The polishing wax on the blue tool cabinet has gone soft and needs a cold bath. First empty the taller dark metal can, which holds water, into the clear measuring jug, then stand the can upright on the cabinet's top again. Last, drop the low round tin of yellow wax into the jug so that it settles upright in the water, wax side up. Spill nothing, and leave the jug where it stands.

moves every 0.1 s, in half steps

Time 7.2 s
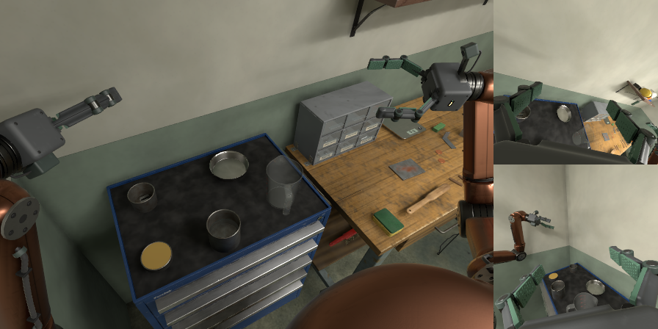C546 R574580396401507511509476597138e657654356 L428573363514529595590456500138e417639274

hold
R494506498500500498500
R484516494498500496500
R466536485496500490500
R446556477494498484500
R428576469492498476500
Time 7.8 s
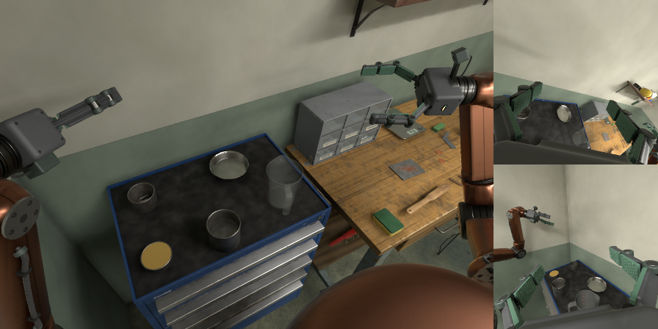C546 R570584395401510511509477597138e657655355 L428573364514529595590456500138e417639274

R415588465490498472500
R409596463490498470500
R407600463490498470500
R407600463488498470500e486490518
R407600463488498470500
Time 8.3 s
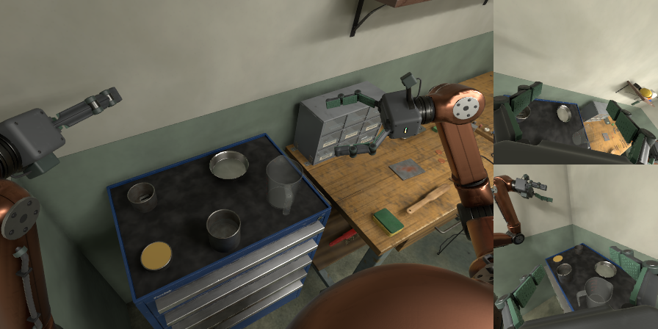C546 R551604387406532508503483599138e657653356 L428573363514529595590456500138e417639274

R407600461488496470500
R407600461490496468500
R407600461490496468500
R407600463490498468500
R409602463490498470500e431492543
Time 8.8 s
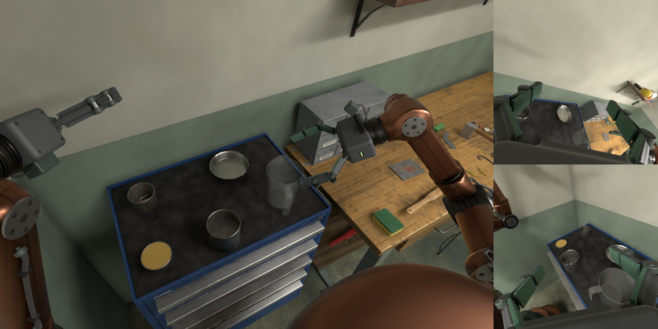C546 R531625379415552503498491600138e650649364 L428573363514529595590456500138e417639274

R411602463490498472500
R414606467490498474500
R418610471492498476500
R424616475494498480500
R430620479494500484500
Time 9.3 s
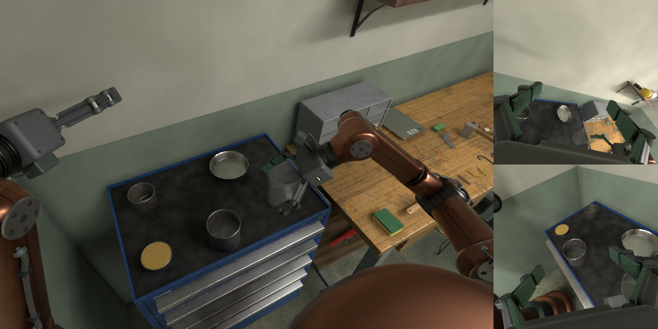C546 R514647373426567498495498600138e635651370 L428573364514529595590456500138e417639275

R440622483496500490500
R450618489498500494500
R462602493e478552474
R474576496
R484548498
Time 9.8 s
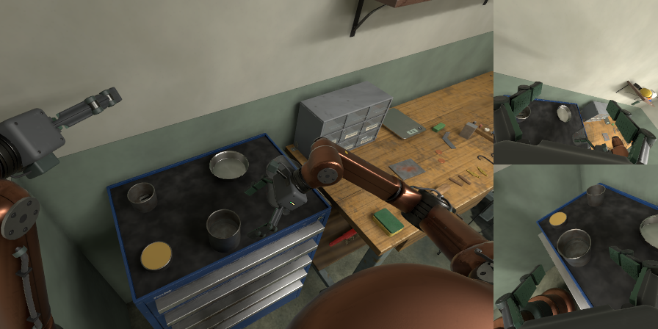C546 R504668371429571497495500600138e628661366 L428573364514529595590456500138e417639275

hold
hold
hold
hold
R492508498
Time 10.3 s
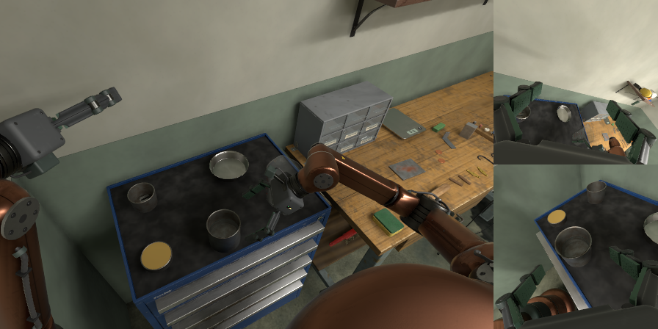C546 R503673371429571497495500600138e628663365 L428573363514529595590456500138e417639275

R482518498500500500495
R466534497
R452548499500500500491
R442560499
R438562497500500500495
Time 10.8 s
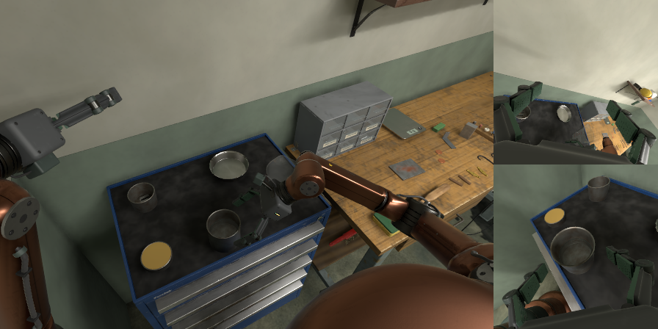C546 R494681370429571497495500600128e623666364 L428573364514529595590456500138e417639275

R442558497
R450550497500502500494
R462540497
R472530498
R484518500500500500500
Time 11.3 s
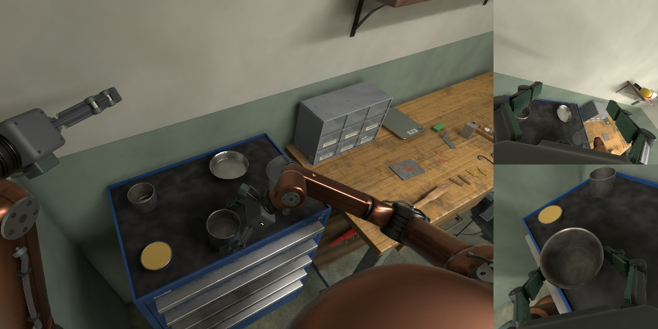C546 R486690370430571497496500600120e615670362 L428573363514529595590456500138e417639275

R492508500
hold
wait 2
R500500500500500500469
hold
hold
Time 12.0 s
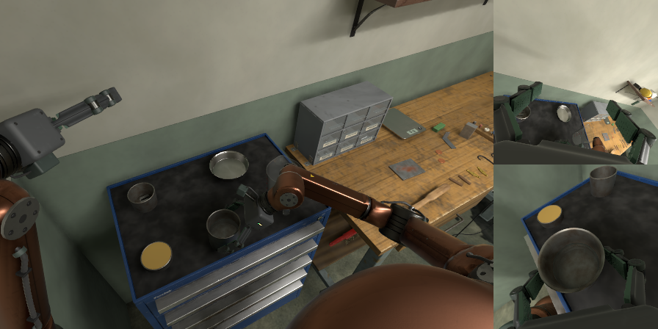C546 R485691370430571497495500600116e614670362 L428573363514529595590456500138e417639275

hold
hold
hold
hold
hold
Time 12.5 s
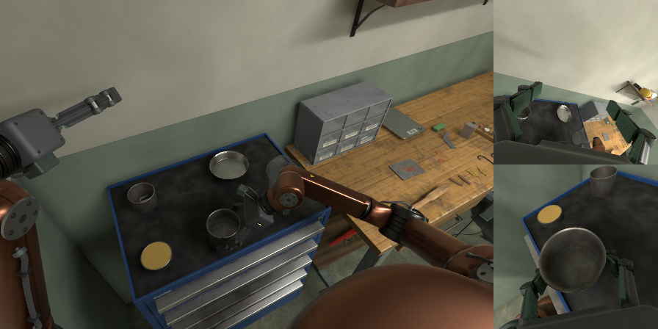C546 R484691370430571497495500600100e614670362 L428573363514529595590456500138e417639275

hold
hold
R500498500
R500488500
R500474500
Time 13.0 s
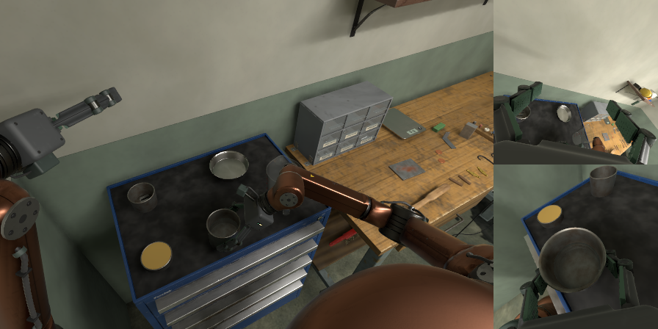C546 R485691370430571497495500600100e614670362 L428573363514529595590456500138e417639275

R500448500
R500426498
R502402498e482464528
R502390500
R502382500
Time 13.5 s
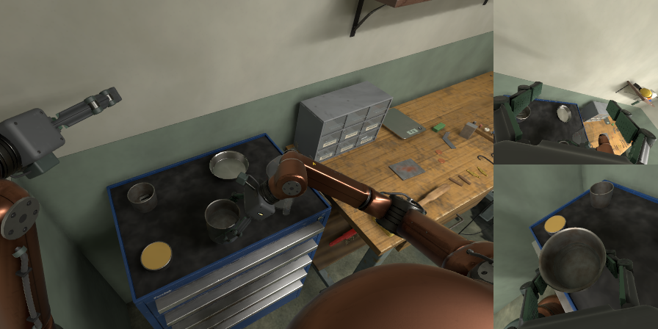C546 R485677370430571497495500600100e611664367 L428573364514529595590456500138e417639274

R504382502
R512384512500502500500
R524388526
R541406551500506500500
R559428571500508502500 L502498498
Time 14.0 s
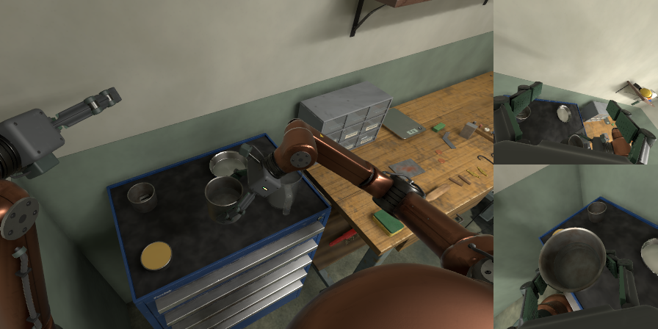C546 R488654374430571498497500600100e609652374 L428573363515529595590456500138e417639274

R573456589500512502500e556478507
R583478599500512500500e566490499
R586492603500514500500
R586498605500512500500
R586500605502514500500
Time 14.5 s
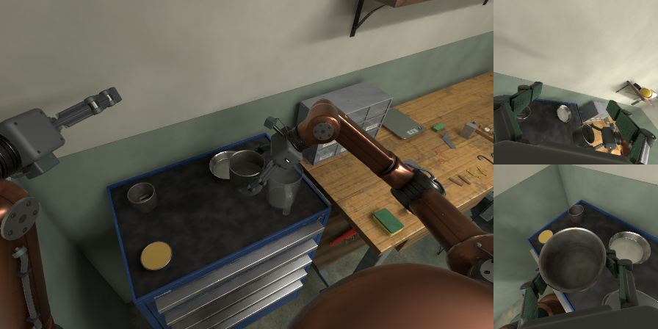C546 R504649393429571503505501600100e622649375 L428573363515529595590456500138e417639274

R586500605502514500500
R586500605502514500500
R586500605500514500500e548490491
R586502605500514500500e542490491
R586500605500514500500e536490493
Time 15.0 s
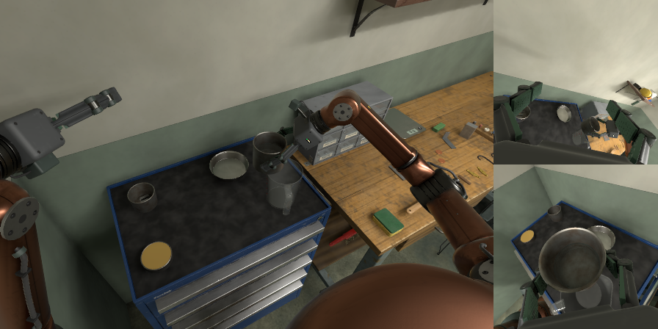C546 R521649415430571510514501599100e633647373 L428573363515529595590456500138e417639274

R584500601502512498500
R581500595504512498500
R569498577512510498500
R553494557522506496500
R532492526530500494500
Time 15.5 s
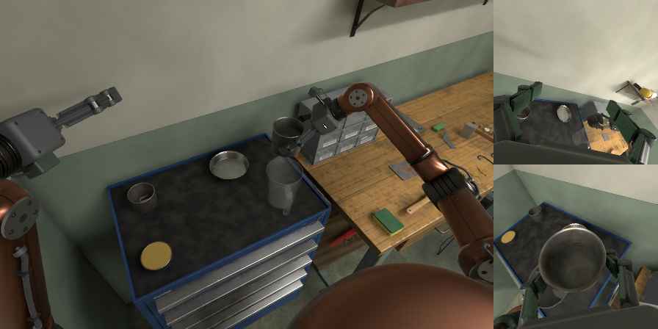C546 R535650433431571517521497598100e640644371 L428573364515529595590456500138e417639274

R516488504534498493500
R502490488530496492500
R496490484524496494500
R496492488514496496500
hold
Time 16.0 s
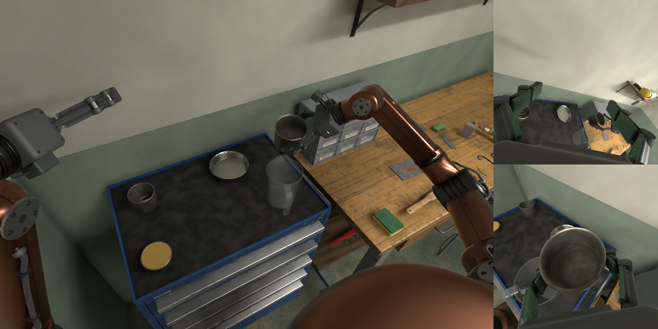C546 R538648433434569531519475595100e645643369 L428573363515529595590456500138e417639274

R500498496502498500500
hold
hold
hold
hold
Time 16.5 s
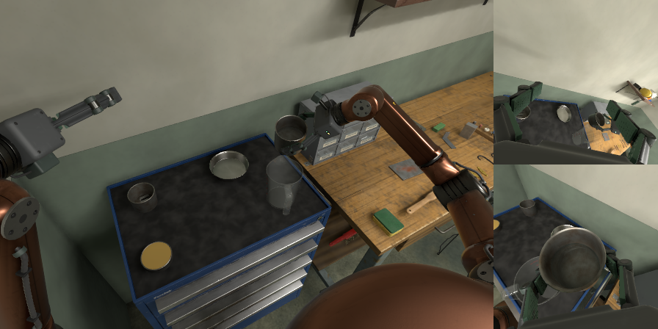C546 R538648433434569531518475595100e645643369 L428573363514529595590456500138e417639274

R498494496510498498500
R496490494520496496500
R494488492532494494500
R494488488536492495500
R494488488540490495500
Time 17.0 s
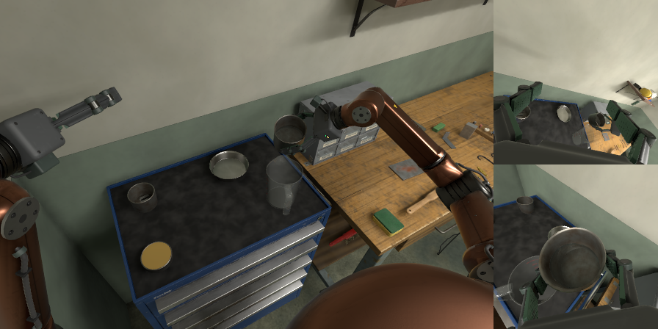C546 R537647432435565539515461591100e647643368 L428573363515529595590456500138e417639274

R494488488540490495500e520512482
R492488492540490495500
R492490496538490497500
R494494498536492497500
R496498500534492497500
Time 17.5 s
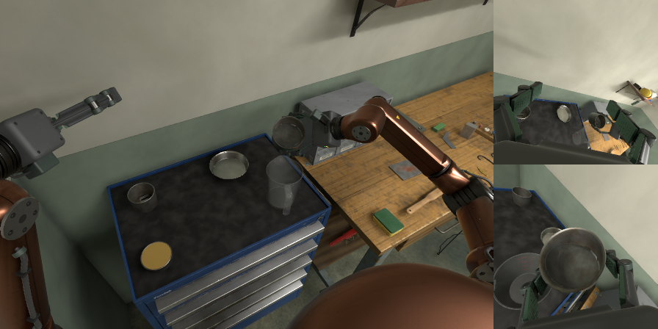C546 R535646431434555551507437577100e651646365 L428573363515529595590456500138e417639274

R496500500532492498500
R496500500530492498500
R496502500528494498500
R496500498528494498500
R498500496526494498500
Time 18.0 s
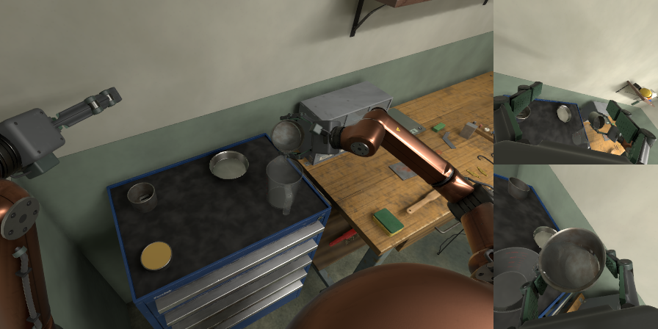C546 R534646431432544559503421562100e654649361 L428573363515529595590456500138e417639274

R498498496524494500500
R498498496524494500500
R496498496524496500500
R496498496526496500500
R496496494526496500500
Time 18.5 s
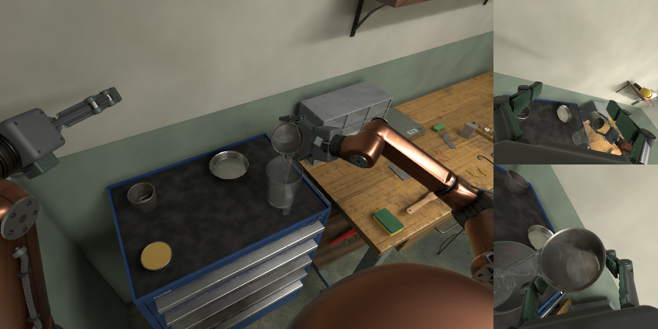C546 R534646431430534562501413549100e657652357 L428573363515529595590456500138e417639274

R496494492524494500500
R498494492524494500500
R498496492524494500500
R498496492524494500500
R496496492524494500500
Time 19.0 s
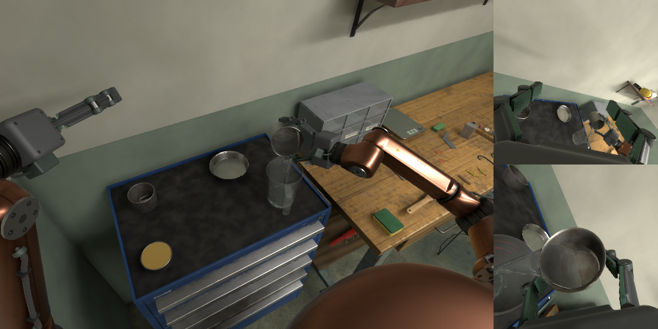C546 R533646430427523565499405532100e659654354 L428573363515529595590456500138e417639274

R496494492524494500500
R496496492524494500500
R498496490526494502500
R498494490528494502500
R498494488528494502500
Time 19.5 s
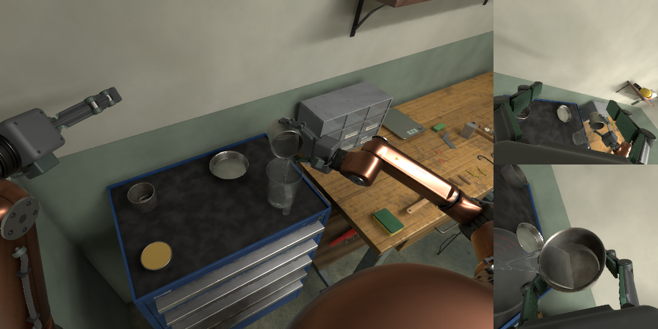C546 R532645428424509564499401513099e661657351 L428573363515529595590456500138e417639274

R498492486530494502500
R498494484532494502500e500532474
R498492480534492505500e498536470
R498490480536492505500e498534472
R500488478536492507500
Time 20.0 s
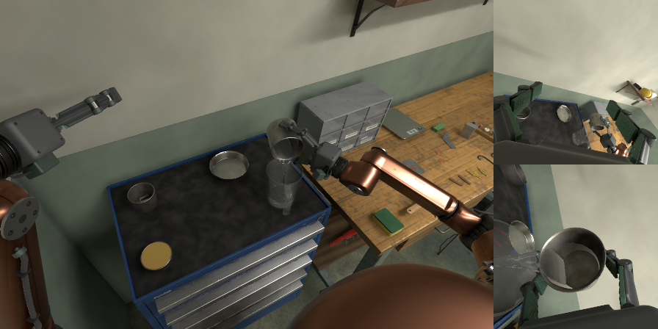C546 R532643425421493561501400490099e661662346 L428573363515529595590456500138e417639274

R500490478536492507500
R500492478534492507500
R500492480530494504500
R500494486520496502500
R500496492510498502500
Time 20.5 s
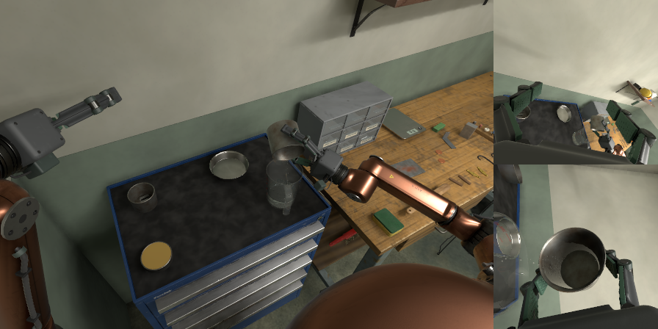C546 R532642421419477553506405468099e662664343 L428573363515529595590456500138e417639274

hold
hold
R500500500
hold
R502500500498500500500
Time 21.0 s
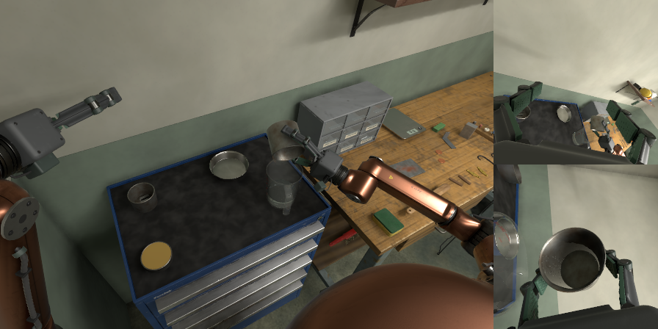C546 R532641420419476553506406467099e662664343 L428573363514529595590456500138e417639274

R502500504488502500500
R504500508476504500500
R506502512464506499500e488520492
R506502514456508499500e480530488
R506504514454508499500
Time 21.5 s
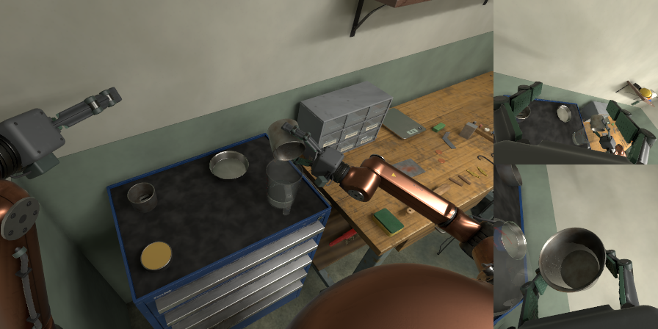C546 R532642422420486559505401484099e661666343 L428573363514529595590456500138e417639274

R506502512452508501500
R506504512452508501500
R506502512452510501500
R506504514452510499500
R506504514450510499500
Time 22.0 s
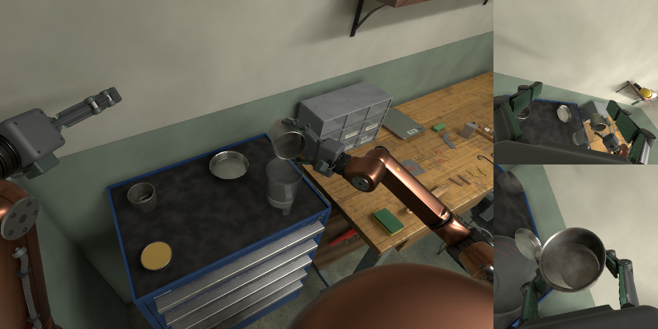C546 R534643425424507565506402518099e653672342 L428573363514529595590456500138e417639274

R506502512450508499500
R506502512450508499500
R508502512452508499500
R506502512452508499500
R506502512452508499500
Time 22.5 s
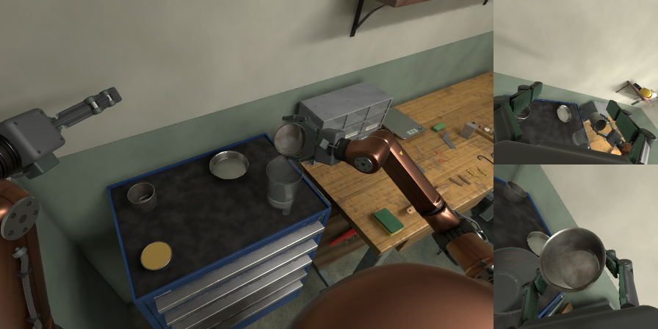C546 R535643428428530562507414550099e647670350 L428573363514529595590456500138e417639274

R506502512450510499500
R508502512450510499500
R508502512452508499500
R506502512452508499500
R504502510452508499500
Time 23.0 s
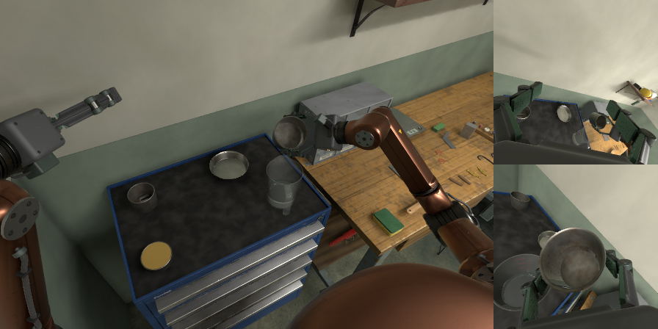C546 R536644430431551552511436576099e642662359 L428573363514529595590456500138e417639274

R498502504450508499500
R488502492452506499500
R470502470456504499500
R451504445460500499500e446486529
R429504419468496500500e440498523
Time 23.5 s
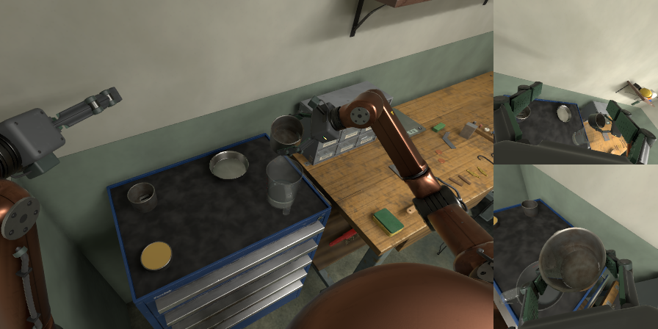C546 R532645427433566535514465593099e634656367 L428573363514529595590456500138e417639274

R415504403476492500500e436506517
R408504393482490500500e436508511
R406502391484488500500e432510509
R406502389482488502500e428510507
R406504387482488502500e424510505
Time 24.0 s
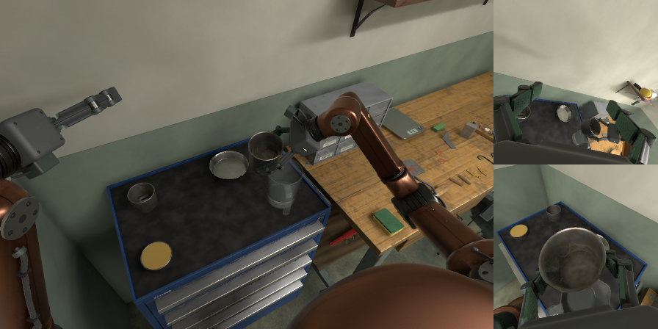C546 R514646407432570521508479597099e620658370 L428573363514529595590456500138e417639274

R406504387482488502500e422510503
R406504389484488502500e418510499
R406506389484490502500e416512495
R408514393484490502500e420516489
R417536401484490502500e432528477
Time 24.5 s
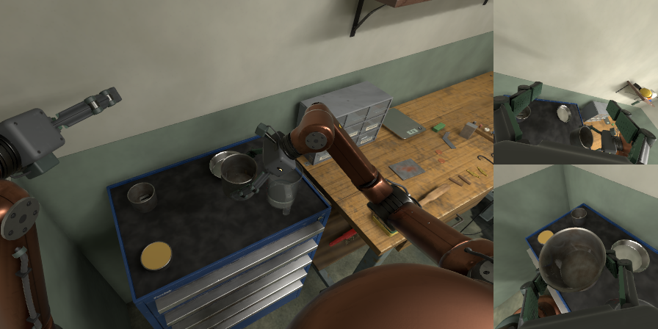C546 R496647386430571509502490599099e603660370 L428573363514529595590456500138e417639274

R429560415486490502500e452540467
R449586439488494502500e479554458
R469602462492496502500e503560452
R486612480e521562450
R496616490496498500500e531558450
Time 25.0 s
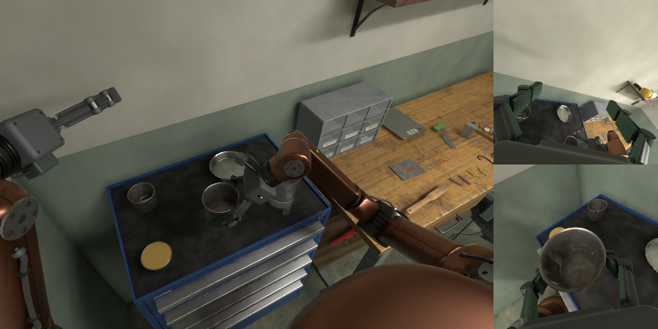C546 R484664372429571499497498600099e599670361 L428573363514529595590456500138e417639274

R500618496498498500500e533554450
R502612498498498500500e531548452
R502598500
R502578500
R502556500
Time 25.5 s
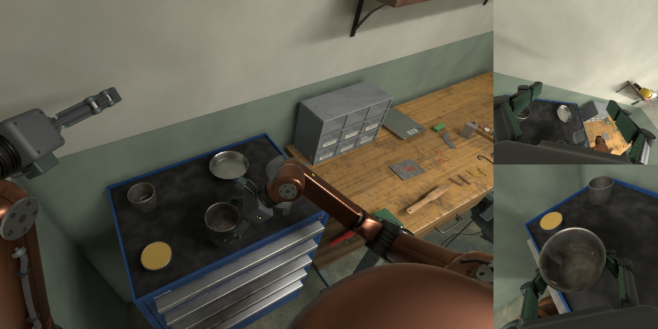C546 R484686371429571497495500600099e605680352 L428573363514529595590456500138e417639274

R500538498
R500522498
hold
hold
R502500500500500500528
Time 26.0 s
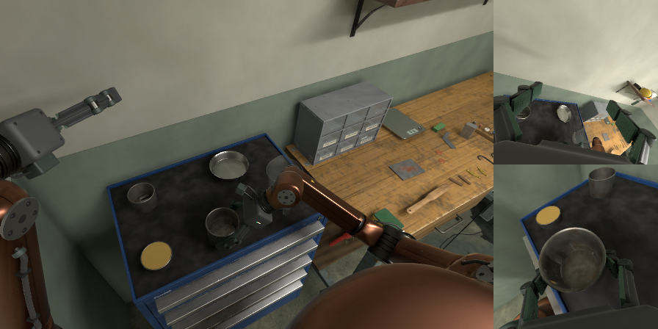C546 R484691371429571497495500600099e606681351 L428573363514529595590456500138e417639274

hold
hold
hold
R500500500
hold
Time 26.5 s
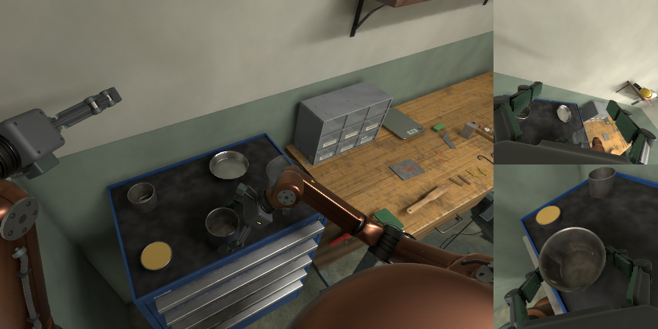C546 R484691371429571497495500600127e606681351 L428573363515529595590456500138e417639274

hold
hold
R506484500 L508504510496498496500
R512466500 L520510524492494492500
R524434502 L535522551484488486500
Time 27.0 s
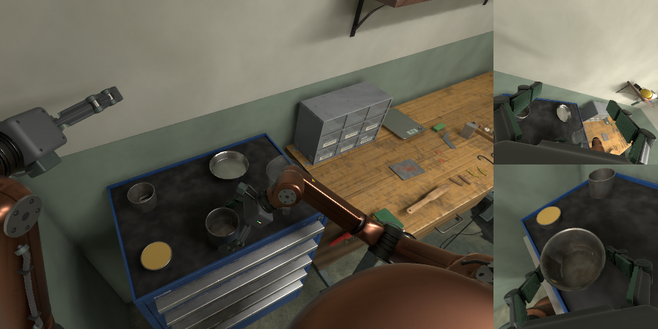C546 R484689371429571497496500600127e606681351 L429573365514530594589455501138e417639275

R536408503e506470532 L551532571478484482500e521476554
R544384503e503462540 L561542583472478476500e531472568
R550372503e501454546 L567548585468476474500e537470575
R554368505 L563556577466472475500e531466564
R560372511498498502500 L557564567466472477500e517462544
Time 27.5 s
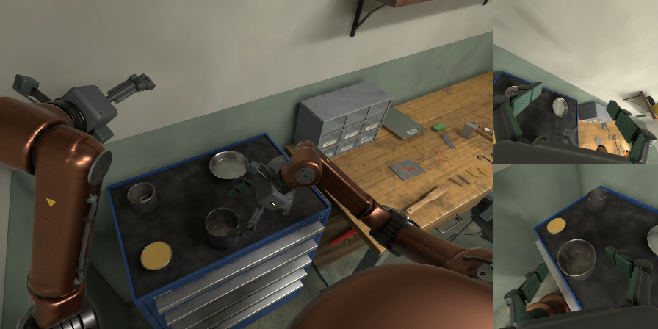C546 R493667372429571497496500600127e608673359 L440582380507546588579443524138e423633288

R576390527498494506500 L549574551466470479500e508464526
R591414545496490510503 L539582537468468480497e496462510
R603442566496488516500 L530590520468466484500e486462496
R611468578496486518504 L522600504466466485496e478460484
R613482586496486522500 L510608486466464489500e468454470
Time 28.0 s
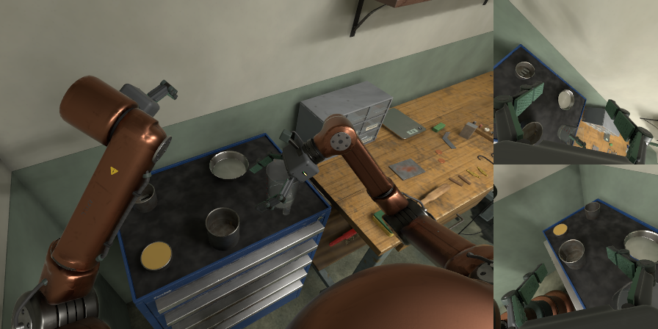C546 R509651380425566492491501600131e618668363 L448597388497564577564442551134e422625290

R613488586496484522500 L502614470466464491500e463448459
R613490588496484522500 L493620454466464495500e457442447
R615490588496484522503 L485624444466464495495e461444447
R615490588496486522500 L481628436466462497500e467450451
R615490586496486520500 L479630434464462497496e477456464
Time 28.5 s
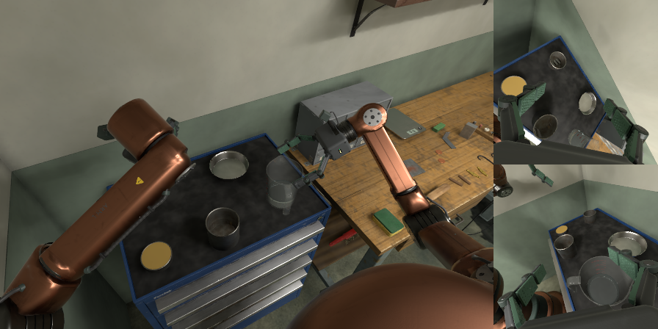C546 R535648400417552480478502597135e631668359 L447624380481582555542457580129e414615281

R613492586498486520500 L481628432464462499500e484458476
R613494586496484520503 L481628432464462499500e490466484
R607514586496484520500e534456521 L481628432464462499500e494470490
R595538579496486520500e534456521 L479630430466462499496e496480496
R563576557498490514500 L479630430466462499500e498484498
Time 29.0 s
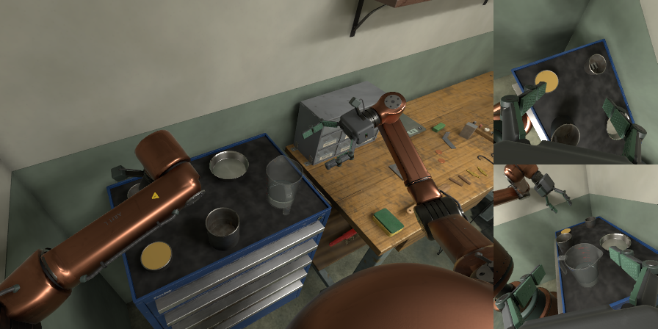C546 R557649417413538469466501594138e637661363 L443650366470592526518478596123e412608277

R528608532498494510500 L481630430466464499500e504494508
R494624508 L483624438470468500500e506516510
R476624496 L485618448474474498500e506530510
R474600492 L491598464482482498500e506538508
R480572492 L496572480
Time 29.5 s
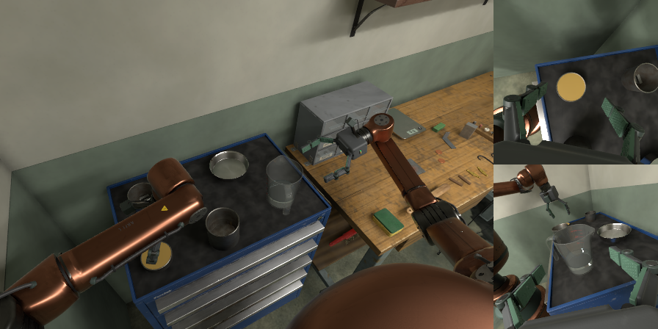C546 R558671420412533465464500593138e635666360 L440676354468595500496499600123e413611278

R488540494 L498540492
L500518496
hold
hold
R500500500
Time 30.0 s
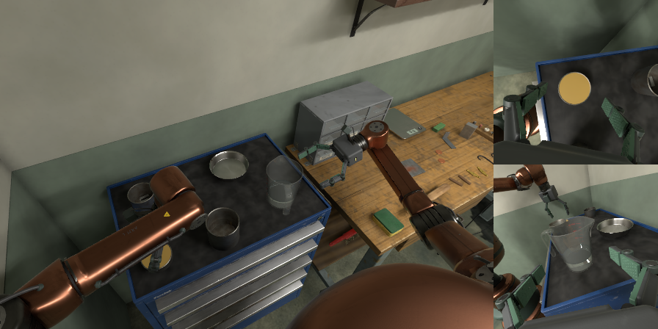C546 R557676420412534466464500593138e634668359 L440681353468595498495500600123e413613279

hold
R496502498 L498506500500500500497
R486504494 L494522498
R468512488 L490542498500498500493
R448520479 L486564498
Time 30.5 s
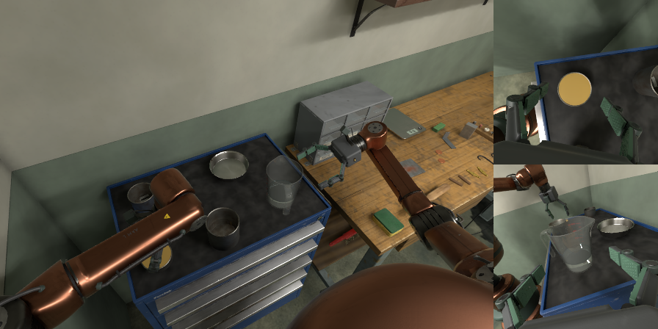C546 R555677419412534466464500593138e634668358 L439684353468595498495500600116e413615278

R430526471 L486568498500500500493
R418532467 L488560498
R417532465500500500496 L494542498
R422530469 L496522500
R436524473502500500492
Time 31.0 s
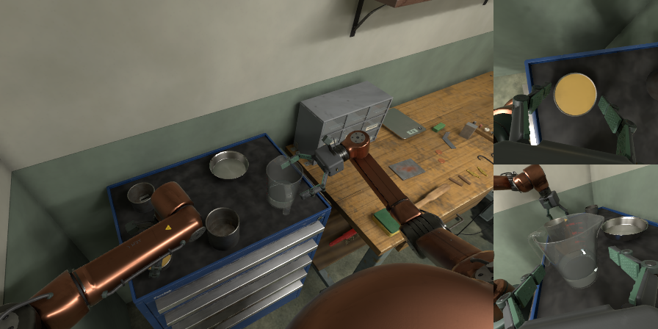C546 R540683413412534466464500593135e628674355 L437695353468595498494500600109e413621277

R450518479
R468512488
hold
hold
hold
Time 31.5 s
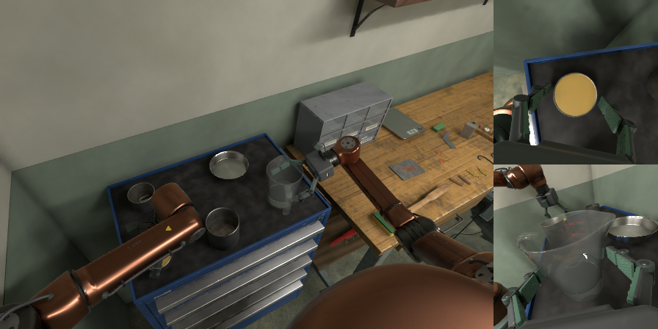C546 R533686410413535466464500593130e625676354 L437695353468595498495500600109e413621277

hold
R500498498500500500466 L500500498500500500470
hold
hold
R500500500
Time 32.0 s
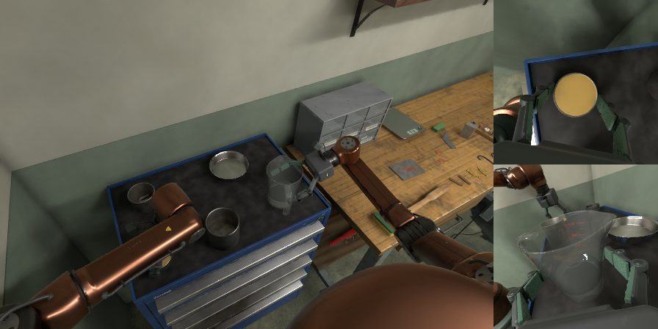C546 R533686410413535466464500593118e625676354 L437695353468595498495500600094e413621277

hold
hold
hold
hold
hold
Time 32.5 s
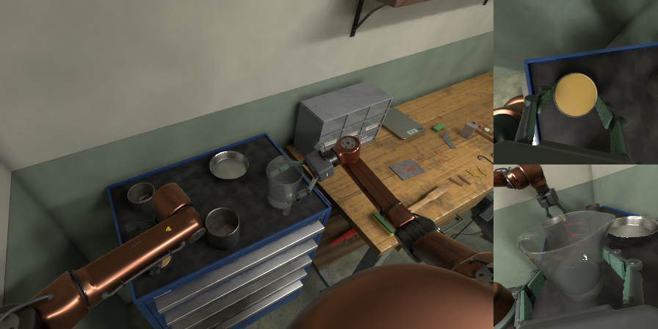C546 R533686410413535466464500593114e625676354 L437695353468595498495500600090e413621277

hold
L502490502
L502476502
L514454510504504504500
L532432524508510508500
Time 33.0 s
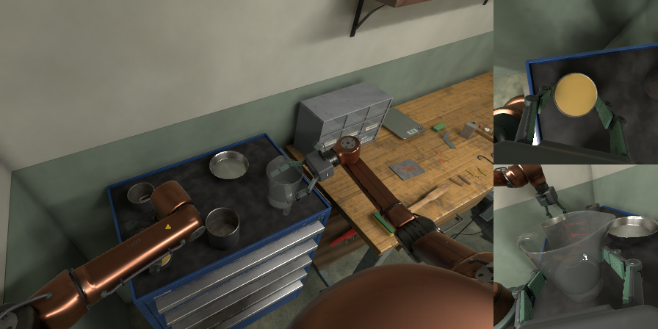C546 R533686410413535466464500593114e625676354 L437692353467595499495500600089e413619277

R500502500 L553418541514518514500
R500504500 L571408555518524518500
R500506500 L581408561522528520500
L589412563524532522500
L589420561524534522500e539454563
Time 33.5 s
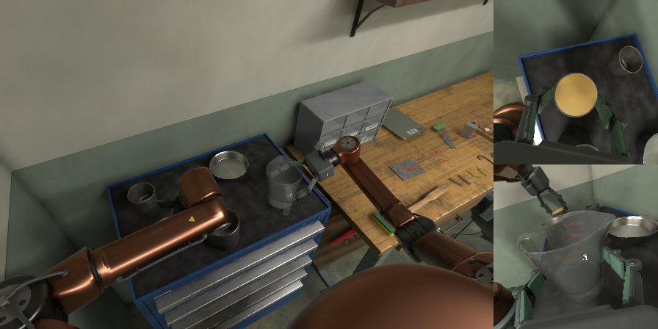C546 R533686410413534466464500593114e625676354 L451675363457589516512488599089e418613287

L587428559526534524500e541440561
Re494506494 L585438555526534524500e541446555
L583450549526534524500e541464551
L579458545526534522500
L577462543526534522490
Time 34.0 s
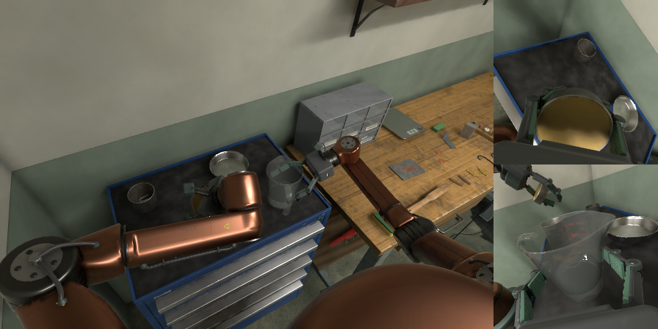C546 R533686410413534466464500593114e624676354 L468662374450575542538475589073e426605299

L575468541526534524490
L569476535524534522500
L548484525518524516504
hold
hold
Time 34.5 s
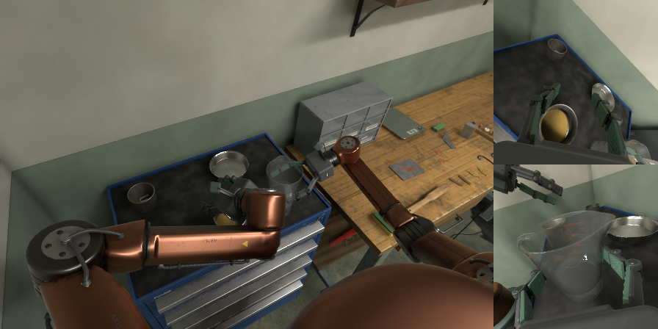C546 R533686410413534466464500593114e624676354 L480657381451561562558470576079e432604304

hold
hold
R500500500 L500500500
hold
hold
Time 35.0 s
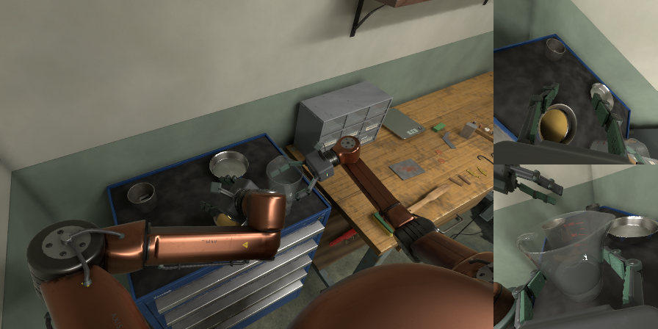C546 R533686410413534466464500593114e624676354 L481657381451560563559469575079e432604304

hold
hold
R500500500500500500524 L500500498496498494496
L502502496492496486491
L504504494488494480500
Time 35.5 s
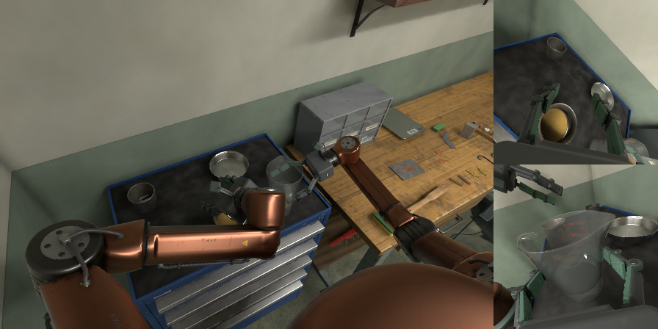C546 R533686410413535466464500593119e624676354 L481657381452563561557469576074e432604304

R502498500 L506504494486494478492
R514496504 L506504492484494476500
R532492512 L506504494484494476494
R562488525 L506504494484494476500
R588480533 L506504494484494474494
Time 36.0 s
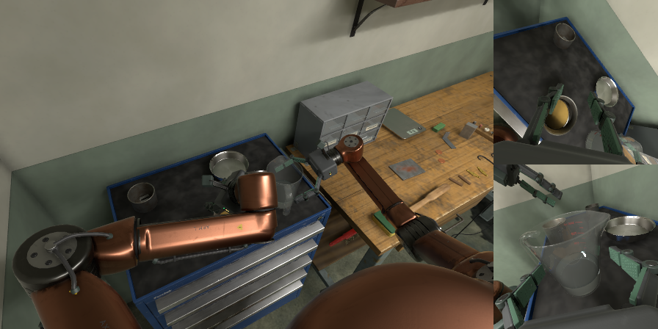C546 R537685412413534466464500593138e626675354 L482658380461576552548469582061e429604302

R599462537500502500500 L506504492484494474500
R594438531500506500500 L506502492484494474494
R552410513500510500500e540482503 L506504492486494476500
R504388492500514498500e526494494 L506502492486494476494
R462376473500518498500 L506504492486494476500
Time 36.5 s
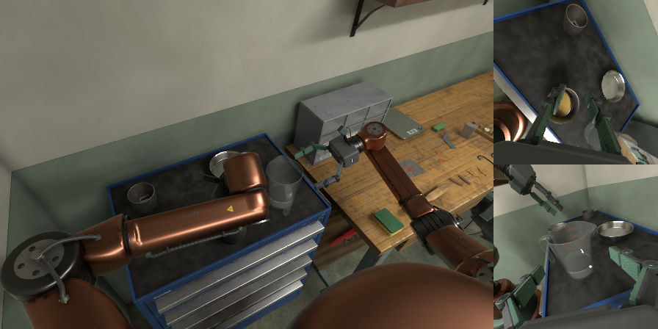C546 R552672417411535470468500595138e635670356 L483659378474587542539470587047e427604299

R443376463500520498500 L504502492484492476495
R431388451500524500500 L504504492484492474500
R421404439500528502500 L508504494484494474494
R411432425500536502500e501536464 L508506494484494474500
R403458411500540500500e499546452 L510506494484494474492
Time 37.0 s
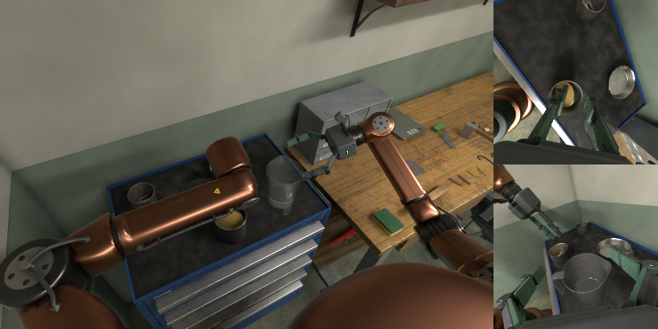C546 R537650407408537488487500599138e637672353 L485660377489594531530474592037e425606297

R401490403498544500500 L512510496484494474500
R404510399498544502497 L516516498486494476494
R408526397500544502500e485556438 L520522502488494482500
R408534397500544500500e465558439 L520524504492496486500
R408540399500544500500e443562437 L520524506
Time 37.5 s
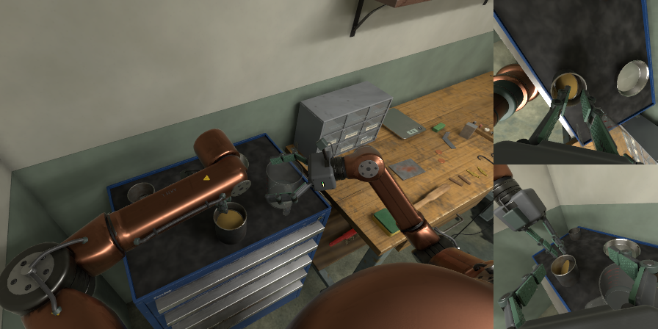C546 R517652387409538517519500598135e635683341 L488664377502598521522479595027e425609298

R411544405500542500500e425564431 L518524506498498496497
R419558425500534500500 L518522506498500498500
R433576449500526500496 L516520506
R446594477500516500500
R458606495500508500495 L506508502
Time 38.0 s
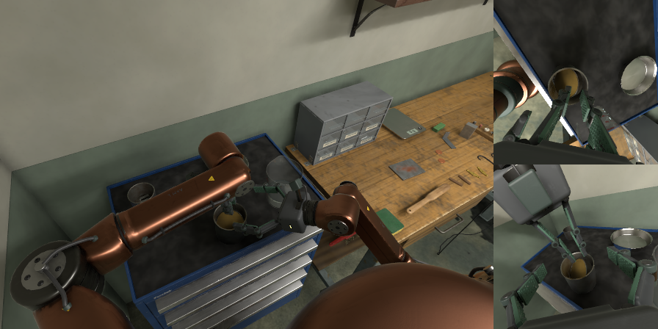C546 R501665373415537538541500591131e622695326 L491668379504598520521480596024e427612300

R464612507
R468612514
R468606516
R466592517
R464568515
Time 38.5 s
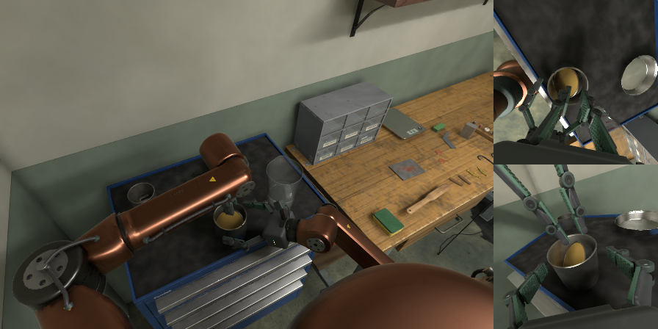C546 R494687375416537539542500591130e623698318 L491668379504598520521480596024e428612300

R466542515
R476520510
hold
hold
hold
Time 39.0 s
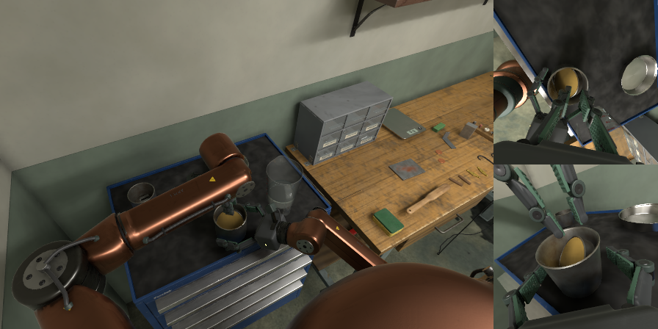C546 R489692377416537539542500591130e620698318 L491668379504598520521479596024e428612300

R500498500500500500460 L500508502
R500498500500500500460 L500516504
R500500500500500500460 L500526506500498500500
R500500500500500500463 L502530506
L502532506
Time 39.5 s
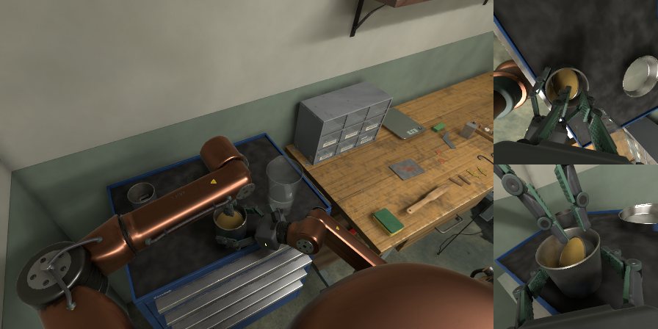C546 R489692377416537539542500591109e620698318 L491672379504598520521480596024e428614300

L502530506
L500526502
R500502500 L498518496
L496508488498500500500
L496498484496500502500
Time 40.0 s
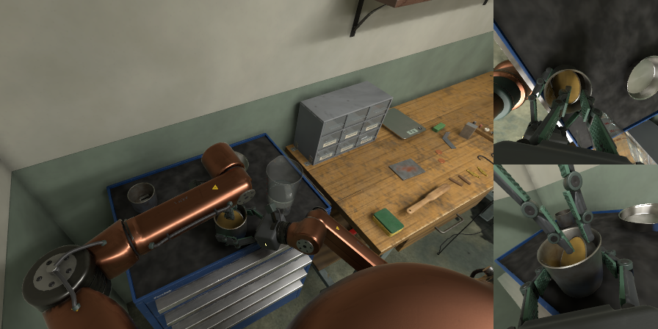C546 R489692377416537539542500591099e620698318 L491676380504598520520479596024e428616300

L496492480490500502500
L496490478486500504500
L494490476484500504500
L494490478484500504500
L496486482484500504500
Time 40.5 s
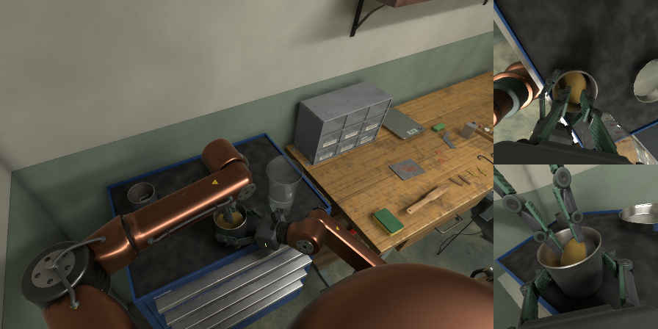C546 R489692377416537539542500591099e620698318 L491675376502599512521487597024e429614301

L496488480484500504500
L498488480484500504500
L496488480484500502503
L496482486488500502503
L500476496492500502517
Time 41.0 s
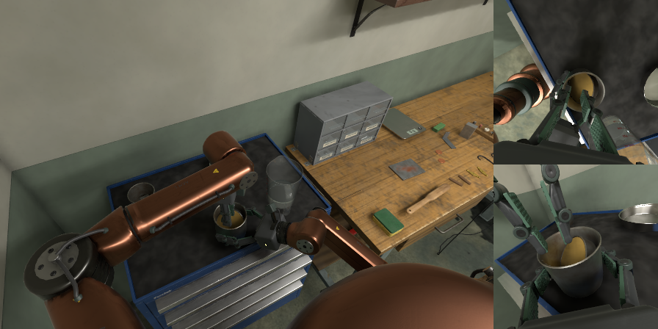C546 R489692377416537539542500591099e620698318 L490673372500600502521498598026e431611303

L504476514
L508482530500498500519
L507488536
L505492534500500500500
L504496522
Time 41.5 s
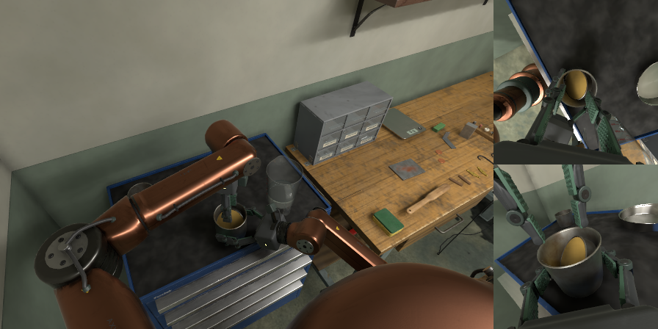C546 R489692377416537539542500591099e620698318 L491669377500600500520500598050e435609307

hold
hold
hold
L502504502506500498495
L502508504512502498482
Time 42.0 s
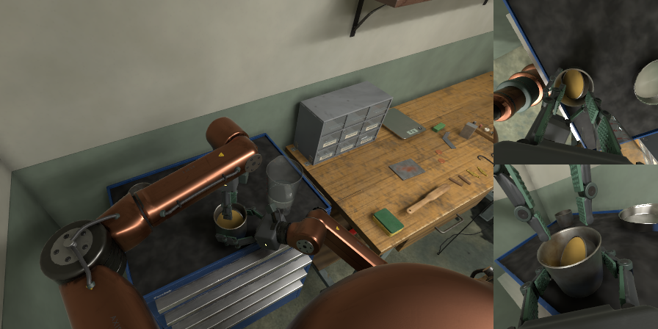C546 R489692377416537539542500591099e620698318 L491669378500600501521499598050e435609307

L502516508520504494500
L502522512526506494479
L504524512528506492500
L504526510524504494500
L504524508516502496500
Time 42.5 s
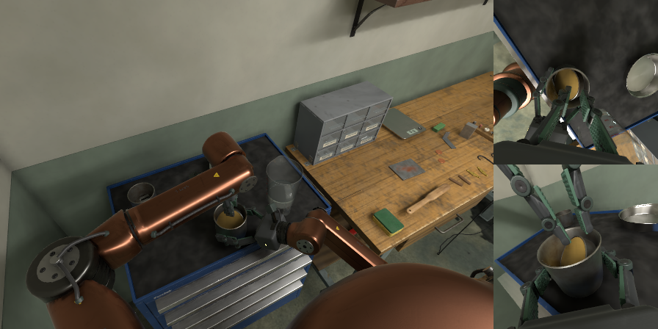C546 R489692377416537539542500591099e620698318 L492673380504599517523483596024e430614302

L504522506508502498500
L502520506
L502518504
L500514502
hold
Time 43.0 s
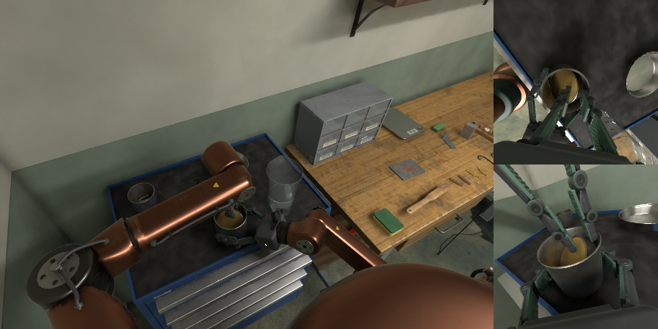C546 R489692377416537539542500591099e620698318 L492677381505598520524479595024e429617301

hold
hold
hold
L500500498502496500500e496496496
L498500494502492500500e496496496
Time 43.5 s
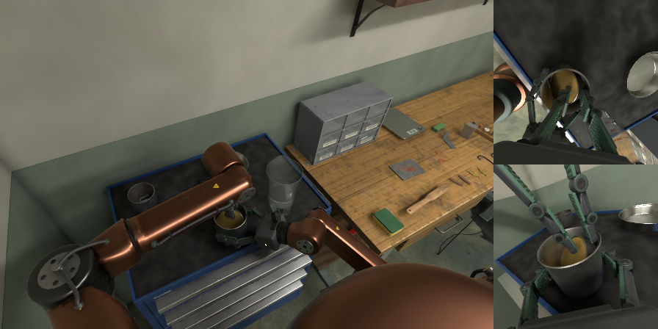C546 R489692377416537539542500591099e620698318 L492677381505598520524479595024e429617301

L498500492e494496494
L498498490
L498498488498498500500
L496496486494500500500
L496494484492500500500
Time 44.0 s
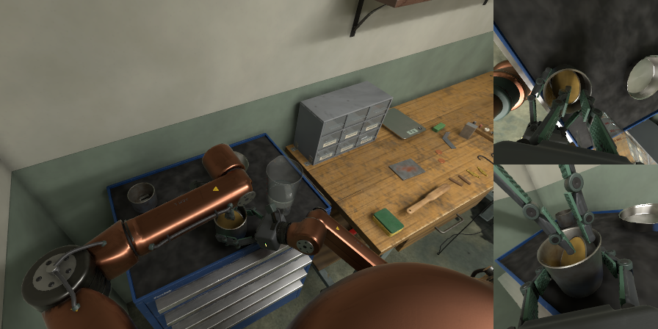C546 R489692377416537539542500591099e620698318 L492677380504598521521479596025e428616300

L496492482488500502500
L494492480486500504500
R502502504 L494492478486500504500
L494494478486500504500
L496490484488500502500
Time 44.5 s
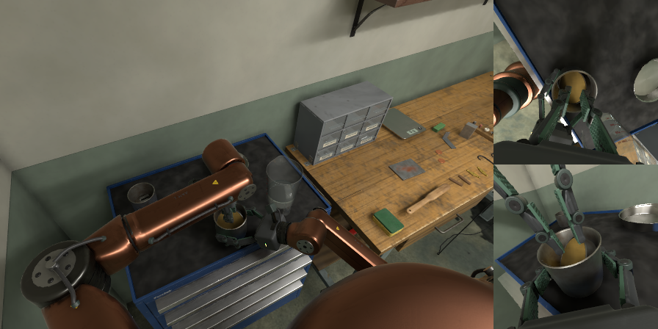C546 R489692377416537539542500591099e620698318 L491675376503599513521487597024e429614301

L498490484486500502500
L498490486488500502500
L498492486490500502500
L496494486492500502500
L498496490494500502500
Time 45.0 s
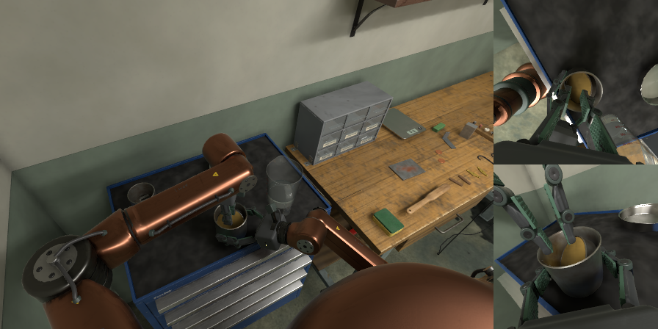C546 R489692377416537539542500591099e620698318 L490673373501600505521495598024e430612302

hold
hold
L500500500
hold
hold
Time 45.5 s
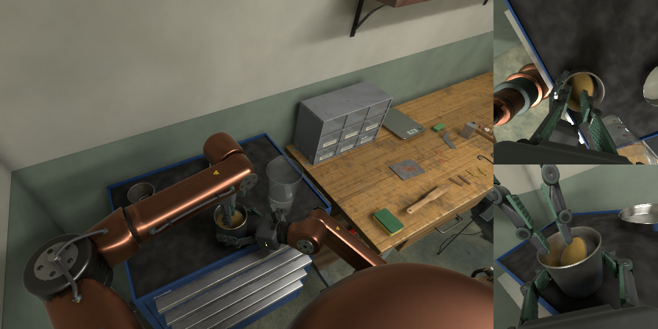C546 R489692377416537539542500591099e621698318 L490673372501600504521496598024e430611303

L502500506504500498500
L504500514510500498500
L506500526516500496500
L507500534522500496500
L507504538524500494500
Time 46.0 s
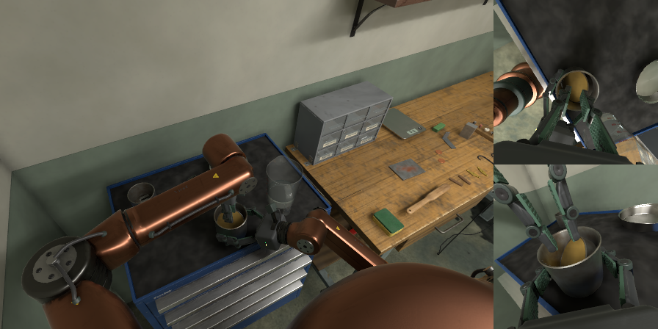C546 R489692377416537539542500591099e621698318 L491673376502599511521489597024e430612302

L507508536522500494500
L506514526
L504520518
L502520510
L500518506
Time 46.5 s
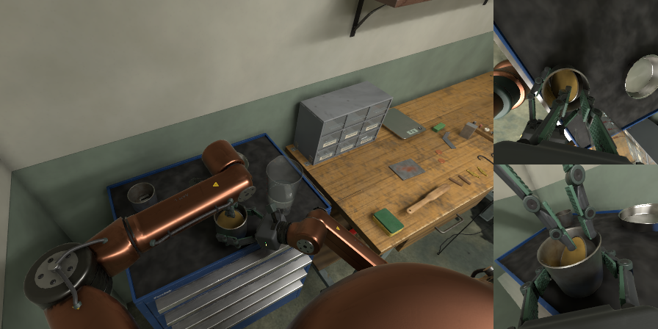C546 R489692377416537539542500591099e621698318 L492676381505598520521479596024e429616301

L500512502
L500508498
L498504494
L498500490
L496498488
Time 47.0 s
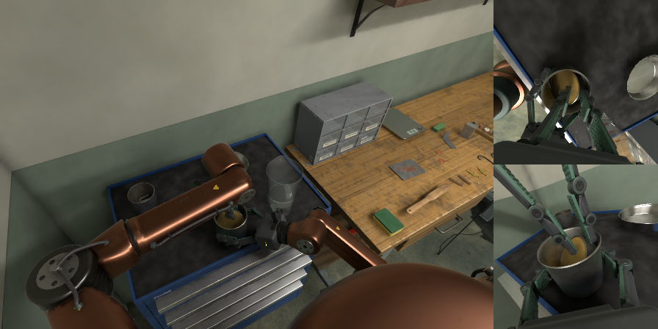C546 R489692377416537539542500591099e621698318 L492678381505598521521479596024e429617300

L496500484
L496500484
L496502484
L496502486
hold
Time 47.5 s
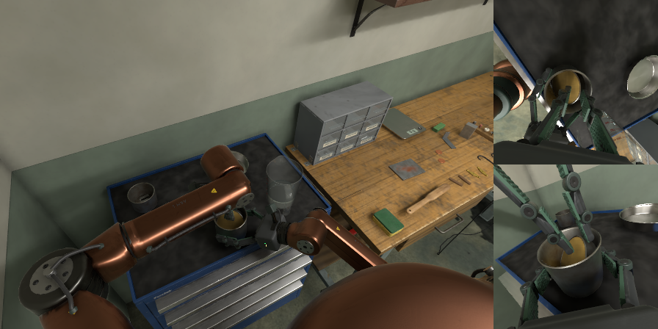C546 R489692377416537539542500591099e621698318 L492677379505597522521478595025e427617299

L498506490
hold
hold
L500496500
R500500506 L500482504496500502503
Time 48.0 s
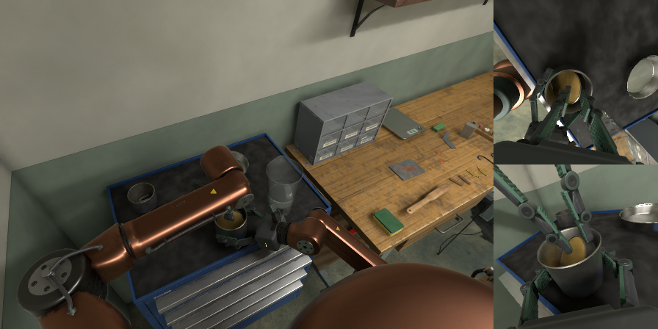C546 R489692377416537539542500591099e620698318 L491676379505597522521478595025e427617298

L500454506
R500498504 L496424506498502502521
R496490500496500500500 L476402508498508504500
R490480496492500500500 L450394509496516508537
R478464492484500504500 L420404517492526512500
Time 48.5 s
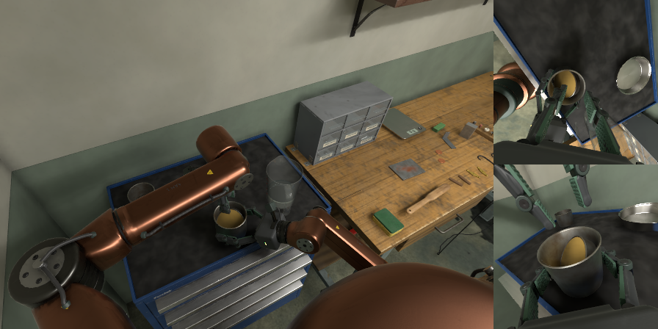C546 R489692377416538539542501591099e619698319 L489664380504598520523480595043e427608300

R464452487476500506500 L398420522488534518540
R452450485466500507500 L386434524488538520536
R442458481458500509500 L382442526488540520540
R436468479454502509500 L386446526488538520537
R436474475454502511500 L396452522490534518535
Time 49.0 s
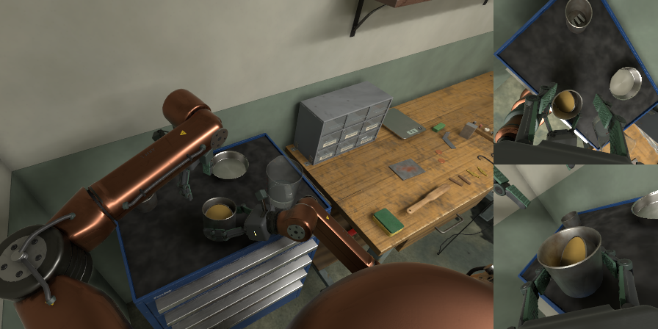C546 R479683375414542529541525587099e606697322 L466648385495599512550492586092e427597299

R436478475454506509500 L420462517492526514500
R440482475454510509500 L444474511496518512500
R440484475454514507500 L470484508498510508500
R442488473456518505500
R444492471456518503500 L496496500
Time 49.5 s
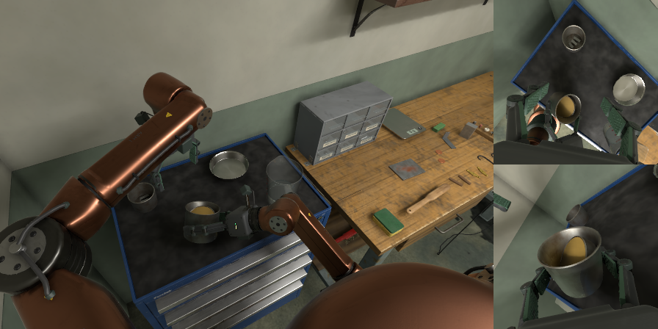C546 R467680370413545521545554571099e589696318 L454643388489599509561500579118e429593300

R446494471456518503500
R446496469454518505500e440490483
R446498467454518505500e450488491 Le500494498
R448500467454518505500e464486507
R449500465454516505500e472484520
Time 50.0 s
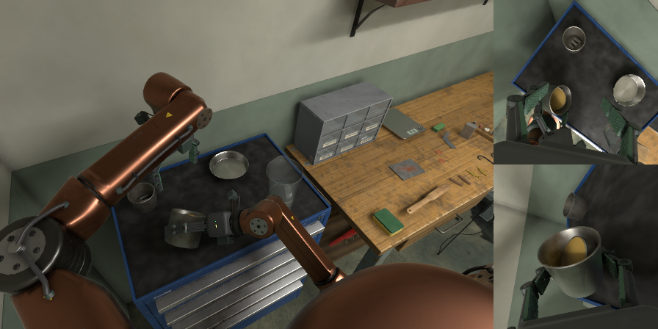C546 R455680363414548517550575543099e576694315 L454643388489599509561500579118e429593300

R453502465454516503500e476484524
R454502467456514503500e478484522
R464502473458512505500e484486520
R474504482460512505500e494490522
R486506488462510505500e504494522
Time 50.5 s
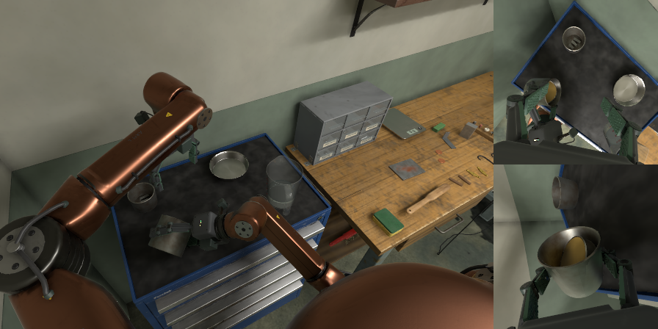C546 R446681357414550510551585513099e573691319 L454643388489599509561500579118e429593300

R494508494464510505500e502498512 L502500500
R498508498468508506500
R500508500472506504500
R500506500476506504500
R500504498480504504500
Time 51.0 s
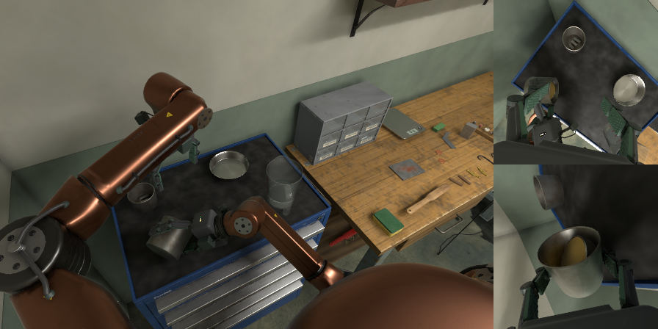C546 R445683357413549504548587490099e572691319 L454643388489599509561500579118e429593300

R500504498482504504500
R502504500482504504500e506500504
R502504500482504504500
R502504500484502504500e514500516
R500502500484500506500
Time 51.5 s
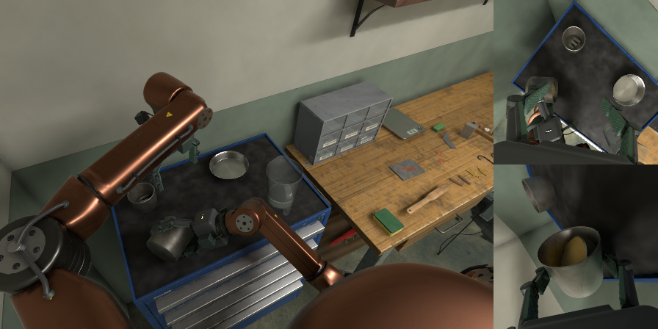C546 R445684357412547500545586477099e573692319 L454643388489599509561500579118e429593300

R500502500484500508500
R502500500484500508500
R502498498484500508500
R502498498484500508500
R500500498484500508500
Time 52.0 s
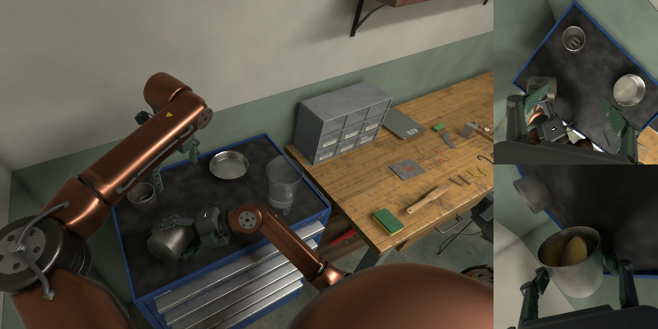C546 R445684357409542495541585468099e574692319 L454643388489599509561500579118e429593300

R500500500484500508500
R500498500486500508500
R500498500484500508500
R502496500484500508500
R502494500484502508500
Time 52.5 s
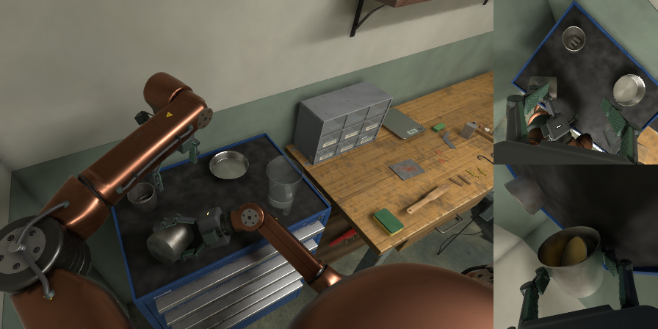C546 R445684357407536490537583458099e573693317 L454643388489599509561500579118e429593300

R502492500486500508500
R500490498486500508500
R500488498486500506500
hold
R502494500
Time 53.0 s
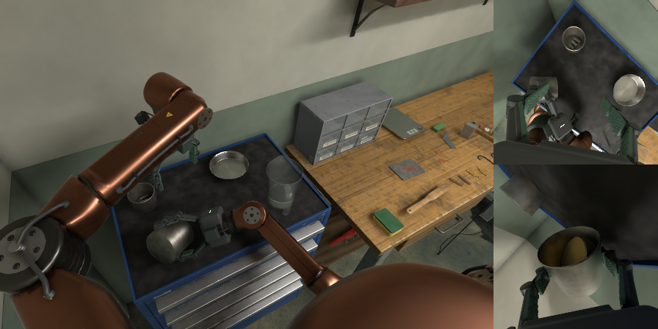C546 R445682357406530487533580450099e572693315 L454643388489599509561500579118e429593300

hold
hold
hold
R498498506494504502500
R496498512486510502500e504500502
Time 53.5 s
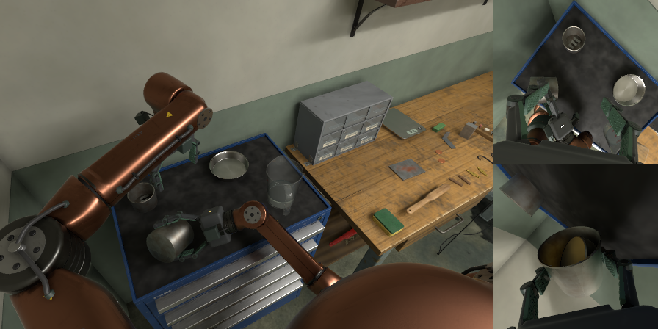C546 R445682357405530487532579449099e572693315 L454643388489599509561500579118e429593300

R494496520478518502500e508500506
R494496526472522500500
R494492532468526502500
R494492532466526501500e494500494
R492492532466526503500e500500500
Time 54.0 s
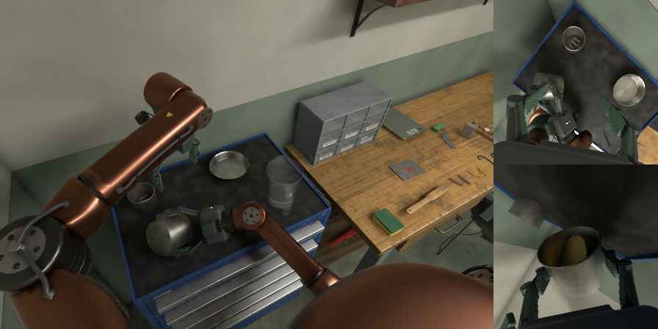C546 R444682362404528496523568430099e572693314 L454643388489599509561500579118e429593300

R492492532466526503500
R493494534466526505500e500500500
R493494534466526505500e502500504
R494498532466526505500e506500510
R492500532466526507500e504500508
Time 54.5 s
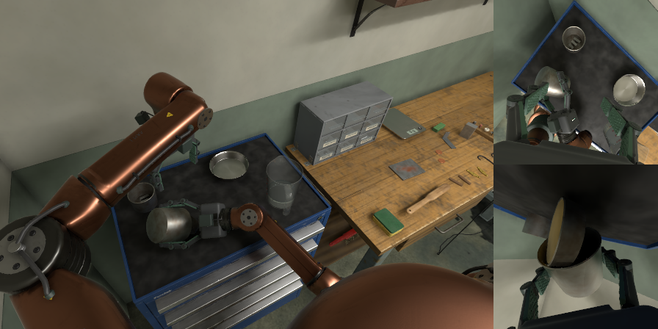C546 R442680369403525507506549413099e572692316 L454643388489599509561500579118e429593300

R492504532466524509500e498500498
R490504532466524509500e494500494
R490506532466524511500e494500496
R490506532466526511500e498500500
R492504532466526511500e498498502
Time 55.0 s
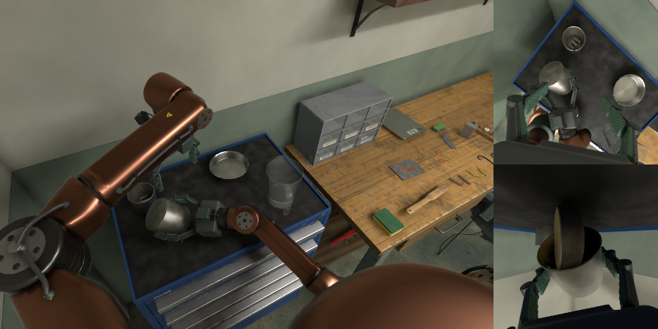C546 R440680376404522519487527404099e571692316 L454643388489599509561500579118e429593300

R492508532466524511500e498496504
R491510534466524515500e496498502
R489510534468522516500e496498502
R492500528474518518500e500498508
R492486520484512518500e502498510
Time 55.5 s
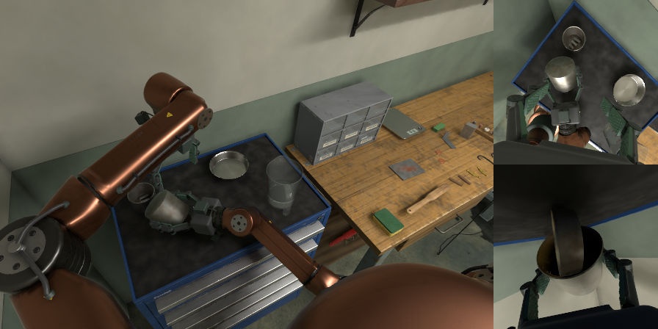C546 R438680383406519529471503404099e570691317 L454643388489599509561500579118e429593300

R492472512494508518500e502498510
R492460508502504518500
R492456504506500516500
R492456502506500518500
R494460502506500518500
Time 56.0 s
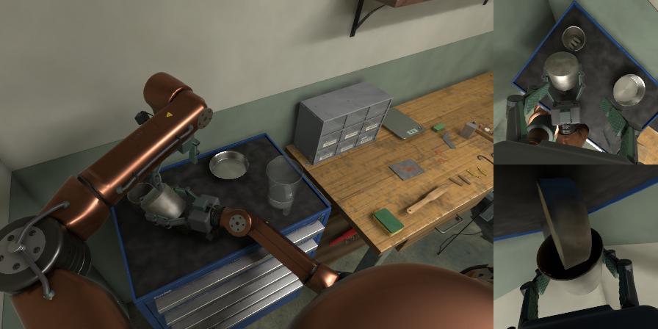C546 R436673385406508532468498405099e571691320 L454643388489599509561500579118e429593300

R496468504506500516500
R498480504
hold
R500494500
R500498498500500502500
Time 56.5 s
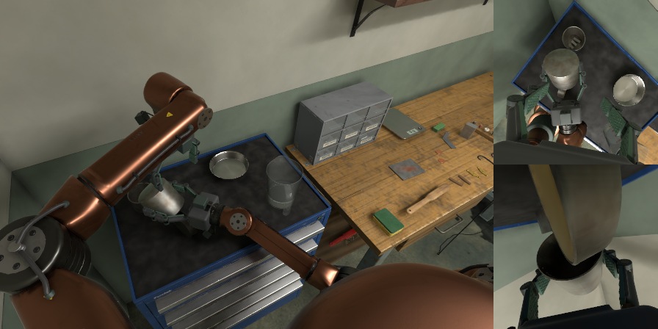C546 R436669385405501532468498405099e572690323 L454643388489599509561500579118e429593300

hold
hold
hold
R500498500
hold
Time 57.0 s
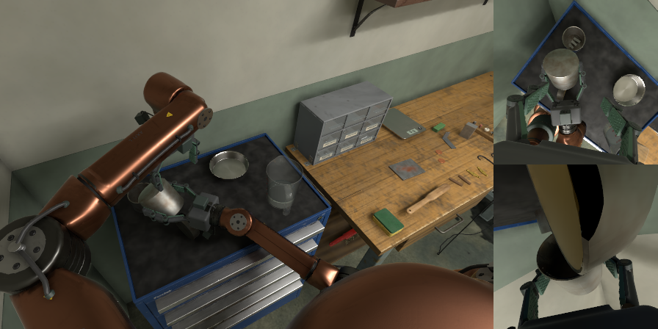C546 R436669385405500532468498405099e573690323 L454643388489599509561500579118e429593300

hold
R500496498
hold
hold
hold
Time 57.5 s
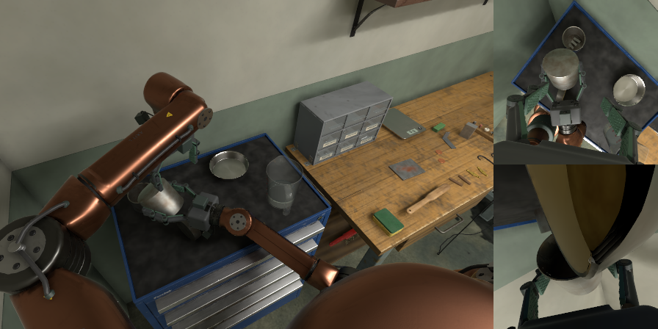C546 R436668385405500532468498405099e572690323 L454643388489599509561500579118e429593300

hold
hold
R502482498 L500484498500496498500
R504464496 L498464498500492498500
R510434492506498496500e482496488 L494430496500484496500
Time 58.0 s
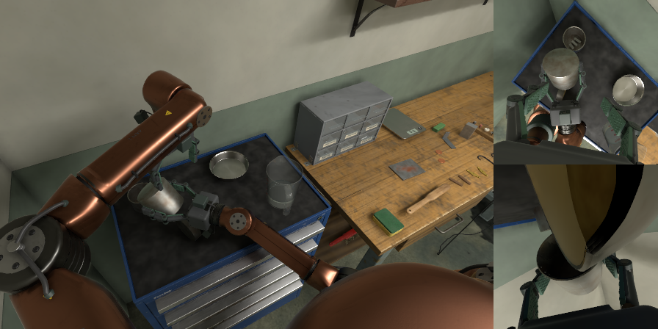C546 R436666385405500532468498405099e571690322 L454641388489599509560499580118e429592300

R518418492514498492500e484494494 L490406494500478494500
R530426490534496483500e508496518 L488400492500468492500e510440494
R542452491552494473500e533496545 L488410490500462490500e510432488
R548476491567490465500 L488434488500458490500e506440486
R550486489573488461500 L490456488502456490500e498462484
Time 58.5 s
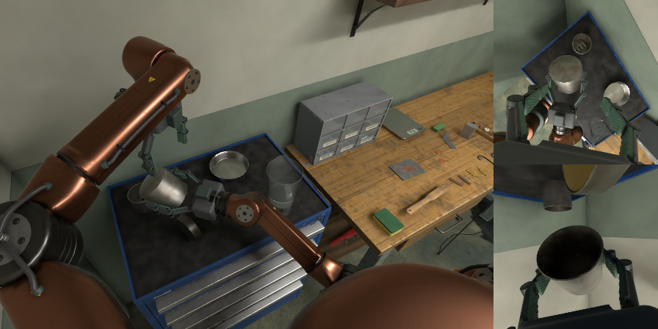C546 R442654383405505530472526408099e574689326 L452623386493600507541496591118e431580299

R550492489575488461500 L490476486502454490500
R550494489577488461500 L490488486500454490500
R550494487577488461500 L490494486500456488500
R552496489577486459500e569464581 L490498486500456488500
R554498491577486461500e573456583 L490500486500456490500
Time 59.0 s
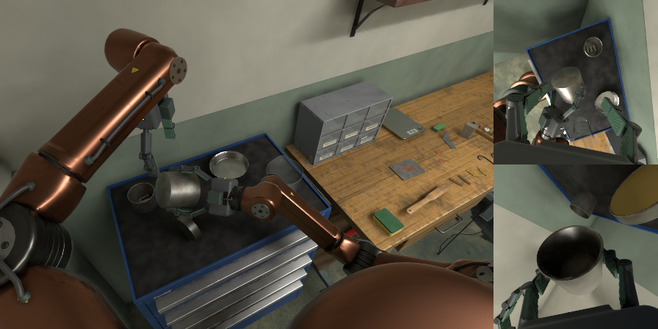C546 R452653381405516528494575435099e588686341 L450620384499600507509494599118e429578296

R556502491575484461500e579448585 L490500486500456490500
R560508493575480461500 L492502486500456490500
R564510493573478461500 L492506486502456488500
R566514495573474463500 L494514484502456488500
R566518497573472463500 L496526482502456488500
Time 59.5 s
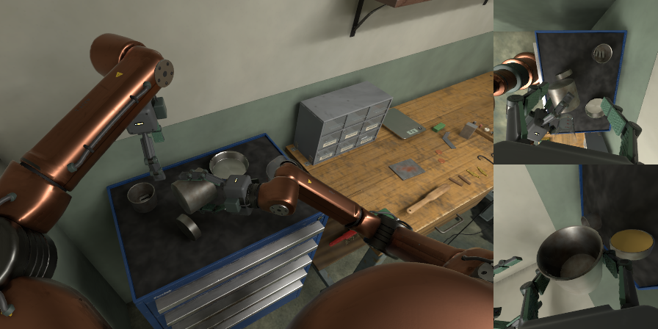C546 R465655379408527527523596483099e605674358 L448621381504600508477493597118e425579291

R566520499573470463500e589408573 L500540480500456490500
R566522499573470463500 L504558478500456490500
R566522499571468463500 L510584474500458490500e467534463
R566526499571468463500 L518610472500460490500e465542459
R562530497569468463500 L522628468500460488500
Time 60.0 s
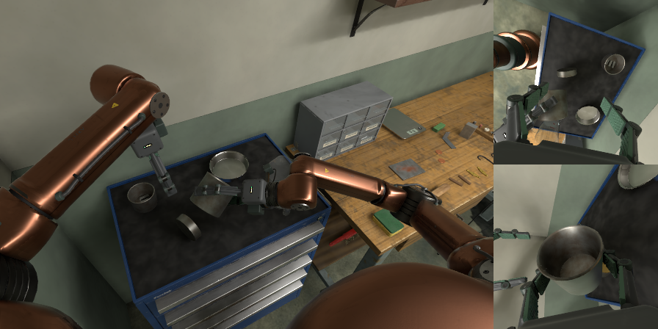C546 R478659379411537525544581539099e622656370 L449634376508599511448495585118e419585285

R556540495567468463500 L524636468500460488500
R548550493565468465500 L524632468502462490500
R542560491563466467500e532438518 L522622470502466490500
R534570489561466467500e520448516 L518596476502472492500
R528578486558466469500e510456514 L514568482500480494500
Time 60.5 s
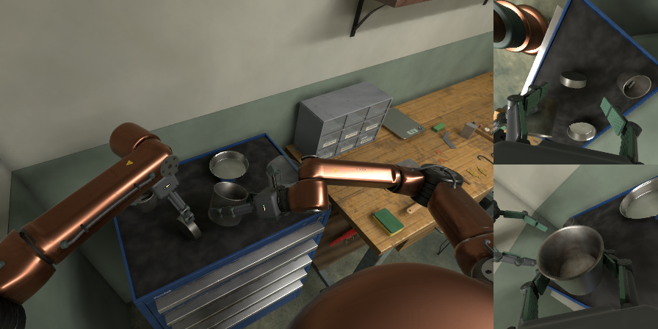C546 R488670378415547524546541579099e630642375 L454660371512598514428499569118e413597278

R520584484554466469500 L508538490
R516582484550466473500
R512570488540472477500
R508550490530480482500
R504530494
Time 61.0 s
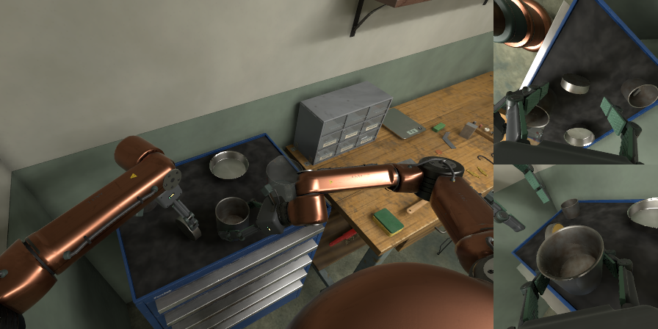C546 R491684375419554524532506595099e629638377 L455665369513598514424500566118e412599277

hold
R502504498502498498500
hold
hold
R500498500
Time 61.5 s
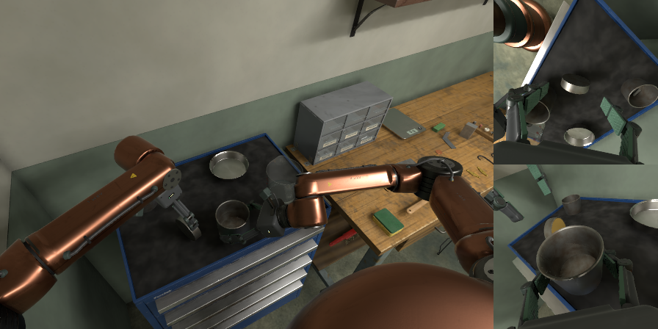C546 R491687375420555524529500596099e629638377 L454665369513598514425500566118e412599277

R500504500 L502506500
R500512500 L504516502
R500520500 L506536504500498500500
R500524500 L508556508
R500524500e498512496 L512572510
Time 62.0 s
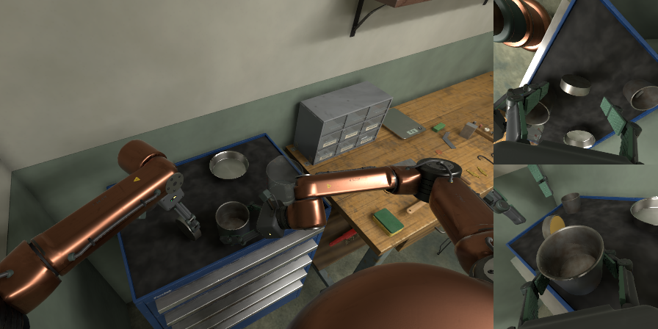C546 R491690375420555524529500596099e629639377 L455670370512598514424500565118e412602278

R500522498e498510498 L512580512500498500500
R500514498e498506498 L512574510500498500497
Re500504498 L510562508
L506548506502500500495
L506538506502500500500
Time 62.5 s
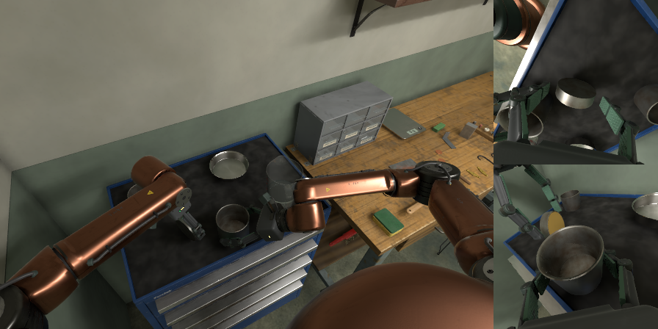C546 R491692375420555524529500596099e629641376 L457683372512598514423501564114e414609281

R502502500 L504530502
hold
hold
hold
hold
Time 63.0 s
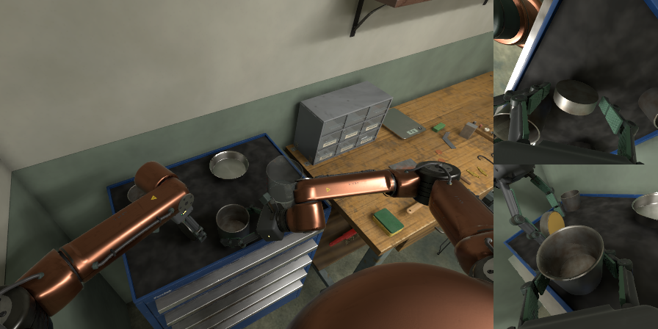C546 R491692375420555524529500596099e629641376 L458688373512598515424500564112e414611281

R500502500500500498529 L500500500500500500467
hold
hold
hold
hold
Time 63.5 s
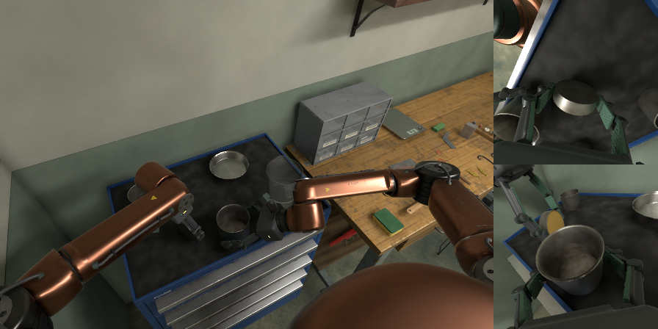C546 R491693375420555524529500596120e629641376 L458688373512598515424500564092e414612281

hold
hold
hold
hold
hold
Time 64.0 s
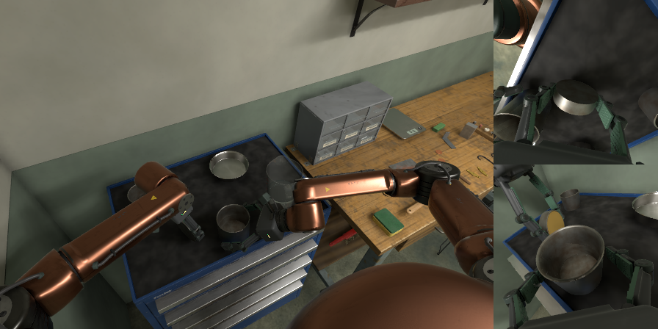C546 R491693375420556524529500596128e629641376 L458688373512598515424500564090e414611281

hold
hold
R506486498
R514470494
R528442492e526460506
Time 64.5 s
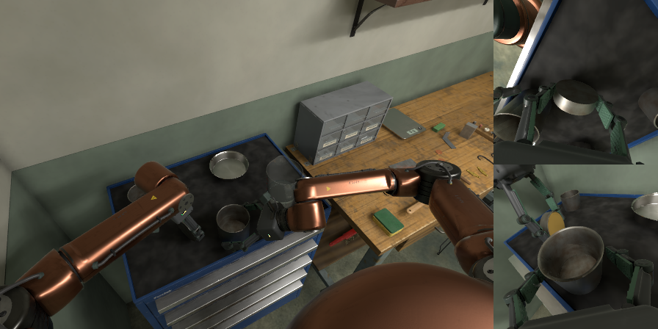C546 R492691375420556524529500596128e629640376 L458688373512598515424500564090e414611281

R538418487e536442509 L500496500
R548396487e546424509 L500486500
R554384483e554412507 L500472500
R560380485e560404501 L500454502
R566382491500496502500e568396489 L500444506
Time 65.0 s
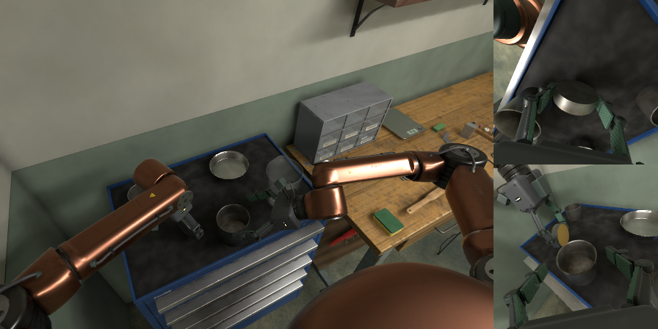C546 R502671372420555524529500596128e639625378 L458685373512598515424500564090e414610281

R576398511500490504500 L500438510502498498500
R584416531500482506503 L500440516
R577442545500480506500e597388449 L500448516
R563460549500482508500e577412451 L500458514502500500500e504484506
R551474551500484508500e561456457 L500468512e504480506
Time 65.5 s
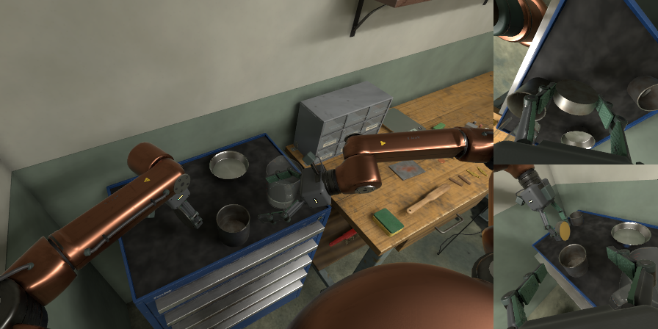C546 R517655376417554515519501598131e657603370 L457674375513598516423500564090e414605282

R545482551500486508500e559504459 L498470512502500498500e502480502
R549488555500486508500 L498472512502498498500
R557490559500484510500 L500472512
R563490563500480510503 L500472510
R571488569500476512500 L500478508
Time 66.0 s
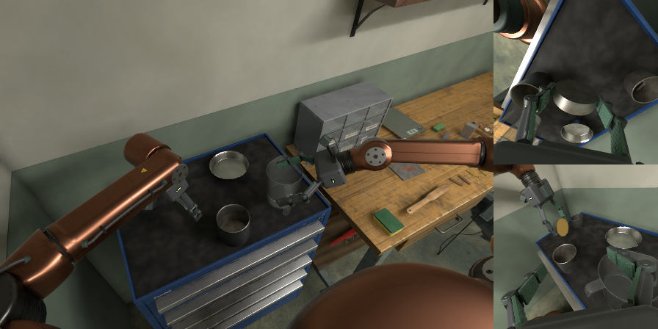C546 R528652387414550505507502600133e668609361 L457668378514598517423500563090e415602283

R581484577500472514503
R593482585500470514500
R599480589500468516500 L500498500
R601480592500468516500
R601482592500466514500
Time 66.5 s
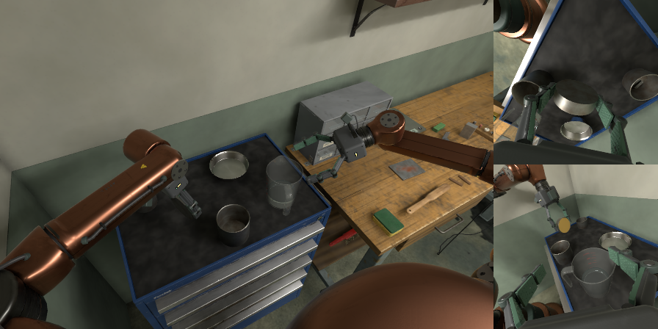C546 R546649405410542486486502599136e672622357 L457667379514598517422500563090e415601283

R597500589500466514500
R587526585500468512500
R561564565500474510500
R525598538500482506500e438556531
R496618510e452560517
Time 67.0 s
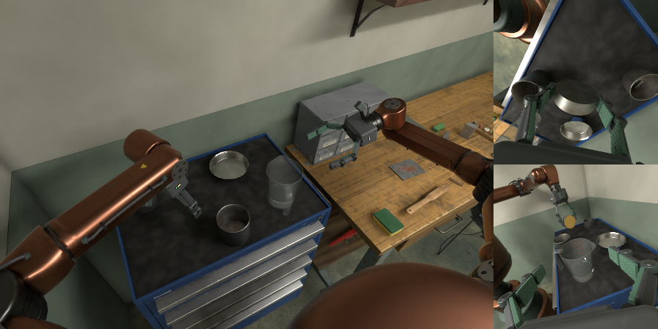C546 R561655421412534468466499594136e660632364 L457667379514598517422500563090e415601283

R478622494498494500500e462558505
R476604488
R480580490
R488550494
hold
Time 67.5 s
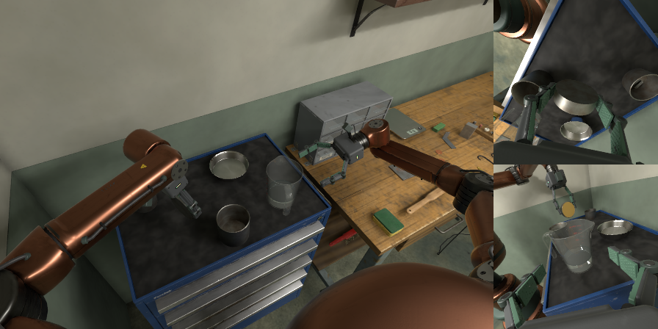C546 R557675420412533465463500593136e654641365 L457667379514598517422500563090e415601283

hold
R498502498
hold
hold
R490502496 L508492508502500498500
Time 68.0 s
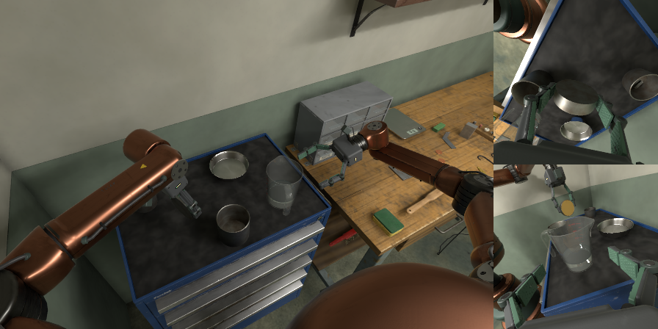C546 R557676420412534466464500593136e654642365 L457667379514598517422500563090e415601283

R478508492 L518482518
R458516483 L535468539504498498500
R440524475 L551456555504498498500
R424530469 L569446569506496496500
R416532467 L583440573506496496500e553474569
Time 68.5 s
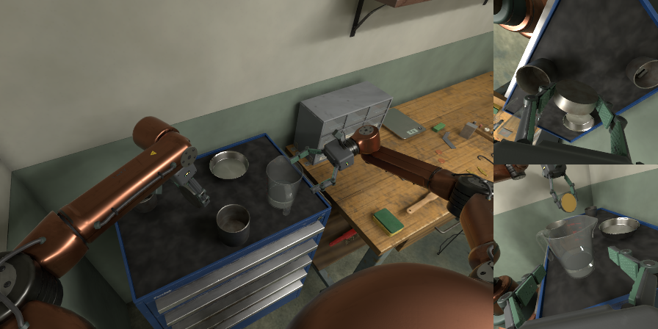C546 R548680416412534466464500593136e651645365 L464661387515597519422500562090e420600291

R418530469 L593442573508496496500
R426526471502502500495 L601446570508496496500
R444522477 L609454564508496494500
R460516481 L615460558508496494500
R478510490 L621468550508496494500e565488557
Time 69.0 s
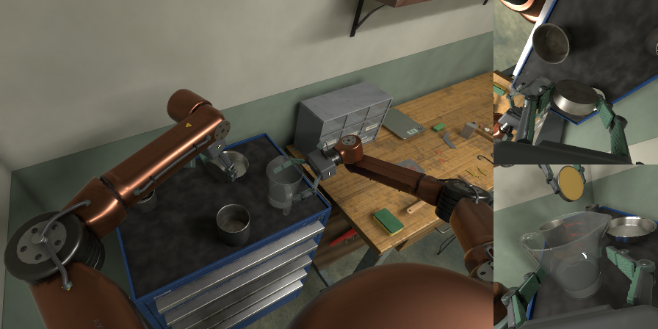C546 R534685411412534466464500593131e646650365 L485650401518595524420500560090e433596305

L625474544508496494500e567488555
R496500498 L630482534508496494500e563490547
R498498500500500500465 L632488528508496496500e565496545
L632496522508498496500e567500545
L632498520506498496500e571502543
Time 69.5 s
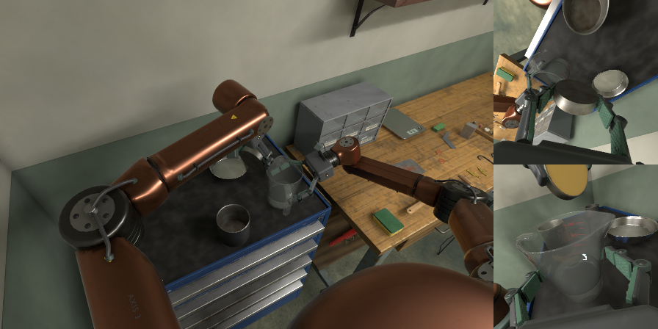C546 R533686410412534466464500593123e645650365 L511647408520594529418500558090e447594316

L624504516506498496500e569504539
L614508514504498496500e567506535
R500502498 L588510509e552504525
R500504498 L562508507502500498500
L534504503
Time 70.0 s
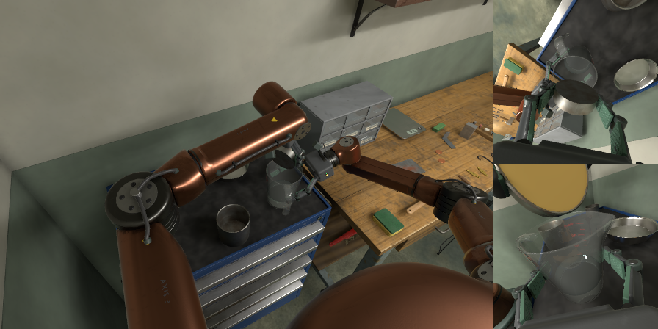C546 R533686410412534466464500593114e645650365 L533649411521592532418500557090e460595322

R500506498 L516502500
hold
hold
hold
L500510498
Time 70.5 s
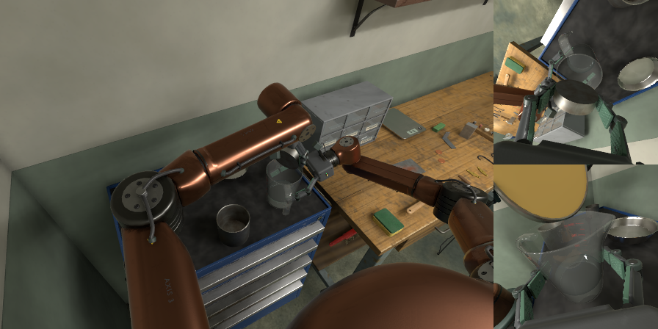C546 R533685410412534466464500593114e645650365 L535649412522592532418500557090e462595323

L500522498
L498538498
L498546498
L498542498
L500534498
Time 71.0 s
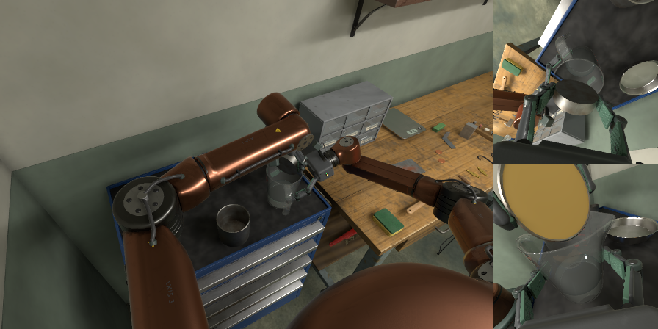C546 R533686410412534466464500593114e645650365 L535656411522592532418500557090e461599323

L500520500
L500510500500500500514
hold
hold
hold
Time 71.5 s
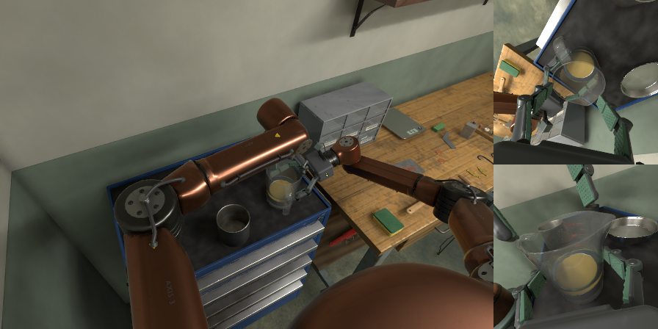C546 R533686410412534466464500593114e645650365 L535659411522592532418500557105e461601323

hold
hold
L500486500
L500468500
L496436496500500500503
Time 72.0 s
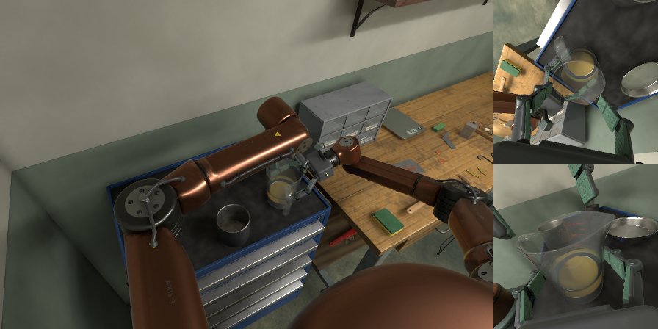C546 R533686410412534466464500593114e645650365 L535657411522592532418500557105e461600323

L492412492500500500511e494446492
L484390480
L478378470500500500512
L477380464
L477388466500500500506
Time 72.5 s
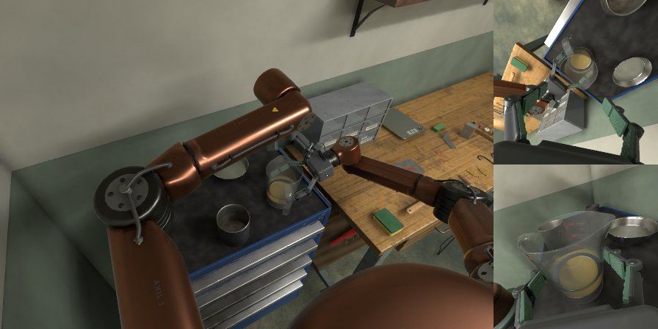C546 R533686410412534466464500593114e645650365 L532636407522592532418500557122e458588320

L480412472
L486438480
L492464488
hold
hold
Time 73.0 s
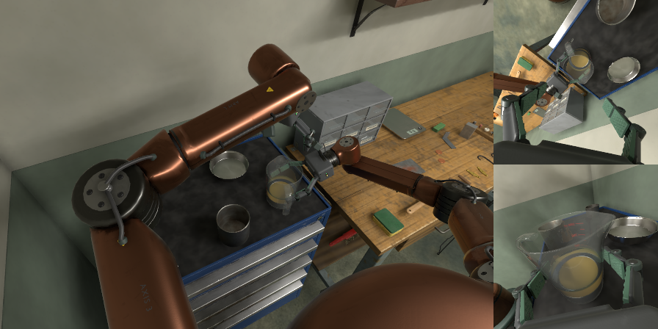C546 R533686410412534466464500593114e645650365 L529623403522592532418500557125e455582318

hold
hold
R500506498500500500518
hold
R500500500
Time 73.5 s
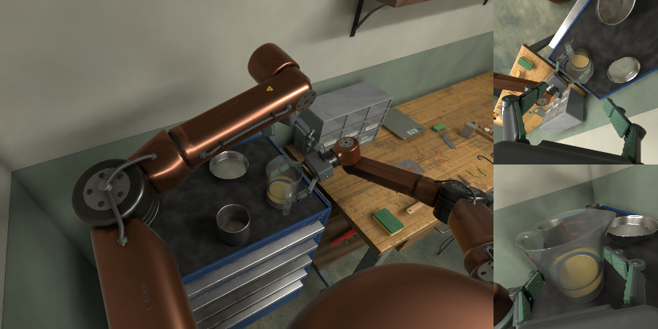C546 R533687410412534466464500593122e645651365 L529623403522592532418500557125e455582318

hold
hold
hold
hold
hold
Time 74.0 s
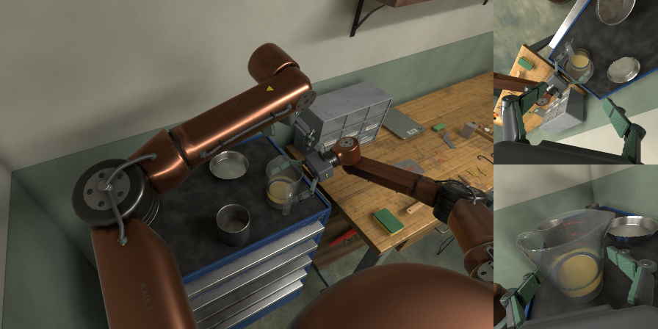C546 R533686410412534466464500593132e645651365 L529623403522592532418500557125e455582318

R506496500
R518492506
R542484515500500500504
R568474525
R590462533500500500506
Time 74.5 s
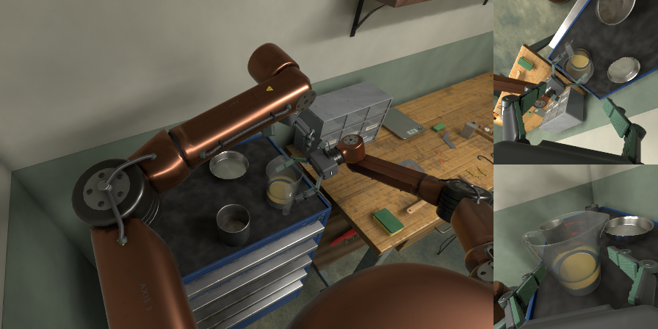C546 R538684413412534466464500593136e648649365 L529623403522592532418500557125e455582318

R603448538
R599436537e540448501
R590424533
R570426525
R550438517
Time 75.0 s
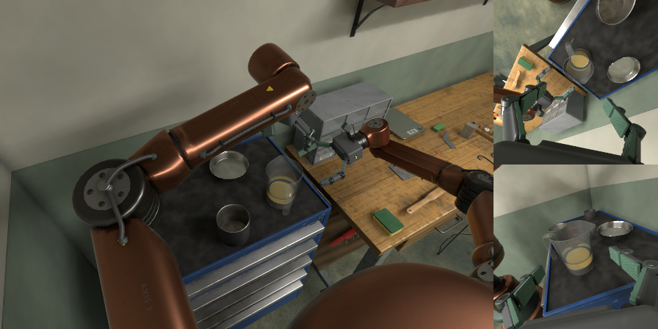C546 R557672420412534467464500593138e656639365 L529623403522592532418500557125e455582318

R530458510
hold
hold
hold
hold
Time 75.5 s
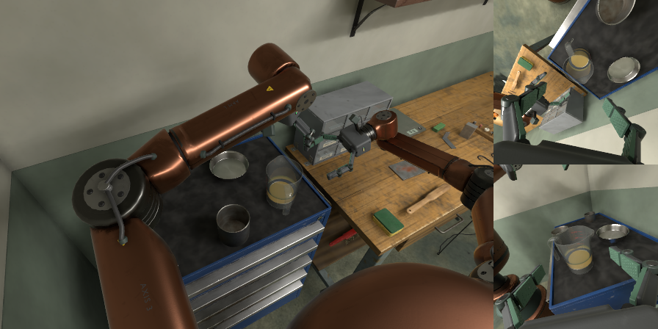C546 R561666421412534466464500593138e657636365 L529623403522592532418500557125e455582318

hold
hold
hold
hold
hold
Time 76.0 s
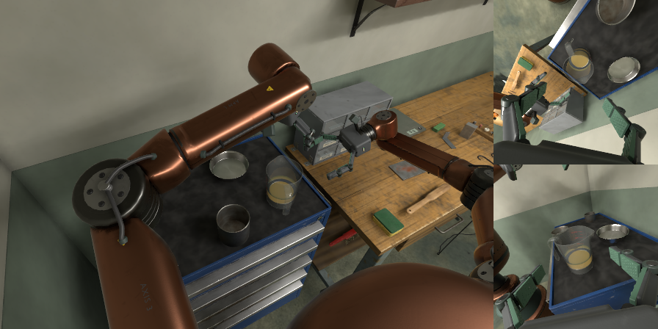C546 R561666421412534466464500593138e657636365 L529623403522592532418500557125e455582318

hold
hold
hold
hold
hold
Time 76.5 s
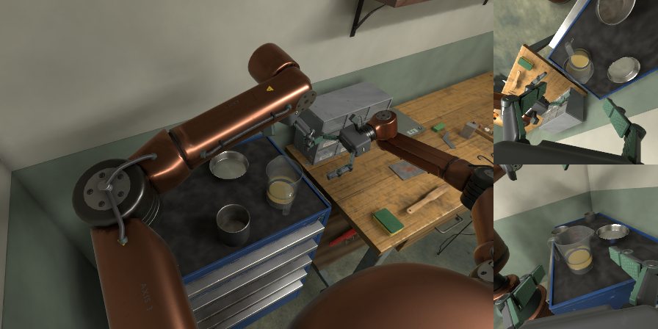C546 R561666421412534466464500593138e657636365 L529623403522592532418500557125e455582318

hold
hold
hold
hold
hold
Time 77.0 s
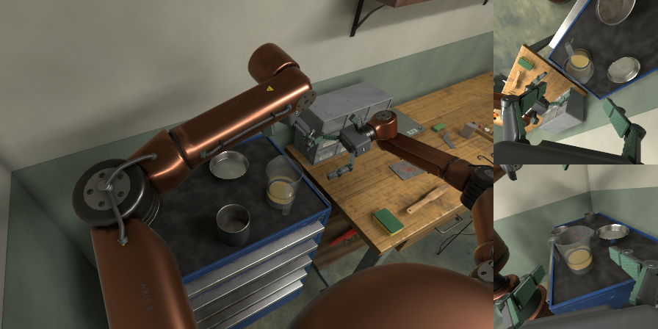C546 R561666421412534466464500593138e657636365 L529623403522592532418500557125e455582318

done
